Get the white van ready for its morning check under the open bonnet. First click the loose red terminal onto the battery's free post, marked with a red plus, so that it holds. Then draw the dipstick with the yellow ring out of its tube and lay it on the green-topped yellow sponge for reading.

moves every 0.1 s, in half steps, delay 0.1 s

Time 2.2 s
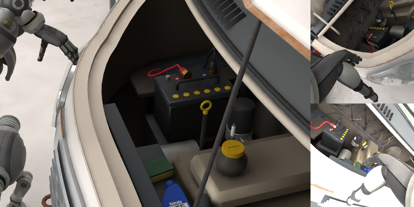C536 R436692570500600500600500504081t513490603i518589604m503590605r489590602l476588586e370701528 L419696682500600500400500495081t513510603i518411604m503410605r489410602l476412586e416678754

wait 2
R501502498
R503504495503502499500
R507508490505504498500
R509512487506506497500e500520496
R512514486506506497500e500522496
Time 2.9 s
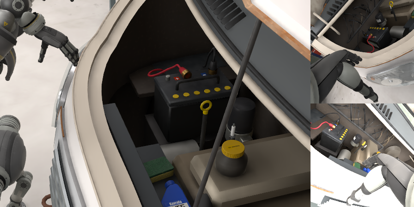C536 R437694568501600502600499502081t513490603i518589604m503590605r489590602l476588586e370705527 L419696682500600500400500495081t513510603i518411604m503410605r489410602l476412586e416678754

R514514487506506497500e503526495
R518520487509506496500e509532496
R524522488510506494500e516540495
R526522494510506494500e522540496
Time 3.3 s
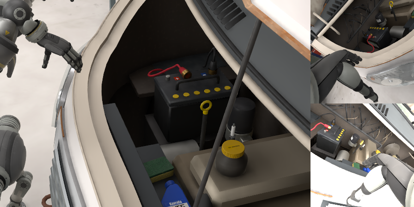C536 R440697566504600508600496498081t513490603i518589604m503590605r489590602l476588586e372711526 L419696682500600500400500495081t513510603i518411604m503410605r489410602l476412586e416678754

R532524499509504496500
R537522506510504494500e534536500
R543522514508502493500e541534504
R544518524506500494500e546528507
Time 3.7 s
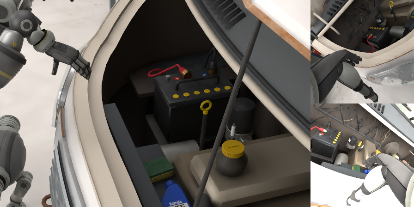C536 R447701566508599515600493494081t513490603i518589604m503590605r489590602l476588586e377717526 L419696682500600500400500495081t513510603i518411604m503410605r489410602l476412586e416678754

R547514534504498493500e555522511
R550512547499494493500e562518515
R551516557494490494500e567510520
R547518566487486495500e566502521
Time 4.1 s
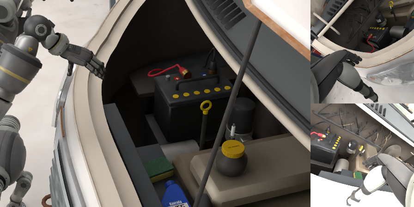C536 R458705574513598517599487497081t513490603i518589604m503590605r489590602l476588586e392723529 L419696682500600500400500495081t513510603i518411604m503410605r489410602l476412586e416678754

R541520572480484494500e564494525
R537518574476482494500e563488527
R532514576474482493500e559478529
R528512574472482492500e554472531
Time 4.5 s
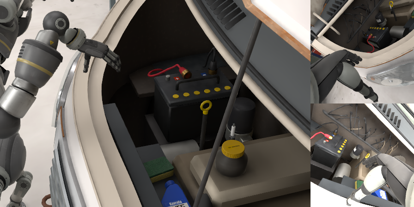C536 R467709589515599503598484511081t513490603i518589604m503590605r489590602l476588586e406720535 L419696682500600500400500495081t513510603i518411604m503410605r489410602l476412586e416678753

R523508571471484491500e549468531
R516506568471484491500e545464531
R514504562472486489500e539464530
R512502554472486489500e533460531
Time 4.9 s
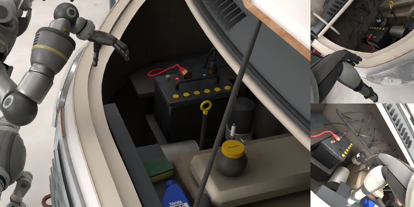C536 R472711603522596484595483527081t513490603i518589604m503590605r489590602l476588586e416713542 L419696682500600500400500495081t513510603i518411604m503410605r489410602l476412586e416678753

R506500548472488489500e526460528
R505500541473490490500e523464526
R504500534478492490500e517468523
R504500527481494492500e512468520
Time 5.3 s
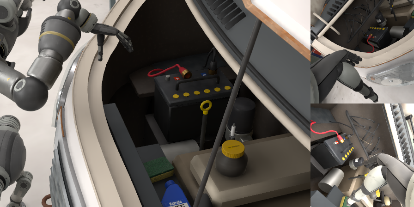C536 R474710612531589467591482538081t513490603i518589604m503590605r489590602l476588586e421705547 L419696682500600500400500495081t513510603i518411604m503410605r489410602l476412586e416678754

R502500522483496493500e508470515
R500498516488496493500e505480512
R502498510493498496500e504492505
R500500504496498498500e501494503
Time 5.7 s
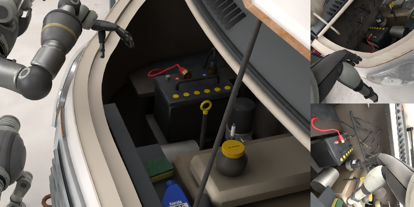C536 R475710616536584459589482543081t513490603i518589604m503590605r489590602l476588586e423700550 L419696682500600500400500495081t513510603i518411604m503410605r489410602l476412586e416678754

hold
R500500500
hold
hold
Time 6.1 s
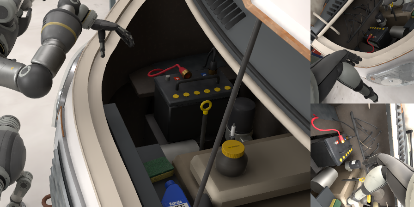C536 R475710617537583458588482543081t513490603i518589604m503590605r489590602l476588586e423700550 L419696682500600500400500495081t513510603i518411604m503410605r489410602l476412586e416678754

R507504504497500501500t500502501i500498501m500498500r500498500l500498501
R514506512496500500500t500506501i500494501m500494500r500494500l500496502
R528514524494500499500t500509501i500491501m500491500r500491500l500494503
R543522534489502499500t500510500i500490500m500489500r500490500l500493503
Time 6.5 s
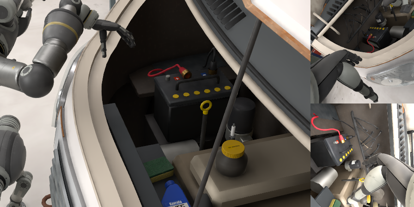C536 R477711618537582457588483544080t513493604i518585605m503586605r490586602l476585587e425700553 L419696682500600500400500495081t513510603i518411604m503410605r489410602l476412586e416678754

R558530544485502499500t500511500i500490500m500489500r500489500
R568536555483502498500t500505500i500497500m500497500r500494500l501495502
R573540559483500498500t500512500i500494500m500497500r500494500l501494502e549502574
R574540560481500497500t500502500i500499500r500499500l500494502e545502576
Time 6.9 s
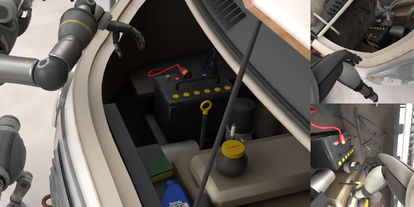C536 R490718628537577447589488544059t513504604i518575605m503576605r490575602l477578590e436700567 L419696682500600500400500495081t513510603i518411604m503410605r489410602l476412586e416678753

R574540557481500497500t500503500i500496500m500495500r500497500e542506579
R574542557483500498500t500504500m500499500r500498500e538510582
R574542557483502498500t501518498i500491500m500496500e534514584
R571544558483502498500t500499500i500499500m500499500e530518588
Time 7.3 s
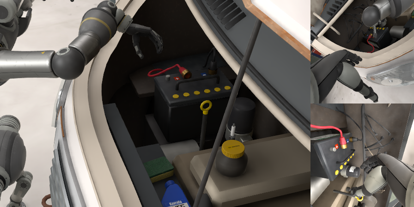C536 R506726640537568437589493545050t513510605i518571605m503573605r490572602l476573592e445702584 L419696682500600500400500495081t513510603i518411604m503410605r489410602l476412586e416678754

R571546558483500498500t500495500m500498500e524520590
R572546556484500496500m500499500e519524592
R570548556484500496500e515530594
R569548553486500497500e509532598
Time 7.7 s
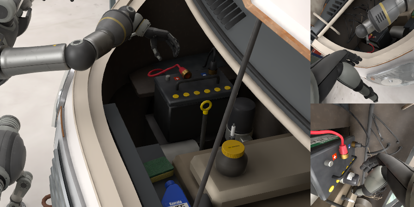C536 R521735652537559429590497544050t513509604i518570605m503571605r490572602l476573592e449707605 L419696682500600500400500495081t513510603i518411604m503410605r489410602l476412586e416678754

R560542545488500498500
R546532536492500498500
R530522525494498499500
R519514515
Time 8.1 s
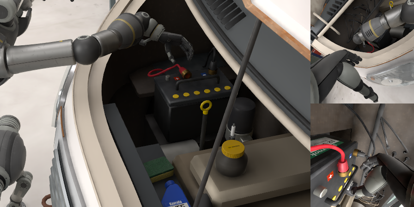C536 R532743660537553424590499544050t513508604i518571605m503571605r490572602l476573592e450712619 L419696682500600500400500495081t513510603i518411604m503410605r489410602l476412586e416678754

R510508507498500499500
hold
R500500500
hold
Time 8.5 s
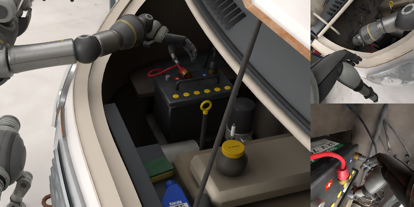C536 R535745662538551423590500544050t513508604i518571605m503571605r490572602l476573592e449714623 L419696682500600500400500495081t513510603i518411604m503410605r489410602l476412586e416678754

hold
Re500490500
Re497474505
Re494466511
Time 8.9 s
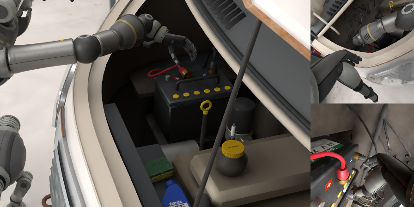C536 R535745662538551423590500544050t513508604i518571605m503571605r490572602l476573592e449712624 L419696682500600500400500495081t513510603i518411604m503410605r489410602l476412586e416678754

Re492462511
R500500500e491464513
Re489466517
Re488468518
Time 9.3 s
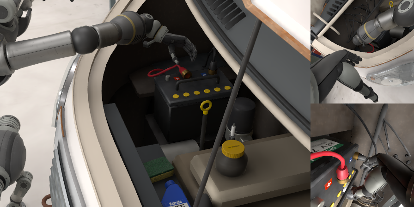C536 R535745662538551423590500544050t513508604i518571605m503571605r490572602l476573592e447705627 L419696682500600500400500495081t513510603i518411604m503410605r489410602l476412586e416678754

hold
Re496490507
hold
hold
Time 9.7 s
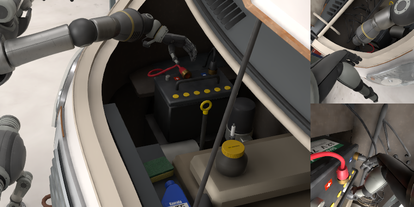C536 R535745661538551423590500544050t513508604i518571605m503571605r490572602l476573592e446702629 L419696682500600500400500495081t513510603i518411604m503410605r489410602l476412586e416678754

hold
R501510498t500501500m500499500
R502524496r500497500l500497500
R503544495t500509500i500496500m500498500e510538490
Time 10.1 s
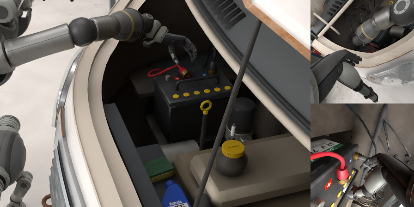C536 R535746661538552423590500544050t513508604i518571605m503571605r490571602l476573592e446703628 L419696682500600500400500495081t513510603i518411604m503410605r489410602l476412586e416678753

R504552493t500502500i500499500r500499500l500499500e514552487
R504546493498500499500t500504500i500496500m500495500r500497500l500498500e510546490
R502532496498500499500t500504500i500495500m500495500r500495500l500496500e507530495
R501516498t500504500m500495500
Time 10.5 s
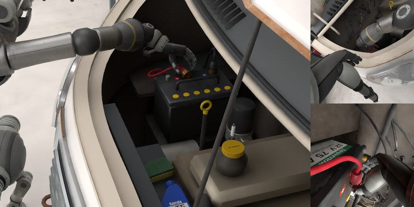C536 R536756660538551423590500544042t513513604i518568605m503567605r490568602l476570592e448712626 L419696682500600500400500495081t513510603i518411604m503410605r489410602l476412586e416678754

Rt500504500i500495500m500495500r500495500l500496500
Rt500504500i500495500m500495500r500495500l500496500
Ri500494500m500495500r500495500l500496500
Rt500504500i500494500m500495500r500495500l500495500
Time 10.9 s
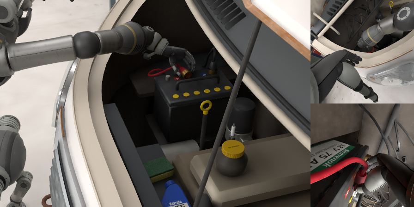C536 R536757660538551423590500544031t513518605i517561605m504561605r490562602l476564592e448712626 L419696682500600500400500495081t513510603i518411604m503410605r489410602l476412586e416678753

Rt500504500i500494500m500495500r500495500l501495500
Rt500504500i500494500m500495500r500495500l501495500
Rt500499500i500494500m500499500r500495500l500495500
Ri500494500r500495500l500495500
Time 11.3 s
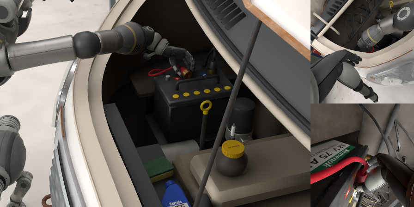C536 R536757660538551423590500544024t513519605i517554606m503558606r490556602l477558592e448712626 L419696682500600500400500495081t513510603i518411604m503410605r489410602l476412586e416678753

Ri500494499m500500499r500495500l500495500
Rt501513497i500495498m500496498r500495500l500494500
Rt502529491i500489495m500492497
Rt503530490m500492498
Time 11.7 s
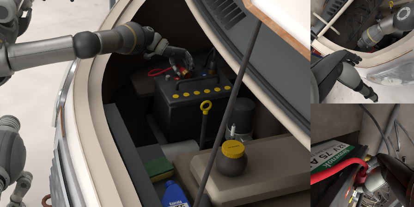C536 R536757660538551423590500544022t513519605i518551605m503556605r490550602l477552592e448712626 L419696682500600500400500495081t513510603i518411604m503410605r489410602l476412586e416678753

R498492499504502500500i499487495r500495498
R498484499508502502500t502527490i499486494m501491497r501494497e501498485
R496466495514502503500t501526490i499485494m501490496e503490472
R492452494521504502500i499485494r501495498e503478465
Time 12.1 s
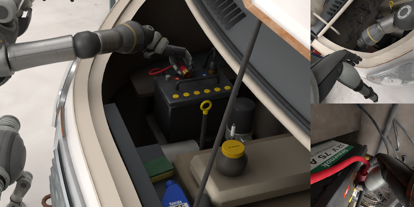C536 R535755660537554425590499543020t515522604i518552605m503556605r489549602l477550592e449711623 L419696682500600500400500495081t513510603i518411604m503410605r489410602l476412586e416678754

R492442494529504502500t500528489i498484494r500497499
R490446493534504504500t501532486i498483493m500490497r500496499
R491458491537506506500t501535483i499480491m500489496
R490474490537506506500t501536482m500488496
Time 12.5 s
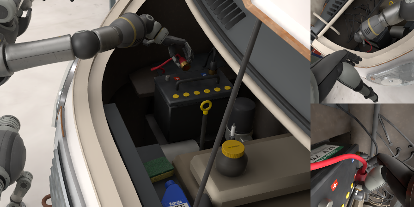C536 R533744659533570437592492540019t515522604i517552605m503556605r489549602l477550592e449705614 L419696682500600500400500495081t513510603i518411604m503410605r489410602l476412586e416678754

R489488492537506506500i500478490r501495498
R491494491538506505500
R491496491537506504500e499500454
R490496490536506505500e498500453
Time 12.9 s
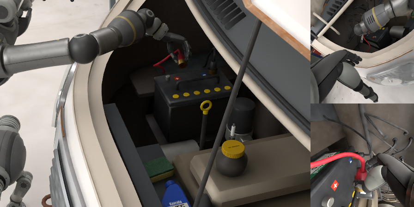C536 R531742658528586458593485532018t516523604i520551605m503555605r490548602l477550592e449705604 L419696682500600500400500495081t513510603i518411604m503410605r489410602l476412586e416678754

R490496490537504506500t499535483i496480491e497508451
R490496488537504506500e497512451
R490496488538506505500e494512452
R490498490538506505500e493516453
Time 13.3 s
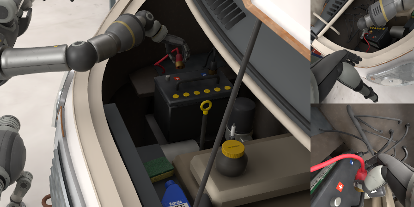C536 R529742656524595481595481525017t515523604i517551605m503554605r489548602l477550592e448707594 L419696682500600500400500495081t513510603i518411604m503410605r489410602l476412586e416678753

R490498490537506506500e491520452
R490498490537506506500e492520455
R492500489539506507500e490522454
R490498488540506506500t499535482i500480490m501490496r501496499e488522455
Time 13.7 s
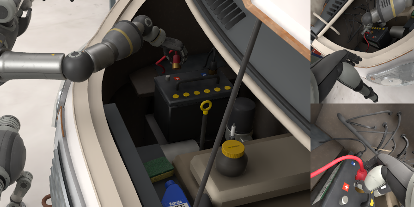C536 R527742655520598506597479515017t515523604i517551605m503554605r489549601l477550592e446712584 L419696682500600500400500495081t513510603i518411604m503410605r489410602l476412586e416678754

R489496487538506505500
R490496490538504505500
R490500490538504505500
R490502488537506506500
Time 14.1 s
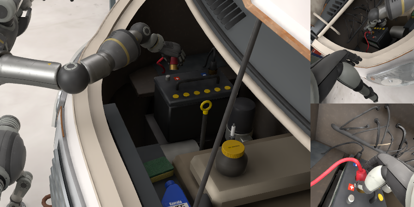C536 R524742654518593532598479505017t512522604i517550605m503554605r489551602l477550592e444717576 L419696682500600500400500495081t513510603i518411604m503410605r489410602l476412586e416678754

R489498487540506506500
R490496490538504505500
R492498489534504504500e485522469
R493498492529504504500
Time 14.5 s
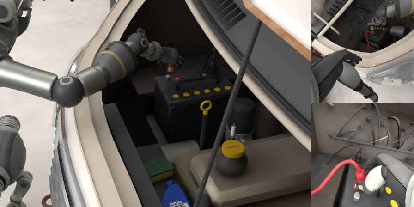C536 R522742653517582555598483496018t511522604i517550605m503554605r489552602l477550592e440723569 L419696682500600500400500495081t513510603i518411604m503410605r489410602l476412586e416678754

R494498494521502502500
R496496495512502502500
R497496496506500501500
Rt505536483i499482492m501491496r502492497
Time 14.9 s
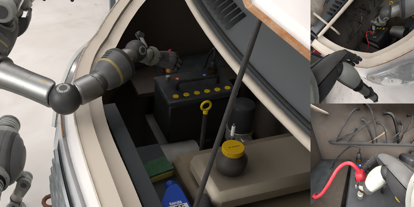C536 R521743652516575564599485492018t510522604i517550605m503554605r489552602l477550592e439726566 L419696682500600500400500495081t513510603i518411604m503410605r489410602l476412586e416678754

hold
hold
Rt506536483i504481491r501493498
Re499492497
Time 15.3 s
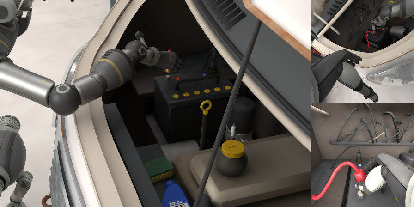C536 R521742652516575564599485493017t510522604i513550605m504553604r489552601l477550592e439726566 L419696682500600500400500495081t513510603i518411604m503410605r489410602l476412586e416678754

Rr501495499e500472496
Re498454495
Re497448496
Re496446500
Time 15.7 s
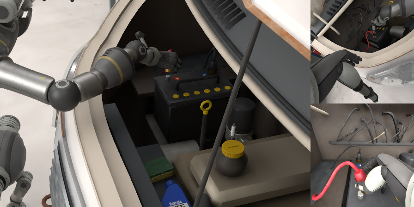C536 R521743652516575564599485493017t510522604i513550605m504553604r489552601l477550592e439718566 L419696682500600500400500495081t513510603i518411604m503410605r489410602l476412586e416678753

Re496446503
Re495446504
Re495448509
Re494448511
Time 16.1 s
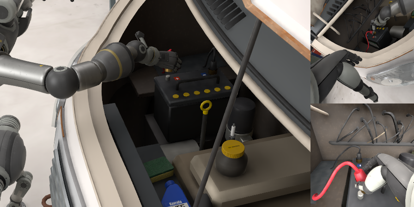C536 R521743652516575564599485493017t510522604i514550605m504553604r489553601l477550592e438707567 L419696682500600500400500495081t513510603i518411604m503410605r489410602l476412586e416678754

Re495452513
hold
hold
Rt506536483i503480491m500492497r501496499
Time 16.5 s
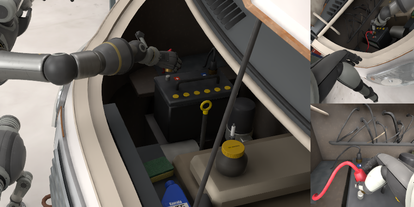C536 R521742652516575564599485493017t510522604i514550605m504553604r489553601l477550592e437701569 L419696682500600500400500495081t513510603i518411604m503410605r489410602l476412586e416678754

hold
hold
R499498497504500500500
R498500499510502498500
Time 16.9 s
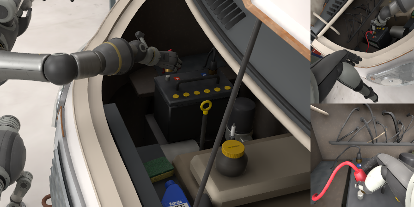C536 R521742652516575564599485493017t511522604i514551605m504553604r489553600l477550592e437701569 L419696682500600500400500495081t513510603i518411604m503410605r489410602l476412586e416678754

R498504499515502497500t507536483i502479490r501497500
R497506501520502497500
R496508500527502496500
R495510502531502494500i499481491
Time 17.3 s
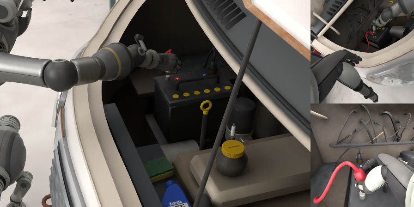C536 R521744653519567572598484490017t512523604i518550605m504554604r490553601l477550592e437709565 L419696682500600500400500495081t513510603i518411604m503410605r489410602l476412586e416678754

R496512500528502494500
R497508501525500495500
R497502501518500496500
R498502499513502498500i496483492
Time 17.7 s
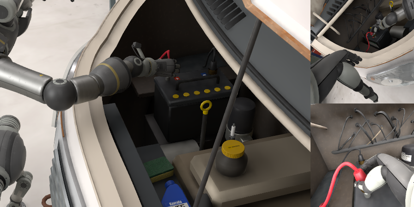C536 R520746654522553582597482486017t512523604i520550605m504554605r490554601l477550592e436723562 L419696682500600500400500495081t513510603i518411604m503410605r489410602l476412586e416678754

hold
hold
Rt507535483i501479490
hold
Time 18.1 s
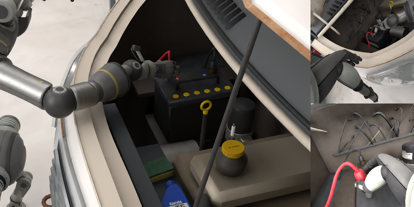C536 R520746654523550584597481484017t512523604i514551605m504553604r489554601l477550592e436725562 L419696682500600500400500495081t513510603i518411604m503410605r489410602l476412586e416678754

hold
R499502502i499481490
R498504504
R499508502
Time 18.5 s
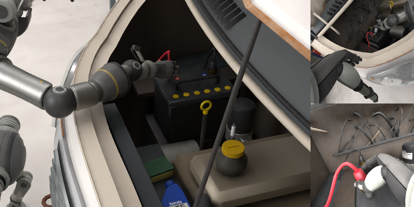C536 R520747654523550584597481484016t513523604i517550605m504553604r490554601l477550592e436726562 L419696682500600500400500495081t513510603i518411604m503410605r489410602l476412586e416678754

R498508499i501480490
R498510499
R498510499
hold
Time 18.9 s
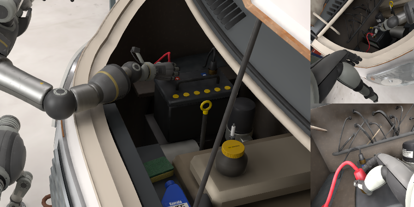C536 R520749654523550584597481484015t515524604i515551605m504553604r490553601l477550592e436728562 L419696682500600500400500495081t513510603i518411604m503410605r489410602l476412586e416678754

Rt503533484i501479490
hold
hold
Rt502534483i497482491
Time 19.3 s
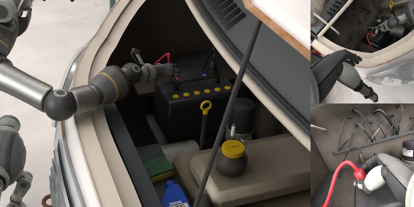C536 R520749654523550584597481484015t515524604i520550605m504553604r490554601l477550592e436728562 L419696682500600500400500495081t513510603i518411604m503410605r489410602l476412586e416678754

Ri497483492
R501498498i495485493
R502502496i492490496m500492496
R502506496
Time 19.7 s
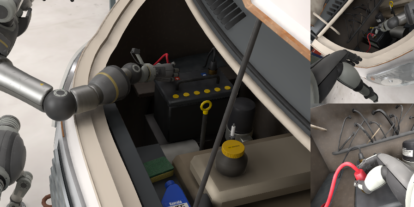C536 R520749654523550584597481484014t514524604i523548604m504553604r490555601l477550592e436728562 L419696682500600500400500495081t513510603i518411604m503410605r489410602l476412586e416678754

R501508498i496484492
R499508497i497482491e501500498
R499512497
R499514497
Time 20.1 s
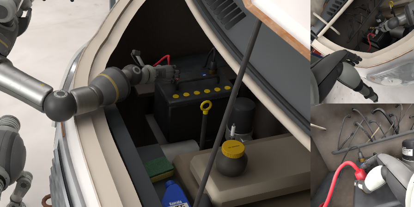C536 R520752654523550584597481484014t513525604i522548605m504553604r489555601l477550592e436729562 L419696682500600500400500495081t513510603i518411604m503410605r489410602l476412586e416678754

R500514496
R500520496
R500524496
R502528496
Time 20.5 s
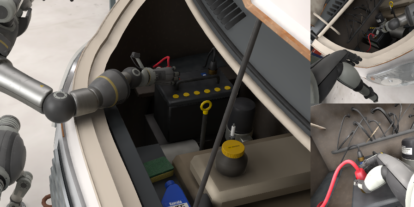C536 R520752653524549584597480484013t515525604i522548604m504552603r490554601l477550592e435730562 L418696682500600500400500495081t513510603i518411604m503410605r489410602l476412586e416678754

R503502499500500500500m500494498
Rt504535482i495486493m500495498
R503506499499500502500
hold
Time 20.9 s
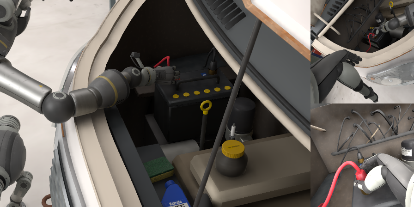C536 R521751653525548584596479483012t514524604i521546603m503551603r490554601l477550592e436731562 L418696682500600500400500495081t513510603i518411604m503410605r489410602l476412586e416678754

L504498500
R506504501500500500500
Re502486501
Re504468500
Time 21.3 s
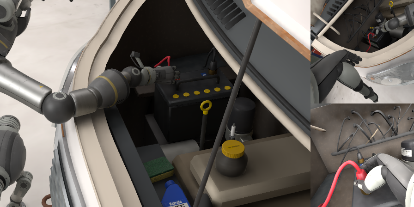C536 R521751654526548584596479483012t514525603i520547604m503551603r490553601l477550592e436731563 L418696682500600500400500495081t513510603i518411604m503410605r489410602l476412586e416678754

Rt503532484i497484492m501493497r500496499e503454499
Re502454501
Re502458505
Rt502531485i501481492m500490497r501495498l500498500e502462505
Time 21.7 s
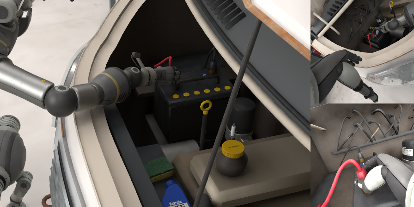C536 R521752654525548584596479483009t515528603i515548603m504551603r490552601l477550592e437724563 L418696682500600500400500495081t513510603i518411604m503410605r489410602l476412586e416678753

Re502462505
Re502462508
hold
Re499484502
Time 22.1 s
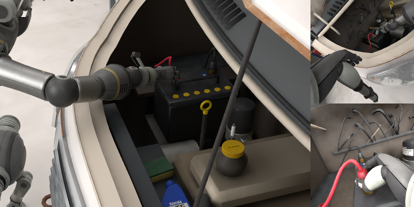C536 R521752654525548584596479484006t515529603i517546604m504549604r490551601l476549592e438716565 L419696682500600500400500495081t513510603i518411604m503410605r489410602l476412586e416677753

Rt501530485l501497499
hold
hold
R500498496
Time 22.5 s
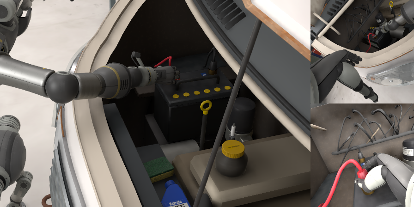C536 R521752654525548584596479484006t515529603i517546604m504549604r490551601l477548592e438715565 L419696682500600500400500495081t513510603i518411604m503410605r489410602l476412586e416677753

R497496501
R496496503
Rt500530486i499484493m500492496r500495498e501508498
R499498502
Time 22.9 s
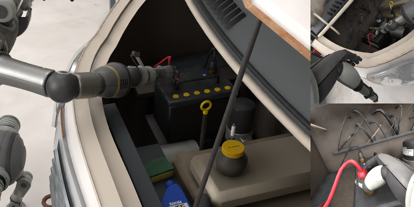C536 R521752655525549584596479483006t514529603i517545603m504548604r490551601l476548592e438715566 L419696682500600500400500495081t513510603i518411604m503410605r489410602l476412586e416678753

R500498500
Rt501531485i497487494m500493496l502497499
R500498500502500501500
hold
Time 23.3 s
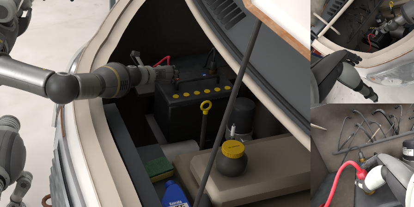C536 R521752655525549584596479483006t513528603i519544603m504548604r490551601l476549592e438715566 L419696682500600500400500495081t513510603i518411604m503410605r489410602l476412586e416677753

hold
R500496500502506501500
R501494503502512501500l503497499
R503492504500516500500e503500506
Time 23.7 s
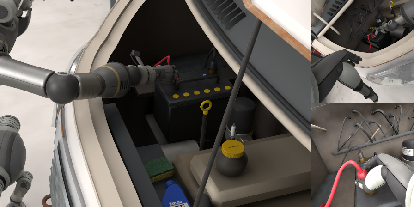C536 R521751655528548583596479480005t513528603i518544603m504548603r490552601l476549592e438714566 L419696682500600500400500495081t513510603i518411604m503410605r489410602l476412586e416678753

R500494504500516500500e503506506
R501494503
R501494503502504501500i499489495m500494496l504497499
hold
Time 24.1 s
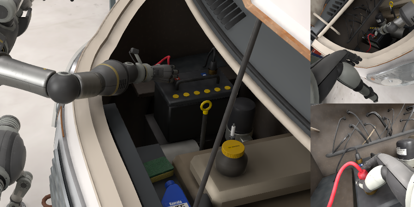C536 R521751656534549581594480472005t512528603i518543603m504547603r490552601l476550592e439715567 L419696682500600500400500495081t513510603i518411604m503410605r489410602l476412586e416677753

hold
R501490503
R501486503e500502500
R501484503t505530485i497490496r500494498l503497499e499506497
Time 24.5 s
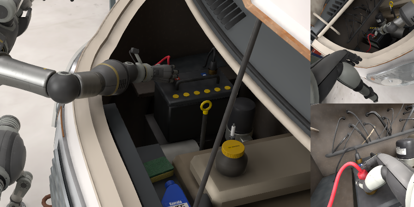C536 R521751656534549580594480472005t511528603i519543603m503547603r490552601l476551592e439715566 L419696682500600500400500495081t513510603i518411604m503410605r489410602l476412586e416677754

R502484501e499506497
R502484501
hold
hold
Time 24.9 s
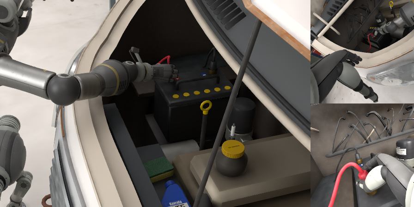C536 R521751656534549581594481472004t511528603i516544604m503547603r489552601l475551592e439717566 L419696682500600500400500495081t513510603i518411604m503410605r489410602l476412586e416677753

R500492500499502497500t505523490i501492496m500495497r501495498l503498499
R500496500t502508498i500497499m500498499r500498499l501499500e500510500
Rt500499500i500501500m500501500r500501500l500501500
R500498500
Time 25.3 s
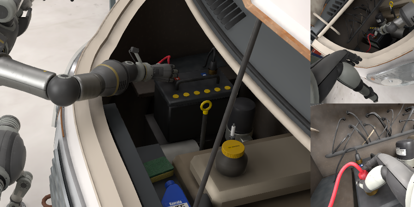C536 R521751656535548580594479471006t511527603i516544604m503547603r489551601l474551591e439718566 L419696682500600500400500495081t513510603i518411604m503410605r489410602l476412586e416677754

Rt500500499i500501500m500501500r500502500l500502500
Rm500501500
Rt500500499i499503500m500503500r500503500l501503500
Rt500496500i500510501m500509501r500507501l501507500
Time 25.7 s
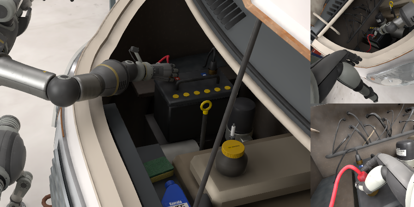C536 R521750656535548580593479471012t511523603i516545604m503549603r489553601l474553592e439718566 L419696682500600500400500495081t513510603i518411604m503410605r489410602l476412586e416678754

Rt501492500i501515501m500513501r500511501l504512500
Rt502489501i501515501m500513502r500511501l502511500
Rt502490500i501510500l502508500
Rt501495501r500502500
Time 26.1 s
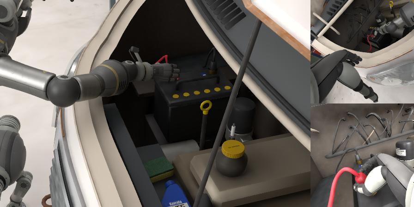C536 R521750656535548580593479471035t512514604i516561605m503562605r489565602l476565592e439718566 L419696682500600500400500495081t513510603i518411604m503410605r489410602l476412586e416678754

Rt500501500i501503500
hold
Rt500503500
hold
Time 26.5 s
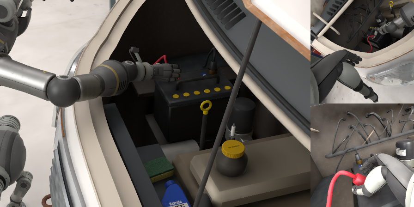C536 R521751656535548580594480471040t513512604i517565605m503564605r489565602l477567592e439718566 L419696682500600500400500495081t513510603i518411604m503410605r489410602l476412586e416678754

Rt500502500
hold
Rt500500501i500502500m500503500r500502500l500502500
R501496498497498501500t500496500i500506500m500506500r500506500l500505500 L500500500
R500492496493498501500t500495500m500506500e498486499
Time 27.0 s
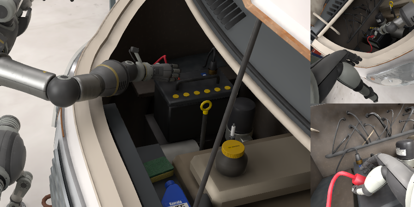C536 R521751656535549580594480471041t513512605i518566605m503565605r489566602l477568592e439718566 L419696682500600500400500495081t513510603i518411604m503410605r489410602l476412586e416678754

R499486497486496501500t500495500l500504500e499472502
R497480496478492504500t500498500e499446506
R497478496472490506500
R497476496467490507500t500501500
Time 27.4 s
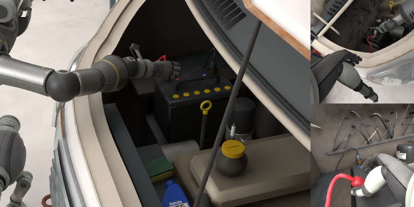C536 R521748655531559575595478478051t512507605i518570605m503570605r489571602l477573592e438707568 L419696682500600500400500495081t513510603i518411604m503410605r489410602l476412586e416678754

R498482499465490506500e495412536
R499490502463490505500e495424543
R498500504462490507500e497434548
R500498504462490507500e495438552
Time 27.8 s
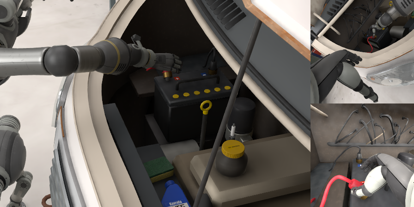C536 R520746654522578559597479491050t513508605i518571605m503570605r489571602l477573592e438691576 L419696682500600500400500495081t513510603i518411604m503410605r489410602l476412586e416678754

R499496506465490506500e496446554
R501496507465490506500e500462552
R501500507465490506500e503482538
R499500506464488508500e506498526
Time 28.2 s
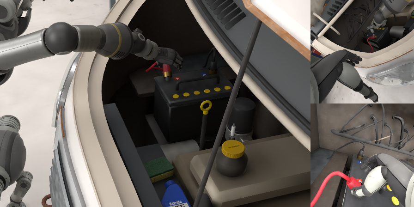C536 R520746655515591538599483503050t513508605i518571605m503570605r489571602l477573592e438683587 L419696682500600500400500495081t513510603i518411604m503410605r489410602l476412586e416678754

R497500505462488507500e512508524
R498500508463490505500e513514523
R498502508465490506500e513516523
R499500506465488506500e513514527
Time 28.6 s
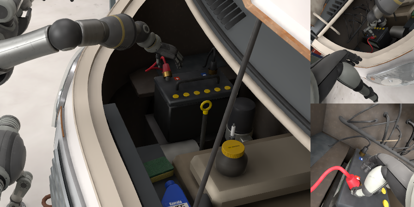C536 R520746656508599513599490514050t513508605i518571605m503570605r489571602l477573592e440685592 L419696682500600500400500495081t513510603i518411604m503410605r489410602l476412586e416678754

R499500506469490506500e513516527
R499500506475492505500e511516522
R500500504483496502500
R499502502488498501500e507512508
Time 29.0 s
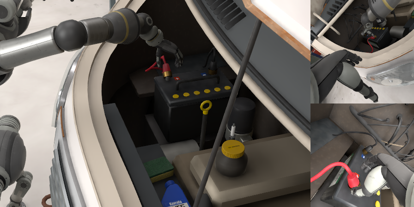C536 R519746656503600493597499522050t513508605i518571605m503570605r489571602l477573592e443688596 L419696682500600500400500495081t513510603i518411604m503410605r489410602l476412586e416678754

hold
hold
hold
hold
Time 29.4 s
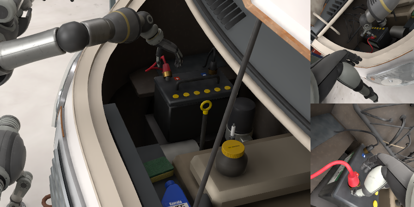C536 R519746656503599490597500523050t513508605i518571605m503570605r489571602l477573592e443689597 L419696682500600500400500495081t513510603i518411604m503410605r489410602l476412586e416678754

R502504501497498501500t500501500i500498500m500498500r500498500l500498500
R501508503494498499500m500499500r500497500l500497500e504510505
R498514504488496496500t500509499i500495500m500498500e507516504
R495520504482496495500t500501500i500499500e506514510
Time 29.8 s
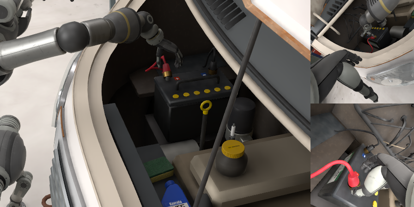C536 R519747656504599486597500524048t513509605i517569605m503569605r489569602l477570592e444691597 L419696682500600500400500495081t513510603i518411604m503410605r489410602l476412586e416678754

R497524505480496494500t500502500i500498500e508516515
R499522506482496495500t500501500m500498500r500498500l500499500e509520514
R498518504486496497500t500504500i500495500m500495500r500495500l500495500
R499512502490498497500t500505500
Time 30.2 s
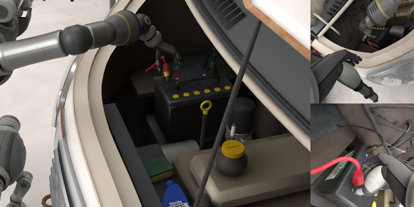C536 R519752657508596474596500527042t513512605i517567605m503568605r489568602l477569592e446694600 L419696682500600500400500495081t513510603i518411604m503410605r489410602l476412586e416678754

Rt500504500i500495500m500495500r500495500l500495500
Rt500504500i500496500m500495500r500495500l500495500
R498500499t500504500i500496500m500495500r500495500l500495500
Rt500504500i500496500m500495500r500495500l500495500
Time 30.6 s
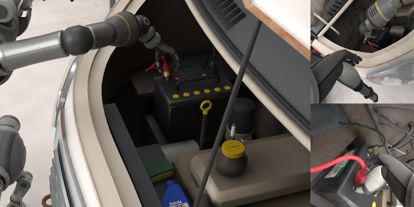C536 R519753657509595471596499527031t513517605i517561605m503561605r489561602l476563592e446694601 L419696682500600500400500495081t513510603i518411604m503410605r489410602l476412586e416678754

R500500500t500504500i500496500m500495500r500495500l500495500
Rt500499500i500496500m500495500r500495500l500495500
Rt500499500i500496500m500495500r500495500l501495500
Ri500496501m500500499r500495500l501494500
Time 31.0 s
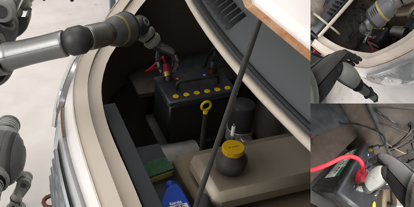C536 R519753657509595471596499527025t513518605i517556605m503556606r489555602l476557592e446694601 L419696682500600500400500495081t513510603i518411604m503410605r489410602l476412586e416678754

Ri500496500m500500499r500495500l500494500
Ri500495500r500495500l500495500
Ri500493499r500495500l500494500
Rt501513497i500493498m500498499r500499500l501500500
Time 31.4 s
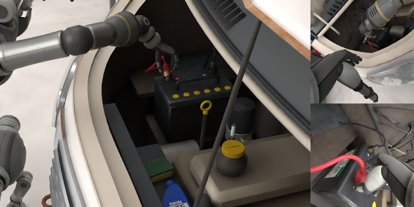C536 R519753657509595471596499527024t513518605i518552606m503556605r489549602l477550592e446694601 L419696682500600500400500495081t513510603i518411604m503410605r489410602l476412586e416678754

Rt501521494i500491496m500496498l500501500
Rt502525493i499489496m500495499
R501496498504500500500t502526491i499487494m500494498r501499500
R501490498510502498500t502527490i499485494m501493498
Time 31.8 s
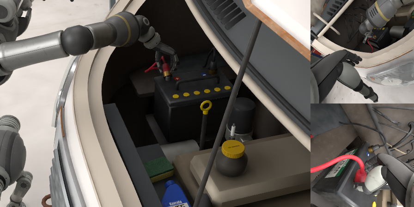C536 R518753657509595471596499527020t513521604i518552605m503556605r489549602l477550592e446694600 L419696682500600500400500495081t513510603i518411604m503410605r489410602l476412586e416678754

R502482496517506498500t502530488i499482493m501491497r501498499
R502472496524508497500t503532486i499480492r500497499
R500468496530510498500t502526490i498483493
R501470494536510496500t502526490
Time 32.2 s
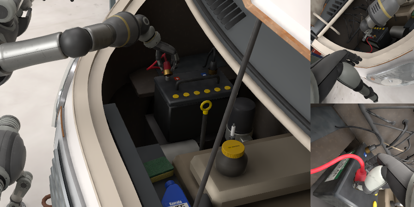C536 R519749657509598484597494523018t513523604i523550605m504557605r489550603l477550592e444694594 L419696682500600500400500495081t513510603i518411604m503410605r489410602l476412586e416678754

R501482494538512497500t503530488i493484493m500489496e492504455
R501492494538512497500t504533485i497480491e493508458
R502496492538512497500t505534484i499478490r502496498e493514458
R502496492538510497500i498478489m500489495
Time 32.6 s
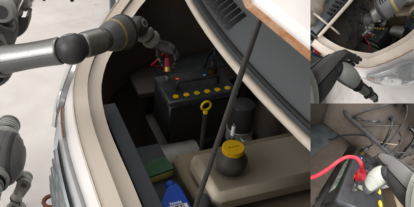C536 R519746656512599510598487512018t513523604i520552606m503556605r488550603l477550592e443696585 L419696682500600500400500495081t513510603i518411604m503410605r489410602l476412586e416678753

R500498491536510496500
R502500492536512496500
R502500492538512497500
R502498492538512497500
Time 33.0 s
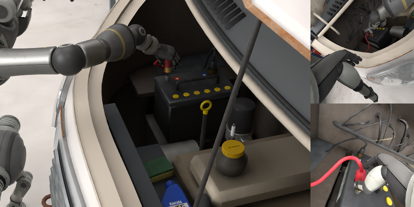C536 R520746655516593534599483500018t513523604i518551606m503555604r488551602l477550592e441701576 L419696682500600500400500495081t513510603i518411604m503410605r489410602l476412586e416678754

R500498491539512496500
R502498492539512496500e492532468
R502500492538510497500
R501500494538510497500
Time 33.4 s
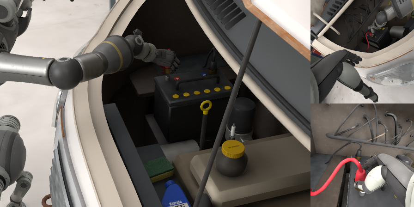C536 R520745655522580556597482487018t513523604i519551606m503555604r488551602l477550592e440709570 L419696682500600500400500495081t513510603i518411604m503410605r489410602l476412586e416678754

R500500491538512497500
R500500491536512496500
R502498492533510497500
R502496492527508496500
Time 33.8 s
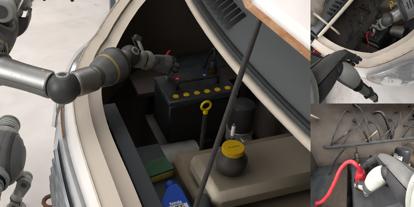C536 R520746654529563572596484475018t512522604i519551606m503555604r488551602l477550592e438720565 L419696682500600500400500495081t513510603i518411604m503410605r489410602l476412586e416678754

R501496494519506499500
R500496496512504499500
R500494496
hold
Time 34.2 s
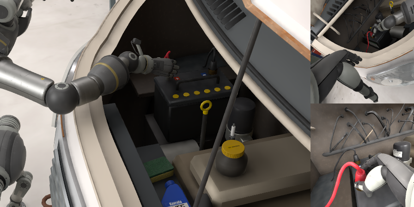C536 R521746654532555577594486470018t511522604i518551605m503555604r488552602l477550592e437724564 L419696682500600500400500495081t513510603i518411604m503410605r489410602l476412586e416678754

hold
R501494494500500500500e499486497
R499494493496502503500e500480500
R498494490490502506500t507535483i498479490m501490496r502493498
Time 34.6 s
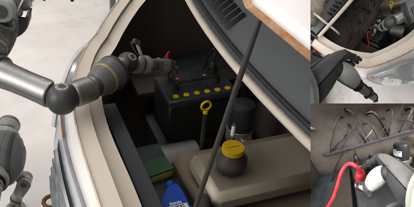C536 R521746654532556577594486470018t511522604i518551605m503555604r488552602l477550592e437722564 L419696682500600500400500495081t513510603i518411604m503410605r489410602l476412586e416678754

R497494489485502508500
R496494486482504508500
R495496488481504510500
R496494491486502509500
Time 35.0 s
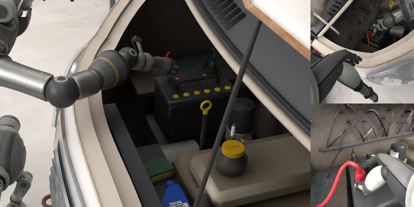C536 R520746652530566568595488470018t512522604i519551606m503555604r488551602l477550592e438716565 L419696682500600500400500495081t513510603i518411604m503410605r489410602l476412586e416678754

R499494493493502505500
R501494494496502503500
hold
R500494496
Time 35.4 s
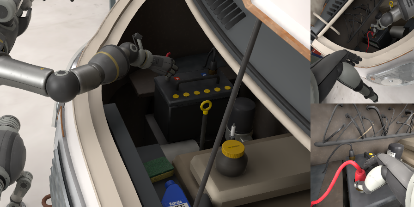C536 R519747652529571564595489470018t512522604i519551606m503555604r488551602l477550592e438714566 L419696682500600500400500495081t513510603i518411604m503410605r489410602l476412586e416678754

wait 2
R501496494
R499500493t507535483i498478489
R499502493
R500504496
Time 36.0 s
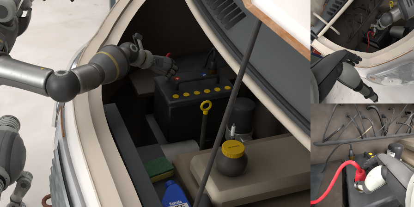C536 R519747651529572564595489470018t512522604i519551606m503555604r488551602l477550592e438714566 L419696682500600500400500495081t513510603i518411604m503410605r489410602l476412586e416678754

R500506496
R500506496
hold
hold
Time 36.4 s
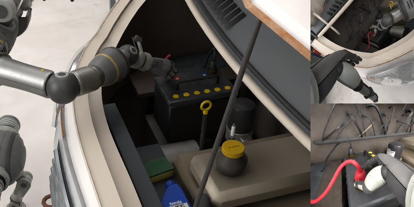C536 R519749651529571564595489470018t514522604i517551606m503554604r488550601l477550592e438716566 L419696682500600500400500495081t513510603i518411604m503410605r489410602l476412586e416678754

hold
hold
R502504496
R504512497
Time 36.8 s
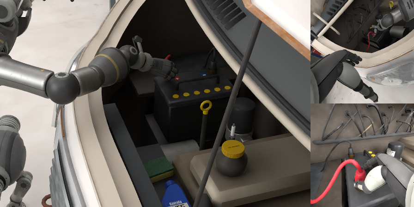C536 R519750651529571564595489470018t514522604i517551606m503554604r488550601l477550592e438716566 L419696682500600500400500495081t513510603i518411604m503410605r489410602l476412586e416678754

R503516499
R500518500e502506501
R500520500e502506501
R500524500t502535483r502496500e502510501
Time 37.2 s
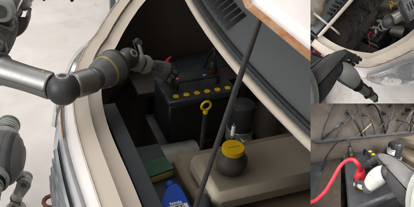C536 R520751651529571564595489469018t516523604i517552606m503554604r489549601l477550592e439717566 L419696682500600500400500495081t513510603i518411604m503410605r489410602l476412586e416678754

R500528500
R499530502
R499530502t500534484r501497500
hold
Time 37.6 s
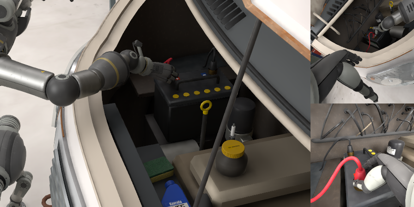C536 R520753651530571564595488470018t517523604i517552606m503554604r489549601l477550592e439718566 L418696682500600500400500495081t513510603i518411604m503410605r489410602l476412586e416678754

R500520500501500503500
hold
R500518500t499534484
R500510500
R500500500
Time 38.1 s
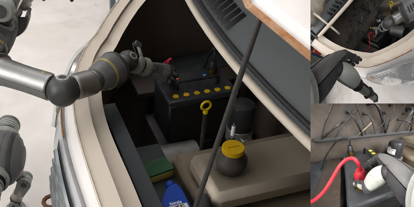C536 R520753651530571564595488470018t517523604i517552606m503554604r489549601l477550592e439718566 L418696682500600500400500495081t513510603i518411604m503410605r489410602l476412586e416678754

R500494500t498534484
R500490500
R500490500
hold
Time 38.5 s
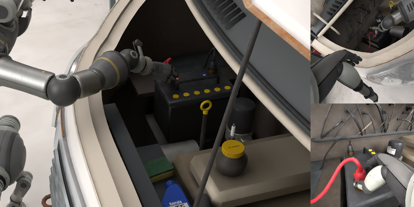C536 R520753651529572564595489469018t514522604i517552606m503554604r488549601l477550592e439717566 L419696682500600500400500495081t513510603i518411604m503410605r489410602l476412586e416678753

hold
hold
R501496498t499527490i500483492m501493497r501496499
R501498498t500510498i500494498m500498499r501499500
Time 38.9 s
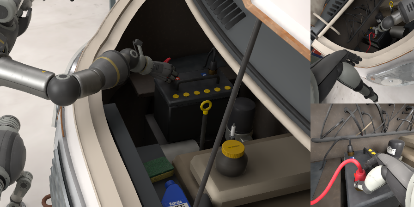C536 R520753651529572564595489469018t513522604i517551605m503554604r488550602l477550592e439717566 L419696682500600500400500495081t513510603i518411604m503410605r489410602l476412586e416677753

Rt501500500i500501500m500501500r500501500
Rl500501500
Rt501500499i499502500m500501500l500502500
Rm500501500r500502500
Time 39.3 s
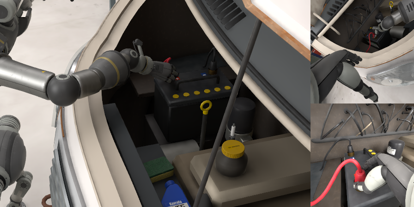C536 R520752651529571564595489469023t514520605i518554606m503556604r488551602l477550592e439717566 L419696682500600500400500495081t513510603i518411604m503410605r489410602l476412586e416678754

Rt500498499i499502499m500503500r500503500l500504500
Rt499494500i499507499m500507500r500509500l500507500
Rt499492500i500511499m500510501r501510500l500512500
Rt499494501i500510500r501511500l500510500
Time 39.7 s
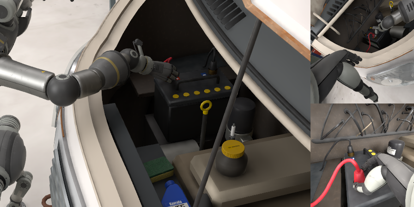C536 R520752651529571564595489469031t513517604i517559605m503560604r488556602l477556592e438717566 L419696682500600500400500495081t513510603i518411604m503410605r489410602l476412586e416678754

Rt499498500i501504500l500509500
Rt500501500m501500500
Rm500498500
hold
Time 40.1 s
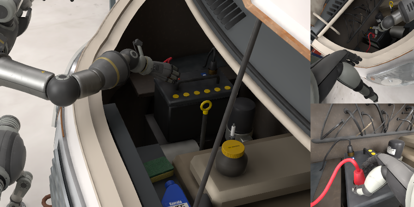C536 R520752651529571564595489469039t513514604i518565605m503565605r489565602l476567592e438717566 L419696682500600500400500495081t513510603i518411604m503410605r489410602l476412586e416678754

Rm500499500
hold
R500498500t500498500i500502500m500502500r501502500l500502500
R497490496498500499500t500495500i500505500m500506500r501506500l501505500
R495480488496500500500t500491500i500508500m500509500r500509500l501506500
R492462477491500500500t500492500i500508500m500508500r500508500l501505500e489464487
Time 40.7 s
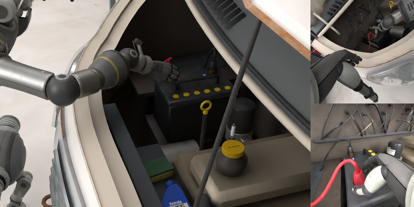C536 R519750650529572563595489470047t513510604i518569605m503569605r490570602l477572592e438716565 L419696682500600500400500495081t513510603i518411604m503410605r489410602l476412586e416678754

R491450470484498500500
R493450467477498501500l500503499
R496460464470498502500
R503468465464496499500
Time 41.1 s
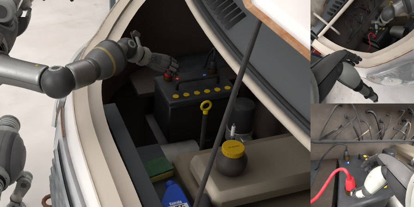C536 R518741642528581551595485473057t513505604i518575605m503574605r490575602l477575592e435706563 L419696682500600500400500495081t513510603i518411604m503410605r489410602l476412586e416678754

R504472466462496500500
R506476467462496500500e496458512
R506474467462498500500
R506476467462498500500
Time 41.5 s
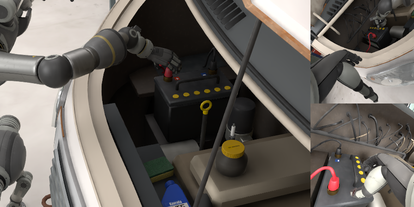C536 R519736634527592527596478481058t513504604i518575605m503574605r490575602l477574592e434698565 L419696682500600500400500495081t513510603i518411604m503410605r489410602l476412586e416678753

R506478467462496500500
R508482468462496500500e503492511
R509484471462498500500
R512490470461498502500
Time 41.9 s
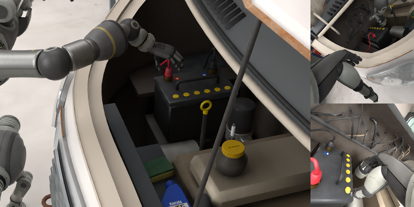C536 R520732628526596504596475489058t513504604i518575605m503574605r490575602l477574592e434695567 L419696682500600500400500495081t513510603i518411604m503410605r489410602l476412586e416678753

R513488471462496500500e509502514
R513492471462496500500
R515498472463498501500
R519500474462498500500
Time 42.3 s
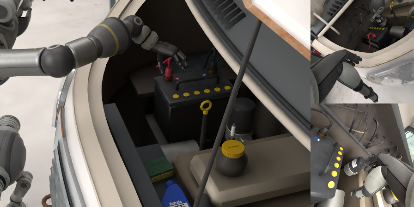C536 R523730619525593475596474499058t513504604i518575605m503574605r490575602l477574592e436694571 L419696682500600500400500495081t513510603i518411604m503410605r489410602l476412586e416678754

R519502474462496500500
R520506475462496500500
R521508473462498500500
R522510476462498500500
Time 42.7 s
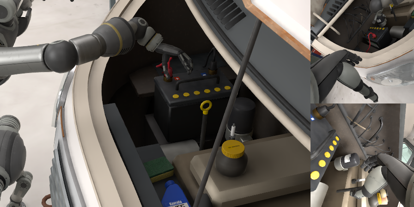C536 R527731613526582450596475509058t513504604i518575605m503574605r490575602l477574592e438693575 L419696682500600500400500495081t513510603i518411604m503410605r489410602l476412586e416678754

R523510474462496500500e512514516
R521510473463496501500
R521512473463496501500
R522510476462496500500
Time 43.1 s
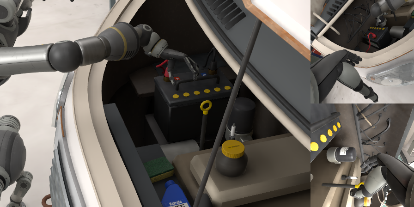C536 R532732606527566430596480518058t513504604i518575605m503574605r490575602l477574592e441696579 L419696682500600500400500495081t513510603i518411604m503410605r489410602l476412586e416678754

R520510475462496500500
R522510471462498500500e510520512
R522512471462498500500e510524510
R521512473462496500500
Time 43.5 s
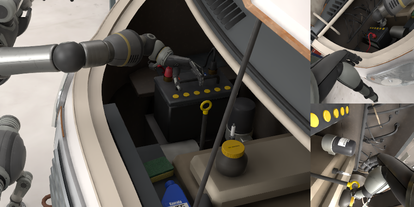C536 R537734600528543415596487525058t513504604i518575605m503574605r490575602l477574592e443699582 L419696682500600500400500495081t513510603i518411604m503410605r489410602l476412586e416678754

R521512473462496500500
R522510471462496498500e507526504
R521512473464496499500e506530501
R519512474468498501500e507524504
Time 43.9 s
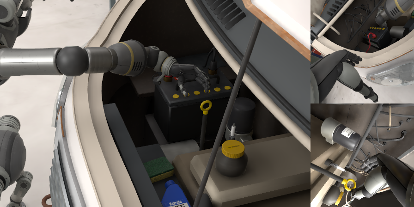C536 R541735594531518407595494531058t513504604i518575605m503574605r490575602l477574592e445704583 L419696682500600500400500495081t513510603i518411604m503410605r489410602l476412586e416678754

R516508479472498501500e505522503
R512506486480498499500e503520499
R506502489489498499500e502516496
hold
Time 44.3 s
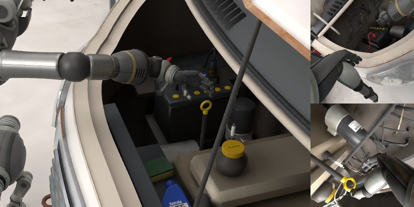C536 R544736590532504405595499532058t513504604i518575605m503574605r490575602l477574592e445708583 L419696682500600500400500495081t513510603i518411604m503410605r489410602l476412586e416678754

R501500498497500501500
hold
hold
R503500490t500503500i500497500m500498500r500498500l499500500
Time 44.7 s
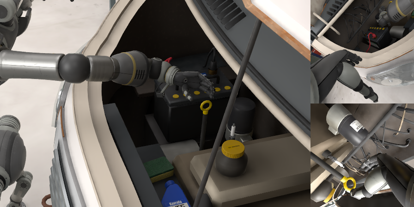C536 R544736590532503405595500532058t513504604i518575605m503574605r490575602l477574592e445708583 L419696682500600500400500495081t513510603i518411604m503410605r489410602l476412586e416678754

R505500478501502498500t500506500i500494500m500495500r500494500l499496500
R509500462501504498500t500505500l500497500
R511502454500504500500t500505500i500498500m500499500r500494500l500496499
R511502458t500514499i500493500m500497500r500495500l500497499
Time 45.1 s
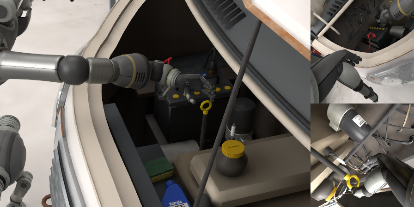C536 R546736583530503405595499530048t513510604i518569605m503570605r490569602l478569593e445710581 L419696682500600500400500495081t513510603i518411604m503410605r489410602l476412586e416678754

R507500470500502500500t500503500i500497500m500497500r500498500l499504498
R503498486t500503500i500495500m500495500r500496500l499502499
Rt500497500i500495500m500495500r500495500l500498499
R501500498t500498500m500495500l500495500
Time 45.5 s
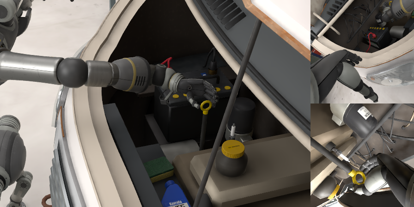C536 R546736579529503404596499529038t513515604i518564605m503566605r490564602l477569592e444710580 L419696682500600500400500495081t513510603i518411604m503410605r489410602l476412586e416678754

Ri500495500m500495500r500495500l500495500
Ri500501500m500495500r500496500l500494500
Ri500501500m500495500r500496500
Rt500504500i500497500m500499500r500496500l500494500
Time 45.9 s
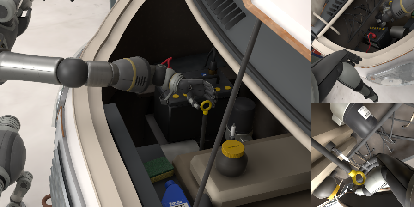C536 R547736579529503404596499529036t513513604i518562605m503561606r490559602l477562592e444710580 L419696682500600500400500495081t513510603i518411604m503410605r489410602l476412586e416678754

Rt501516497i500491498m500496498
Rt502526493i500485496m500493497
Rt502528492i499484496m500492497
Rt502527491i499483495m500490497l500499500
Rr500498500l500498500
Rt503527491i500482495
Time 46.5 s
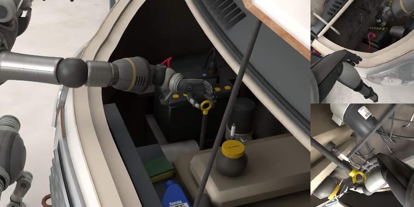C536 R546736579529503404596499529030t513519604i517560605m503561605r490555602l477557592e444710580 L419696682500600500400500495081t513510603i518411604m503410605r489410602l476412586e416678754

R500492500m501489497
R501484498
R501478498
R500476500
R500468500
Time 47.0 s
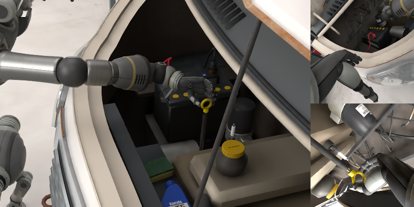C536 R546733579529503404596499529029t513518604i518559605m504560605r490554602l477556592e444709579 L419696682500600500400500495081t513510603i518411604m503410605r489410602l476412586e416678754

R500456500e496472500
R500434500e493462501
R499414502e491458500
R500404500t502519493i499488497m500492499r500498500l500498500e490458502
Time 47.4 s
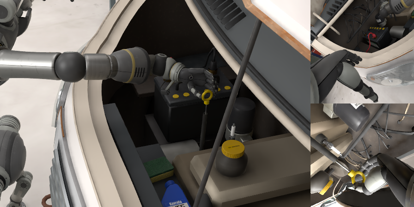C536 R546721579530503404596499530000t515537599i518547602m504553603r490554602l477556592e443702579 L419696682500600500400500495081t513510603i518411604m503410605r489410602l476412586e416678754

R501404498t501509497m500495500r500495500l500494500e488458505
R500416500t498486507i500506503m499503503r500498500l500497500
R499452502t498489506i500502502m499501502r500496500l500495500
Rt499493505i500500502m500499502r500496500l500495500
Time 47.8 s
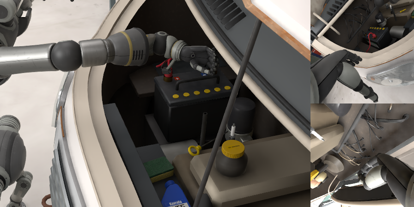C536 R546702579529503404596499529000t513536601i517549604m504550604r490551602l476552592e441695580 L418696682500600500400500495081t513510603i518411604m503410605r489410602l476412586e416678754

Rt500501502
Ri500495500m500495500r500496500l501494500
Rt500505500i500494500m500495500r500496500
Ri500494500m500495500r500496500
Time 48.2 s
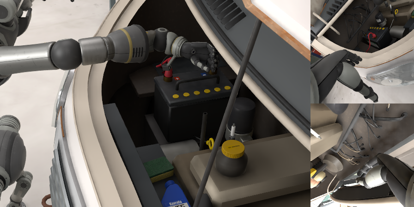C536 R546702579529503404596499529001t513533605i517547606m503546605r490546602l477546592e441695580 L419696682500600500400500495081t513510603i518411604m503410605r489410602l476412586e416678754

Rt501509497i500495498m500498499r500497500
R500500500t502520491i499489495m500495497r500498500
Rt502522491i499488495m500495498
Rt502514495i499493497m500497499
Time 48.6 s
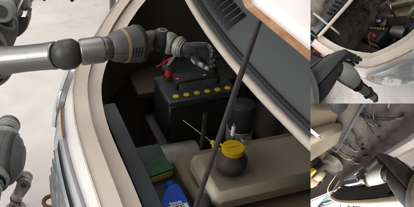C536 R546702579529503404596499529000t511537604i517542605m503543604r490543602l477544592e441695580 L419696682500600500400500495081t513510603i518411604m503410605r489410602l476412586e416678754

Rt502503499i501500499m500499500
Rt502500500i501500500m500499500
Rt501501499
Rt501503498i500496499
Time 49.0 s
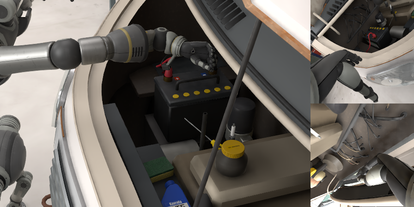C536 R546702579529503404596499529000t512537604i518544606m503543605r490542602l477544592e441695580 L419696682500600500400500495081t513510603i518411604m503410605r489410602l476412586e416678754

hold
Rm501498499
hold
hold
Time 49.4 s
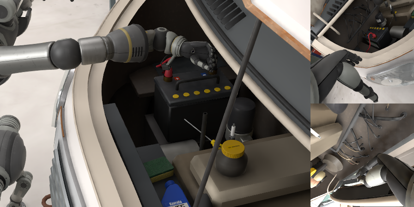C536 R546702579529503404596499529000t512537603i519543606m503542605r490542602l477544592e441695580 L419696682500600500400500495081t513510603i518411604m503410605r489410602l476412586e416678754

Rt500504499
hold
hold
Rt500499501i500504501m500498499r500499500
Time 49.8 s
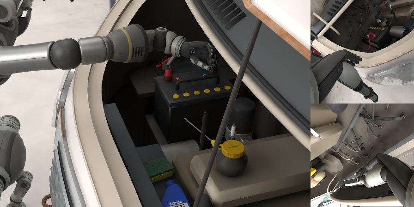C536 R546702579529503404596499529000t512537604i519543606m504542605r490542602l477544592e441695580 L419696682500600500400500495081t513510603i518411604m503410605r489410602l476412586e416678754

Rt500483503i500519503m501491487r501493493l502497498
Rt498468503i498532502m502489471r503486476l507488488
Rt497462500i495539498m502495462r502490461l508485471
Rt501468497i497525497m501503471r501498464l504492464
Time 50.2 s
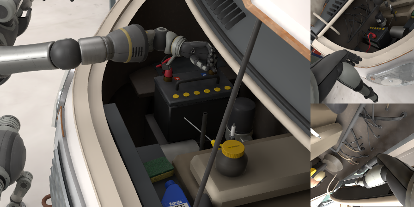C536 R546702579529503404596499529020t511516607i518566609m505531585r492531587l482536585e441695580 L419696682500600500400500495081t513510603i518411604m503410605r489410602l476412586e416678754

Rt502479496i495516496r499504479l499501472
Rl499503487
Ri498505498m500501498
Rr500500499l500500498
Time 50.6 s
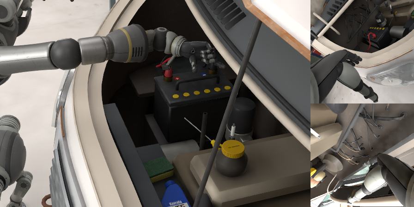C536 R546702579529503404596499529059t512490604i513587605m506536563r492532558l483532552e441695580 L419696682500600500400500495081t513510603i518411604m503410605r489410602l476412586e416678754

Rl500500499
Rl500500499
Rr500501499l500500499
hold
hold
Rr500501499l500501499
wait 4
R499504502504500502500t501502501i500498501
R500510504507498504500t500505502i499495501
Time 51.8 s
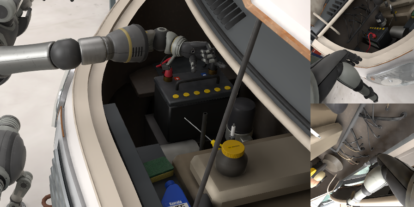C536 R546702579529503404596499529060t512489603i513587604m506537562r492534556l482533550e441695580 L419696682500600500400500495081t513510603i518411604m503410605r489410602l476412586e416678754

R497518510513496505500t500508501i500491497
R495526513520494509500t500510497i500490492
R494534515527492512500t500511491i500490488
R493540517532492512500t500511488i500491489
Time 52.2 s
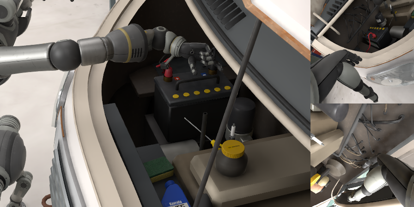C536 R546707581532516407595500533044t513499604i513575600m506537562r492534556l482533550e440696578 L419696682500600500400500495081t513510603i518411604m503410605r489410602l476412586e416678754

R492542519534492513500t500510489i500491493
R492542519535492514500t500510493i501490497
R492542519535490514500t501510496i501490499
R492544519534490513500t501509499i501490500e495508484
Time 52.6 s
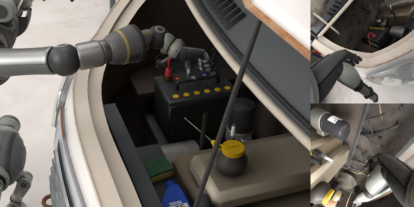C536 R544717586535542416592501539026t513512591i513564592m506537562r492534556l482533550e439698574 L419696682500600500400500495081t513510603i518411604m503410605r489410602l476412586e416678754

R493544517533490515500t501509500i500495500
R494544520534490516500t501508500i501495500
R494546515535492514500i501496500 L500500500
R497548510534492513500t500502500i500498500
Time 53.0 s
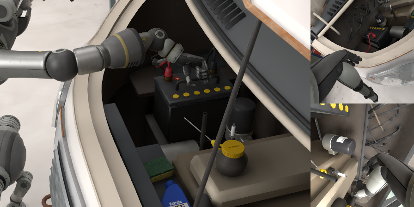C536 R543727590535565432589500545011t514523591i514556592m506537562r492534556l482533550e439701571 L419696682500600500400500495081t513510603i518411604m503410605r489410602l476412586e416678754

R498552508534490513500t500499499i501494498m500500499r500500499
R500554504534490513500t500497500i500499500m499500500r499500500
R503558499534492516500t500501500r499500500
R506562494534492516500t500502500i500499500m500500501r500500501
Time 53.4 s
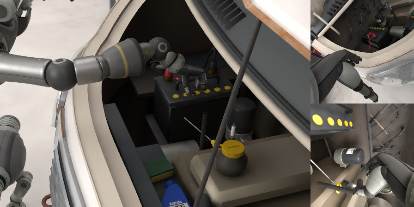C536 R543739593531583453586496551009t514522590i515551591m505537562r491534555l482533550e439708568 L419696682500600500400500495081t513510603i518411604m503410605r489410602l476412586e416677754

R507566490534490513500t501508497i501493497m500500498r500500498l500500499e503538495
R507566488532490512500t500502500i500501500m500500501r501500500l500500501
R509560487530492512500m500500501
R508552489524494510500r500500501l500500501
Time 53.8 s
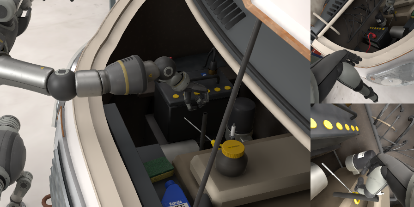C536 R544753591524594477583492555003t515527589i515550590m505536562r492534555l482533550e440717568 L419696682500600500400500495081t513510603i518411604m503410605r489410602l476412586e416677754

R505538491517496507500
R503522495512498504500
R501510498
hold
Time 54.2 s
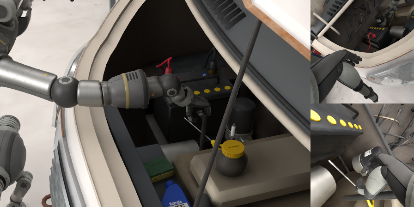C536 R545760590521597488582489556006t514526591i515553591m505537563r492534555l482533550e441721570 L419696682500600500400500495081t513510603i518411604m503410605r489410602l476412586e416677754

hold
hold
R501500498498500499500
R501504498495500497500
R503508495488500496500
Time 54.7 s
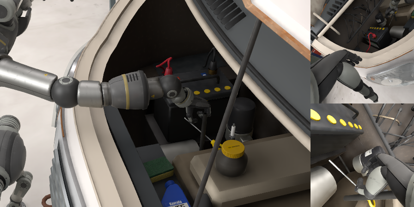C536 R545761590521597488582489556007t514526591i515553591m505537563r492534555l482533550e441722570 L419696682500600500400500495081t513510603i518411604m503410605r489410602l476412586e416677754

R504514493483502493500
R505516491479502489500
R506520489475502487500
R506518489474504489500
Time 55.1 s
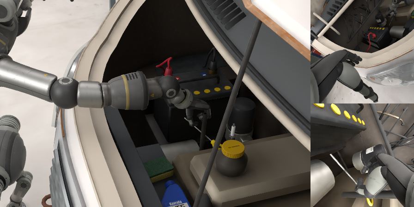C536 R546763588525594477582492556007t514526591i515553591m505537563r492534555l482533550e440722569 L419696682500600500400500495081t513510603i518411604m503410605r489410602l476412586e416678754

R505518491478504490500e499492497
R503518495486502492500
R502520496493500496500
R501522498
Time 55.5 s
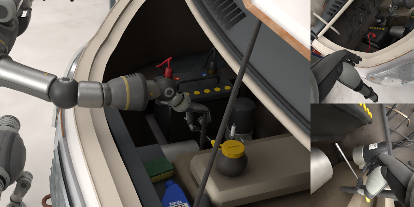C536 R547767586531587462583494556007t514526591i515553591m505537563r492534555l482533550e440722568 L419696682500600500400500495081t513510603i518411604m503410605r489410602l476412586e416678754

R500518500498500499500
R500510500
hold
hold
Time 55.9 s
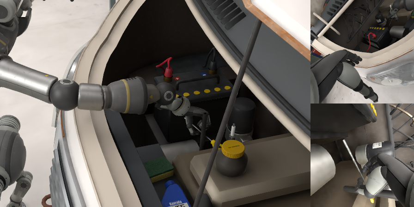C536 R547770585532586461583495556007t514526591i515553591m505537563r492534555l482533550e440723568 L419696682500600500400500495081t513510603i518411604m503410605r489410602l476412586e416678754

hold
Rt500505500i500497500
Rt500506500i500496500
Ri500495500
Rt500503500i500495500
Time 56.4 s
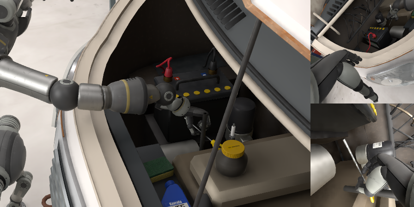C536 R547770585532586461583495556000t514531591i515550591m505537563r492534555l482533550e440723568 L419696682500600500400500495081t513510603i518411604m503410605r489410602l476412586e416678754

Rt500502500i500495500
Rt500502500i501495500
Rt500503500i501495500
Rt500501499i500498499m500500499
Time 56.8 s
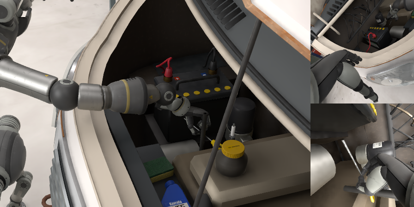C536 R547770585532586461583495556000t514532591i516545592m505537563r492534555l482533550e440723568 L419696682500600500400500495081t513510603i518411604m503410605r489410602l476412586e416678754

Rt501504497i501497497m500500498r500500498l501500498
Rt501506495i501495495m500500497
Ri501495496m500500497r500500497
Rt501506497i501494497m500500497l501500498
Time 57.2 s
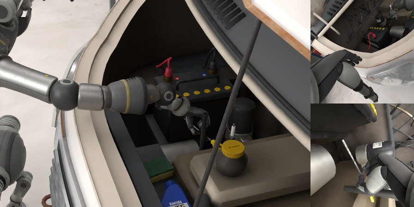C536 R547770585532586461583495556000t515533589i516545591m505537560r492534553l482533549e440723568 L419696682500600500400500495081t513510603i518411604m503410605r489410602l476412586e416678754

Rm500500497r500500498
Rr500500498l500500498
Rm500500497r500500498l500500498
hold
Rm500500498r500500498l500500498
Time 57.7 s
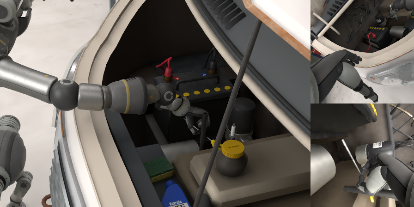C536 R547770585532586461583495556000t515533590i517545591m505537555r492533550l482533546e440723568 L419696682500600500400500495081t513510603i518411604m503410605r489410602l476412586e416678754

Rm500500498r500500498
hold
R500496500m500501498r500501498l500501498
R498490499
R498484499
R498482499
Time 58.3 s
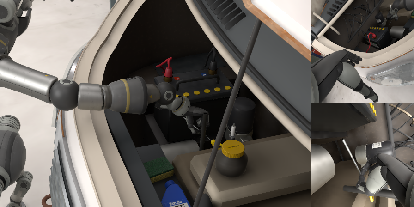C536 R547769585532586461583495556000t515533590i517545591m505538553r492534548l482534543e440722568 L419696682500600500400500495081t513510603i518411604m503410605r489410602l476412586e416678754

R500482500r500501500l500501500
R500486500
R500490500
hold
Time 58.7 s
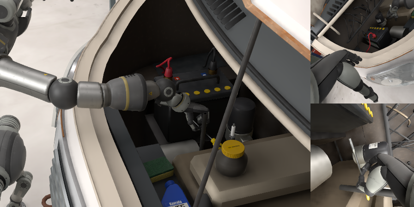C536 R547766585532586461583495556000t515533590i517545591m505538553r492535548l482535543e439721567 L419696682500600500400500495081t513510603i518411604m503410605r489410602l476412586e416678754

Rr499501499
hold
hold
R500496500498500499500
R500492500495500497500
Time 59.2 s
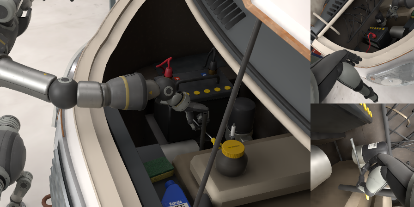C536 R547765585532586461583495556000t515533590i517545591m505538553r491536547l481535543e439721567 L419696682500600500400500495081t513510603i518411604m503410605r489410602l476412586e416678754

R500484500490502493500
R499478502487502491500
R499474502483500489500
R501474503482500488500t502505498i500495497
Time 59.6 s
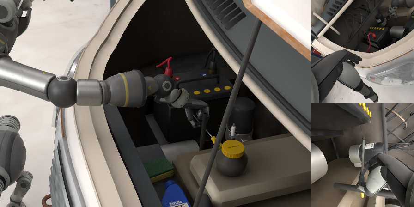C536 R547761585537580453583495556000t514533590i517545591m505538553r491536547l481535543e439718566 L419696682500600500400500495081t513510603i518411604m503410605r489410602l476412586e416678753

R502474501482502488500t502503499i500497498
R500474500483502489500t502502500i500498499m500500501r500500501l501500501e498482499
R500474500483502489500m500500502r500500502l501499501
R500474500483500489500l501499502
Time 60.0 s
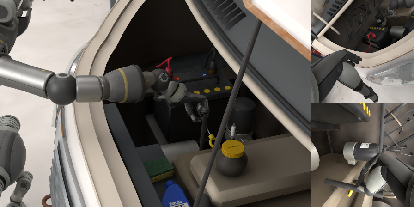C536 R547755585543570443583495555000t516532591i516545592m505538554r491536548l482535544e438715566 L419696682500600500400500495081t513510603i518411604m503410605r489410602l476412586e416677754

R499484502489500492500m500499502
R500492500494500494500
R500496500496500498500
hold
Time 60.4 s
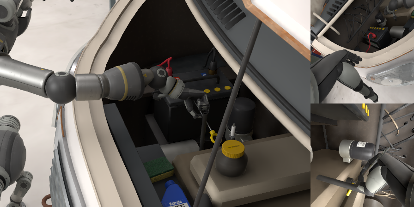C536 R547752585546564439583495556000t516532591i516545592m505537555r491536549l482534545e438715565 L419696682500600500400500495081t513510603i518411604m503410605r489410602l476412586e416678754

hold
Rt500503498m500500501r500499501
R500498500
R499490502
R499478502500502500500
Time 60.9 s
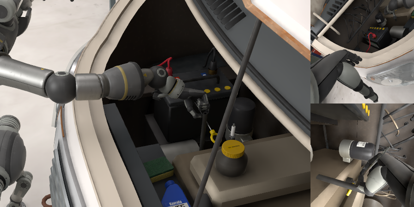C536 R547752585545564438583495556000t516532591i516545592m505537556r491535550l482534545e438714565 L419696682500600500400500495081t513510603i518411604m503410605r489410602l476412586e416678754

R497462505
R498448508500502500500
R498440508500504500500
R496438507500506500500
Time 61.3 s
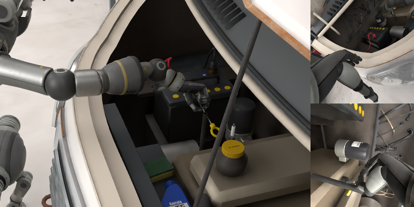C536 R547743586545564438584495555000t516532590i516545592m505537556r491535550l482534545e438710566 L419696682500600500400500495081t513510603i518411604m503410605r489410602l476412586e416677754

R489442503499508502500i500497498e499468506
R483446498499514502500t500504498i501496498m500501499r500501499e495464504
R473462488499522502500l500500499
R464480478500528504500i501496498m500501498r500501498l500501499
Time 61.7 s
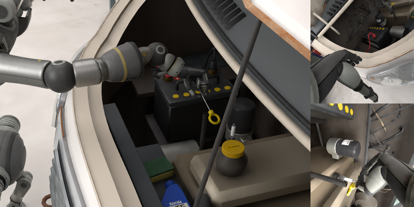C536 R544732586538565434588496547000t516532590i516545592m505537556r491535550l482534545e437704567 L419696682500600500400500495081t513510603i518411604m503410605r489410602l476412586e416678753

R458494468500534504500t500502499i500497499m500500499r500500499l500500499
R455498465498536504500
R454502464500536504500i500497498m500499501r500500501l500500501
R454504464500536504500
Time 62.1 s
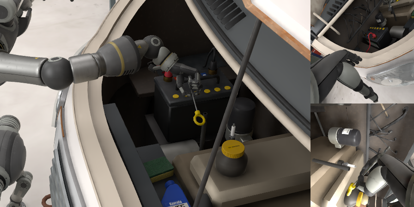C536 R534730579520565427597499525000t516532591i516545592m505537555r492535548l482534544e435702565 L419696682500600500400500495081t513510603i518411604m503410605r489410602l476412586e416678753

R456508463499536506500
R456514463499536506500e496494498
R459524462500536504500
R462534461498534504500
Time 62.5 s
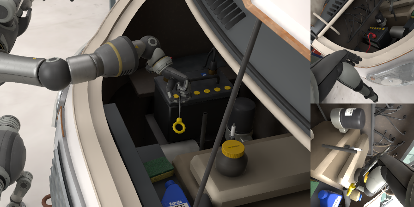C536 R525732572500566425600502501000t516532591i516545591m505537556r491536549l482535545e434702564 L419696682500600500400500495081t513510603i518411604m503410605r489410602l476412586e416678754

R467550464499532506500
R474556468500528504500
R478556470501524503500
R479556471499522502500
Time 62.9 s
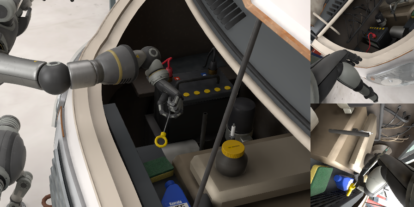C536 R516743564479565427597505476000t516532591i516545591m505537556r491536549l482535545e434707562 L419696682500600500400500495081t513510603i518411604m503410605r489410602l476412586e416678754

R483558473498520504500e506520501
R486558475498518504500e505520503
R492542482499514502500e504516502
R492524489500508500500
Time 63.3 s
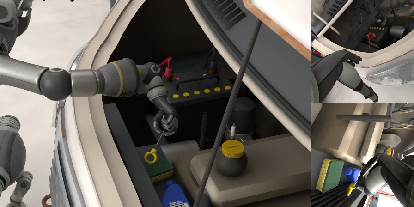C536 R512755558467564431592507462000t516532591i516545591m505537556r491536549l482535545e435711562 L419696682500600500400500495081t513510603i518411604m503410605r489410602l476412586e416678754

R496512495
hold
hold
hold
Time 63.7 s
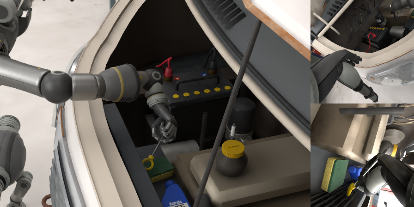C536 R511757557466564431592507460000t516532591i516545591m505537556r491536549l482535545e435712562 L419696682500600500400500495081t513510603i518411604m503410605r489410602l476412586e416678753

R499506502500498500500
R497516501501494498500
R497524501499492497500
R496528500497492496500
R498528504497492496500
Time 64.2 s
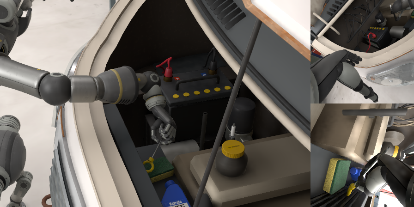C536 R511760557469565430593506464000t516532591i516545591m505537556r491536549l482535545e435713560 L419696682500600500400500495081t513510603i518411604m503410605r489410602l476412586e416678753

R500528504499494497500
R501526507t499503499
R501526507
R503524506
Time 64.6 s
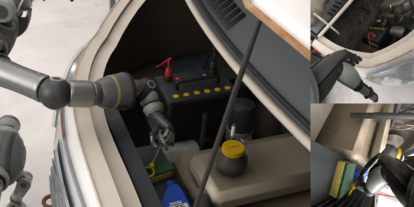C536 R511767559473564428594503467000t515532591i516545591m505537556r491536549l482535545e434716560 L419696682500600500400500495081t513510603i518411604m503410605r489410602l476412586e416678753

R503522506
R502522505
R501520503
R501520503
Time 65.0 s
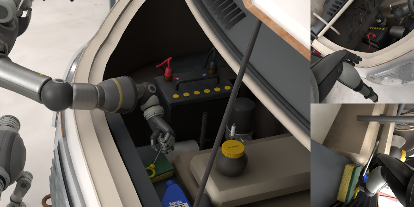C536 R512772560473564428594503467000t515533590i516545591m505537556r491536549l482535545e436719561 L419696682500600500400500495081t513510603i518411604m503410605r489410602l476412586e416678753

R501516503e503502506
R499516502t500503498
Rt501504498i501496498l501500499
Rt501505498m500501499r500500499
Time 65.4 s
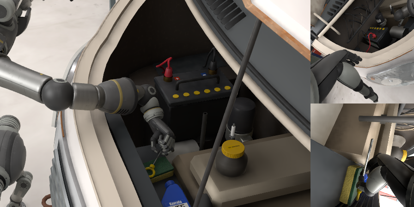C536 R512773560474565428594502467000t514533590i516545591m505537556r491536549l482535545e436719562 L418696682500600500400500495081t513510603i518411604m503410605r489410602l476412586e416678754

Ri501495498m500501498r500500498l500500498
R502512501t500504498i501496498m500500499l500500499
R502506501t500501499i500499499m500499500r500500501l500500501
R500502500t500499500i500501500r500500501l500500501
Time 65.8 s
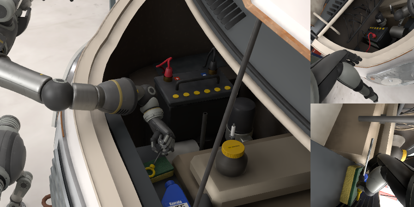C536 R512773560474565429594501467000t515534590i516544591m505537554r492535548l482535543e436719562 L418696682500600500400500495081t513510603i518411604m503410605r489410602l476412586e416678754

R500500500t500499500m500500501
Rt500499500i500502500m500500501
Rt500499500i500502500
R502500501t500497500i499504500
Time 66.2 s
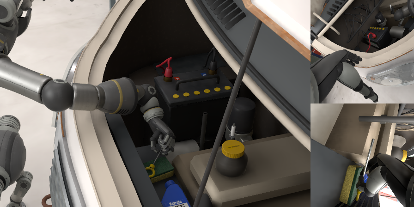C536 R512773560473565428594503467000t514532590i516545591m505537555r492535549l482535545e436719561 L418696682500600500400500495081t513510603i518411604m503410605r489410602l476412586e416678754

R502494501t500493500i499509500m500500502r500500502l500500501
R502484501t500493500i499510500m500500504r500500503
R500474500t500496500i499509500m500500504l501498503
R498466499i499502501m500500505l501498503
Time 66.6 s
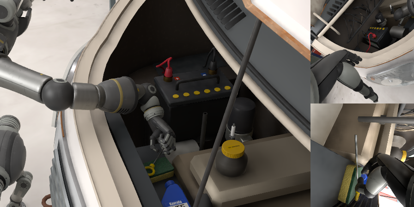C536 R512770560473565428595503467007t514525590i515554591m505536558r492535551l481534545e435717561 L419696682500600500400500495081t513510603i518411604m503410605r489410602l476412586e416678753

R500456500i500499501r500500502l500500502
R500446500l500500502
R498436499i500498500e493466496
R495428497t500498501i500502500r500500501l501499502e489462494
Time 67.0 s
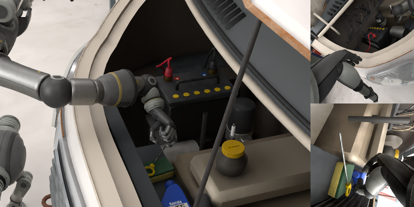C536 R512762560473564428594503467008t514525590i515554592m505536562r492535553l482533548e434714560 L419696682500600500400500495081t513510603i518411604m503410605r489410602l476412586e416678753

R490422497t499494501i499506500e487462491
R484420496t499491501i499509500r500499501e484466487
R483428493t499489500i499510500e482470486
R485438494t498490500i499509500e485474490
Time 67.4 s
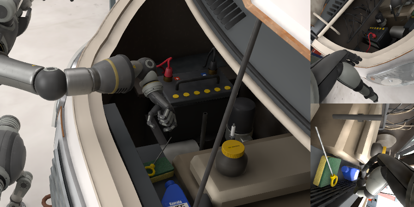C536 R509743559473565428595503467018t514519591i514561592m505536562r492535554l482532550e431705557 L419696682500600500400500495081t513510603i518411604m503410605r489410602l476412586e416678754

R488458496r500499501
R495476497t499497500
R498490499t501499500
R498496499
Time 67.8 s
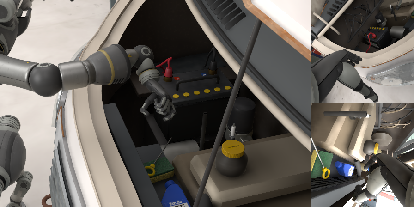C536 R507735558473564428595504468029t512511591i513568592m505536562r492534555l482532550e429702557 L419696682500600500400500495081t513510603i518411604m503410605r489410602l476412586e416678753

hold
hold
hold
hold
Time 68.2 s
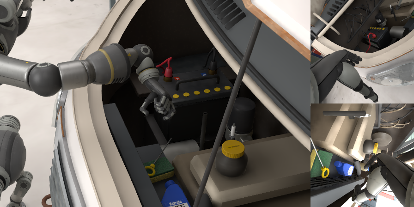C536 R507735558473564428594503467029t513511591i513568592m505536562r492534555l482532550e429702556 L419696682500600500400500495081t513510603i518411604m503410605r489410602l476412586e416678753

R503508506503498499500t500505500i500496500
R508518511504496500500t501508500i501493500
R513536518507494499500t501511500i501490500
R519552528513492498500t500505500i500499500
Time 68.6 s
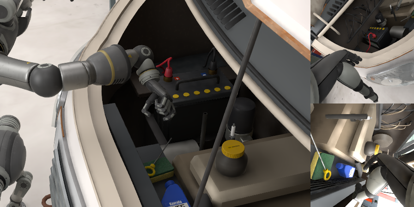C536 R509739561475567430595504470019t514517591i514562592m505536562r492534555l482532550e430704557 L419696682500600500400500495081t513510603i518411604m503410605r489410602l476412586e416678754

R524570536515490497500t500501499i501498499m500500499r500500499l500501499
R529580543518488496500t499495500i500498500m500500501r499500500l500501500e518528514
R530582546520488497500t500499500i500495500r500500501
R528578545519488499500t500503500i500496500m500500501r500500501l500500501
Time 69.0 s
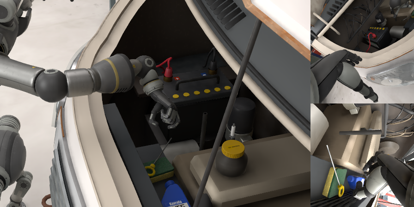C536 R515755570482576437597505478018t513517591i514559592m505536562r491534555l482533550e434710560 L419696682500600500400500495081t513510603i518411604m503410605r489410602l476412586e416678753

R522566535515490497500
R516552525511492497500t501505500
R510538515508494498500t500501499i500497499m500500499r500500499
R506532510t500499500i500499500
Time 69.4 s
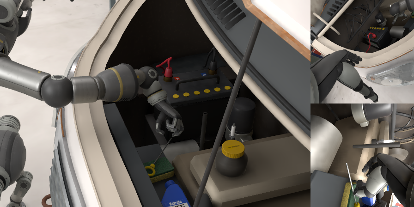C536 R519767575487581443599505485012t514522591i514556591m505536563r492534556l482533550e436716561 L419696682500600500400500495081t513510603i518411604m503410605r489410602l476412586e416678753

R504532505t500500499
R504532502t500502499i500498499l500500499e503508506
R504528500t501501500i500501500m500500501l500499500
R508520498t501501500i500501500l500499500
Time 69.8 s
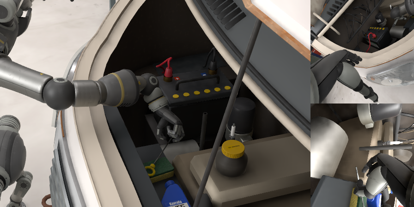C536 R520773576487582444599505485010t514523590i515554591m506536562r492534555l482533550e437718563 L419696682500600500400500495081t513510603i518411604m503410605r489410602l476412586e416678753

R512514495l501500500
R517504493
R522500493l500501500
R522500493
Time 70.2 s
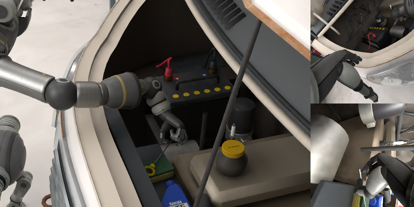C536 R523775575487582444599505485011t515523590i515556591m506536563r492534555l482533550e438720565 L419696682500600500400500495081t513510603i518411604m503410605r489410602l476412586e416678754

R520500492
R520500492
R519500494
R516500495
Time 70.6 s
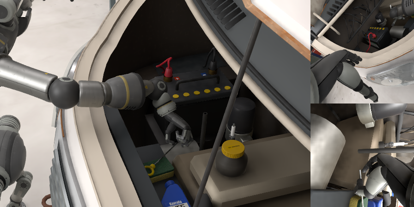C536 R527775573487582444599505485011t515523590i515556591m506536563r492534555l482533550e440721568 L419696682500600500400500495081t513510603i518411604m503410605r489410602l476412586e416678754

hold
hold
hold
R495494502t499496500i499504500
R489484503t499492501i499507500
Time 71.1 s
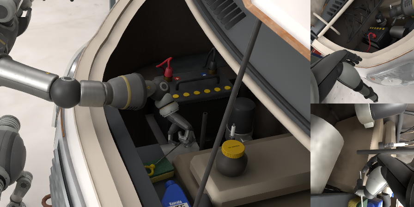C536 R528775573487582444599505485011t515523590i515556591m506536563r492534555l482533550e440721569 L419696682500600500400500495081t513510603i518411604m503410605r489410602l476412586e416678754

R489464503t499490501i499510500
R489446503502500501500t499490501i499511501
R488432501t499489505i499511505e489460487
R484422496t499491506i499509507
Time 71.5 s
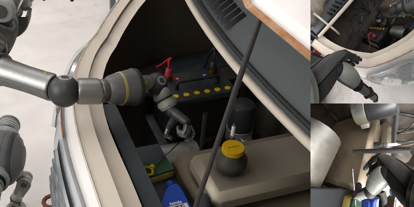C536 R526766574487582444599505485028t513512591i513568592m506536563r492534555l482533550e438715566 L419696682500600500400500495081t513510603i518411604m503410605r489410602l476412586e416678754

R474410489i499506505
R468408483500500500500t500496503
R469414481t500498501
R473426483i501500500e479464480
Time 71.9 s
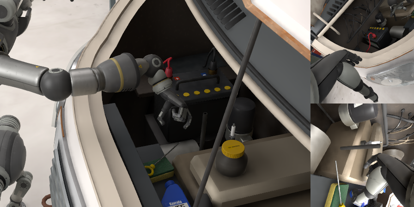C536 R521748571488582444599505485040t513504597i512575598m506536563r492534555l482533550e433707560 L419696682500600500400500495081t513510603i518411604m503410605r489410602l476412586e416678754

R482448488
R489468492
R495488497
R500496500
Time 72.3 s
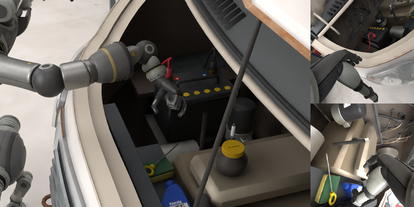C536 R517738569488582444599505485040t513503597i513575598m506536563r492534555l482533550e430704558 L419696682500600500400500495081t513510603i518411604m503410605r489410602l476412586e416678754

hold
hold
hold
hold
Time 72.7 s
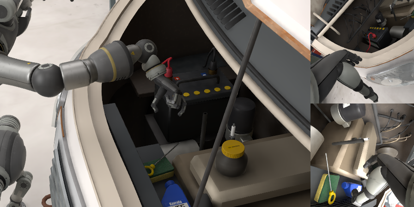C536 R517738569487582444599505485040t513503597i513575598m506536563r492534555l482533550e431704558 L419696682500600500400500495081t513510603i518411604m503410605r489410602l476412586e416677754

hold
hold
hold
hold
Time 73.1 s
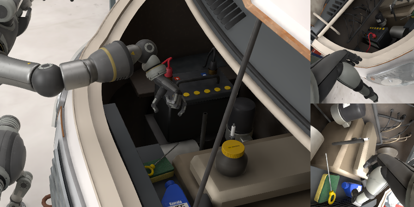C536 R517738569487582444599505485040t513503597i513575598m506536563r492534555l482533550e431704558 L419696682500600500400500495081t513510603i518411604m503410605r489410602l476412586e416677754

hold
hold
hold
hold
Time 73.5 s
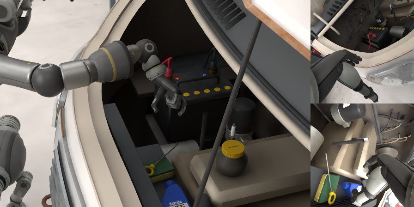C536 R517738569487582444599505485040t513503597i513575598m506536563r492534555l482533550e431704558 L419696682500600500400500495081t513510603i518411604m503410605r489410602l476412586e416677754

done
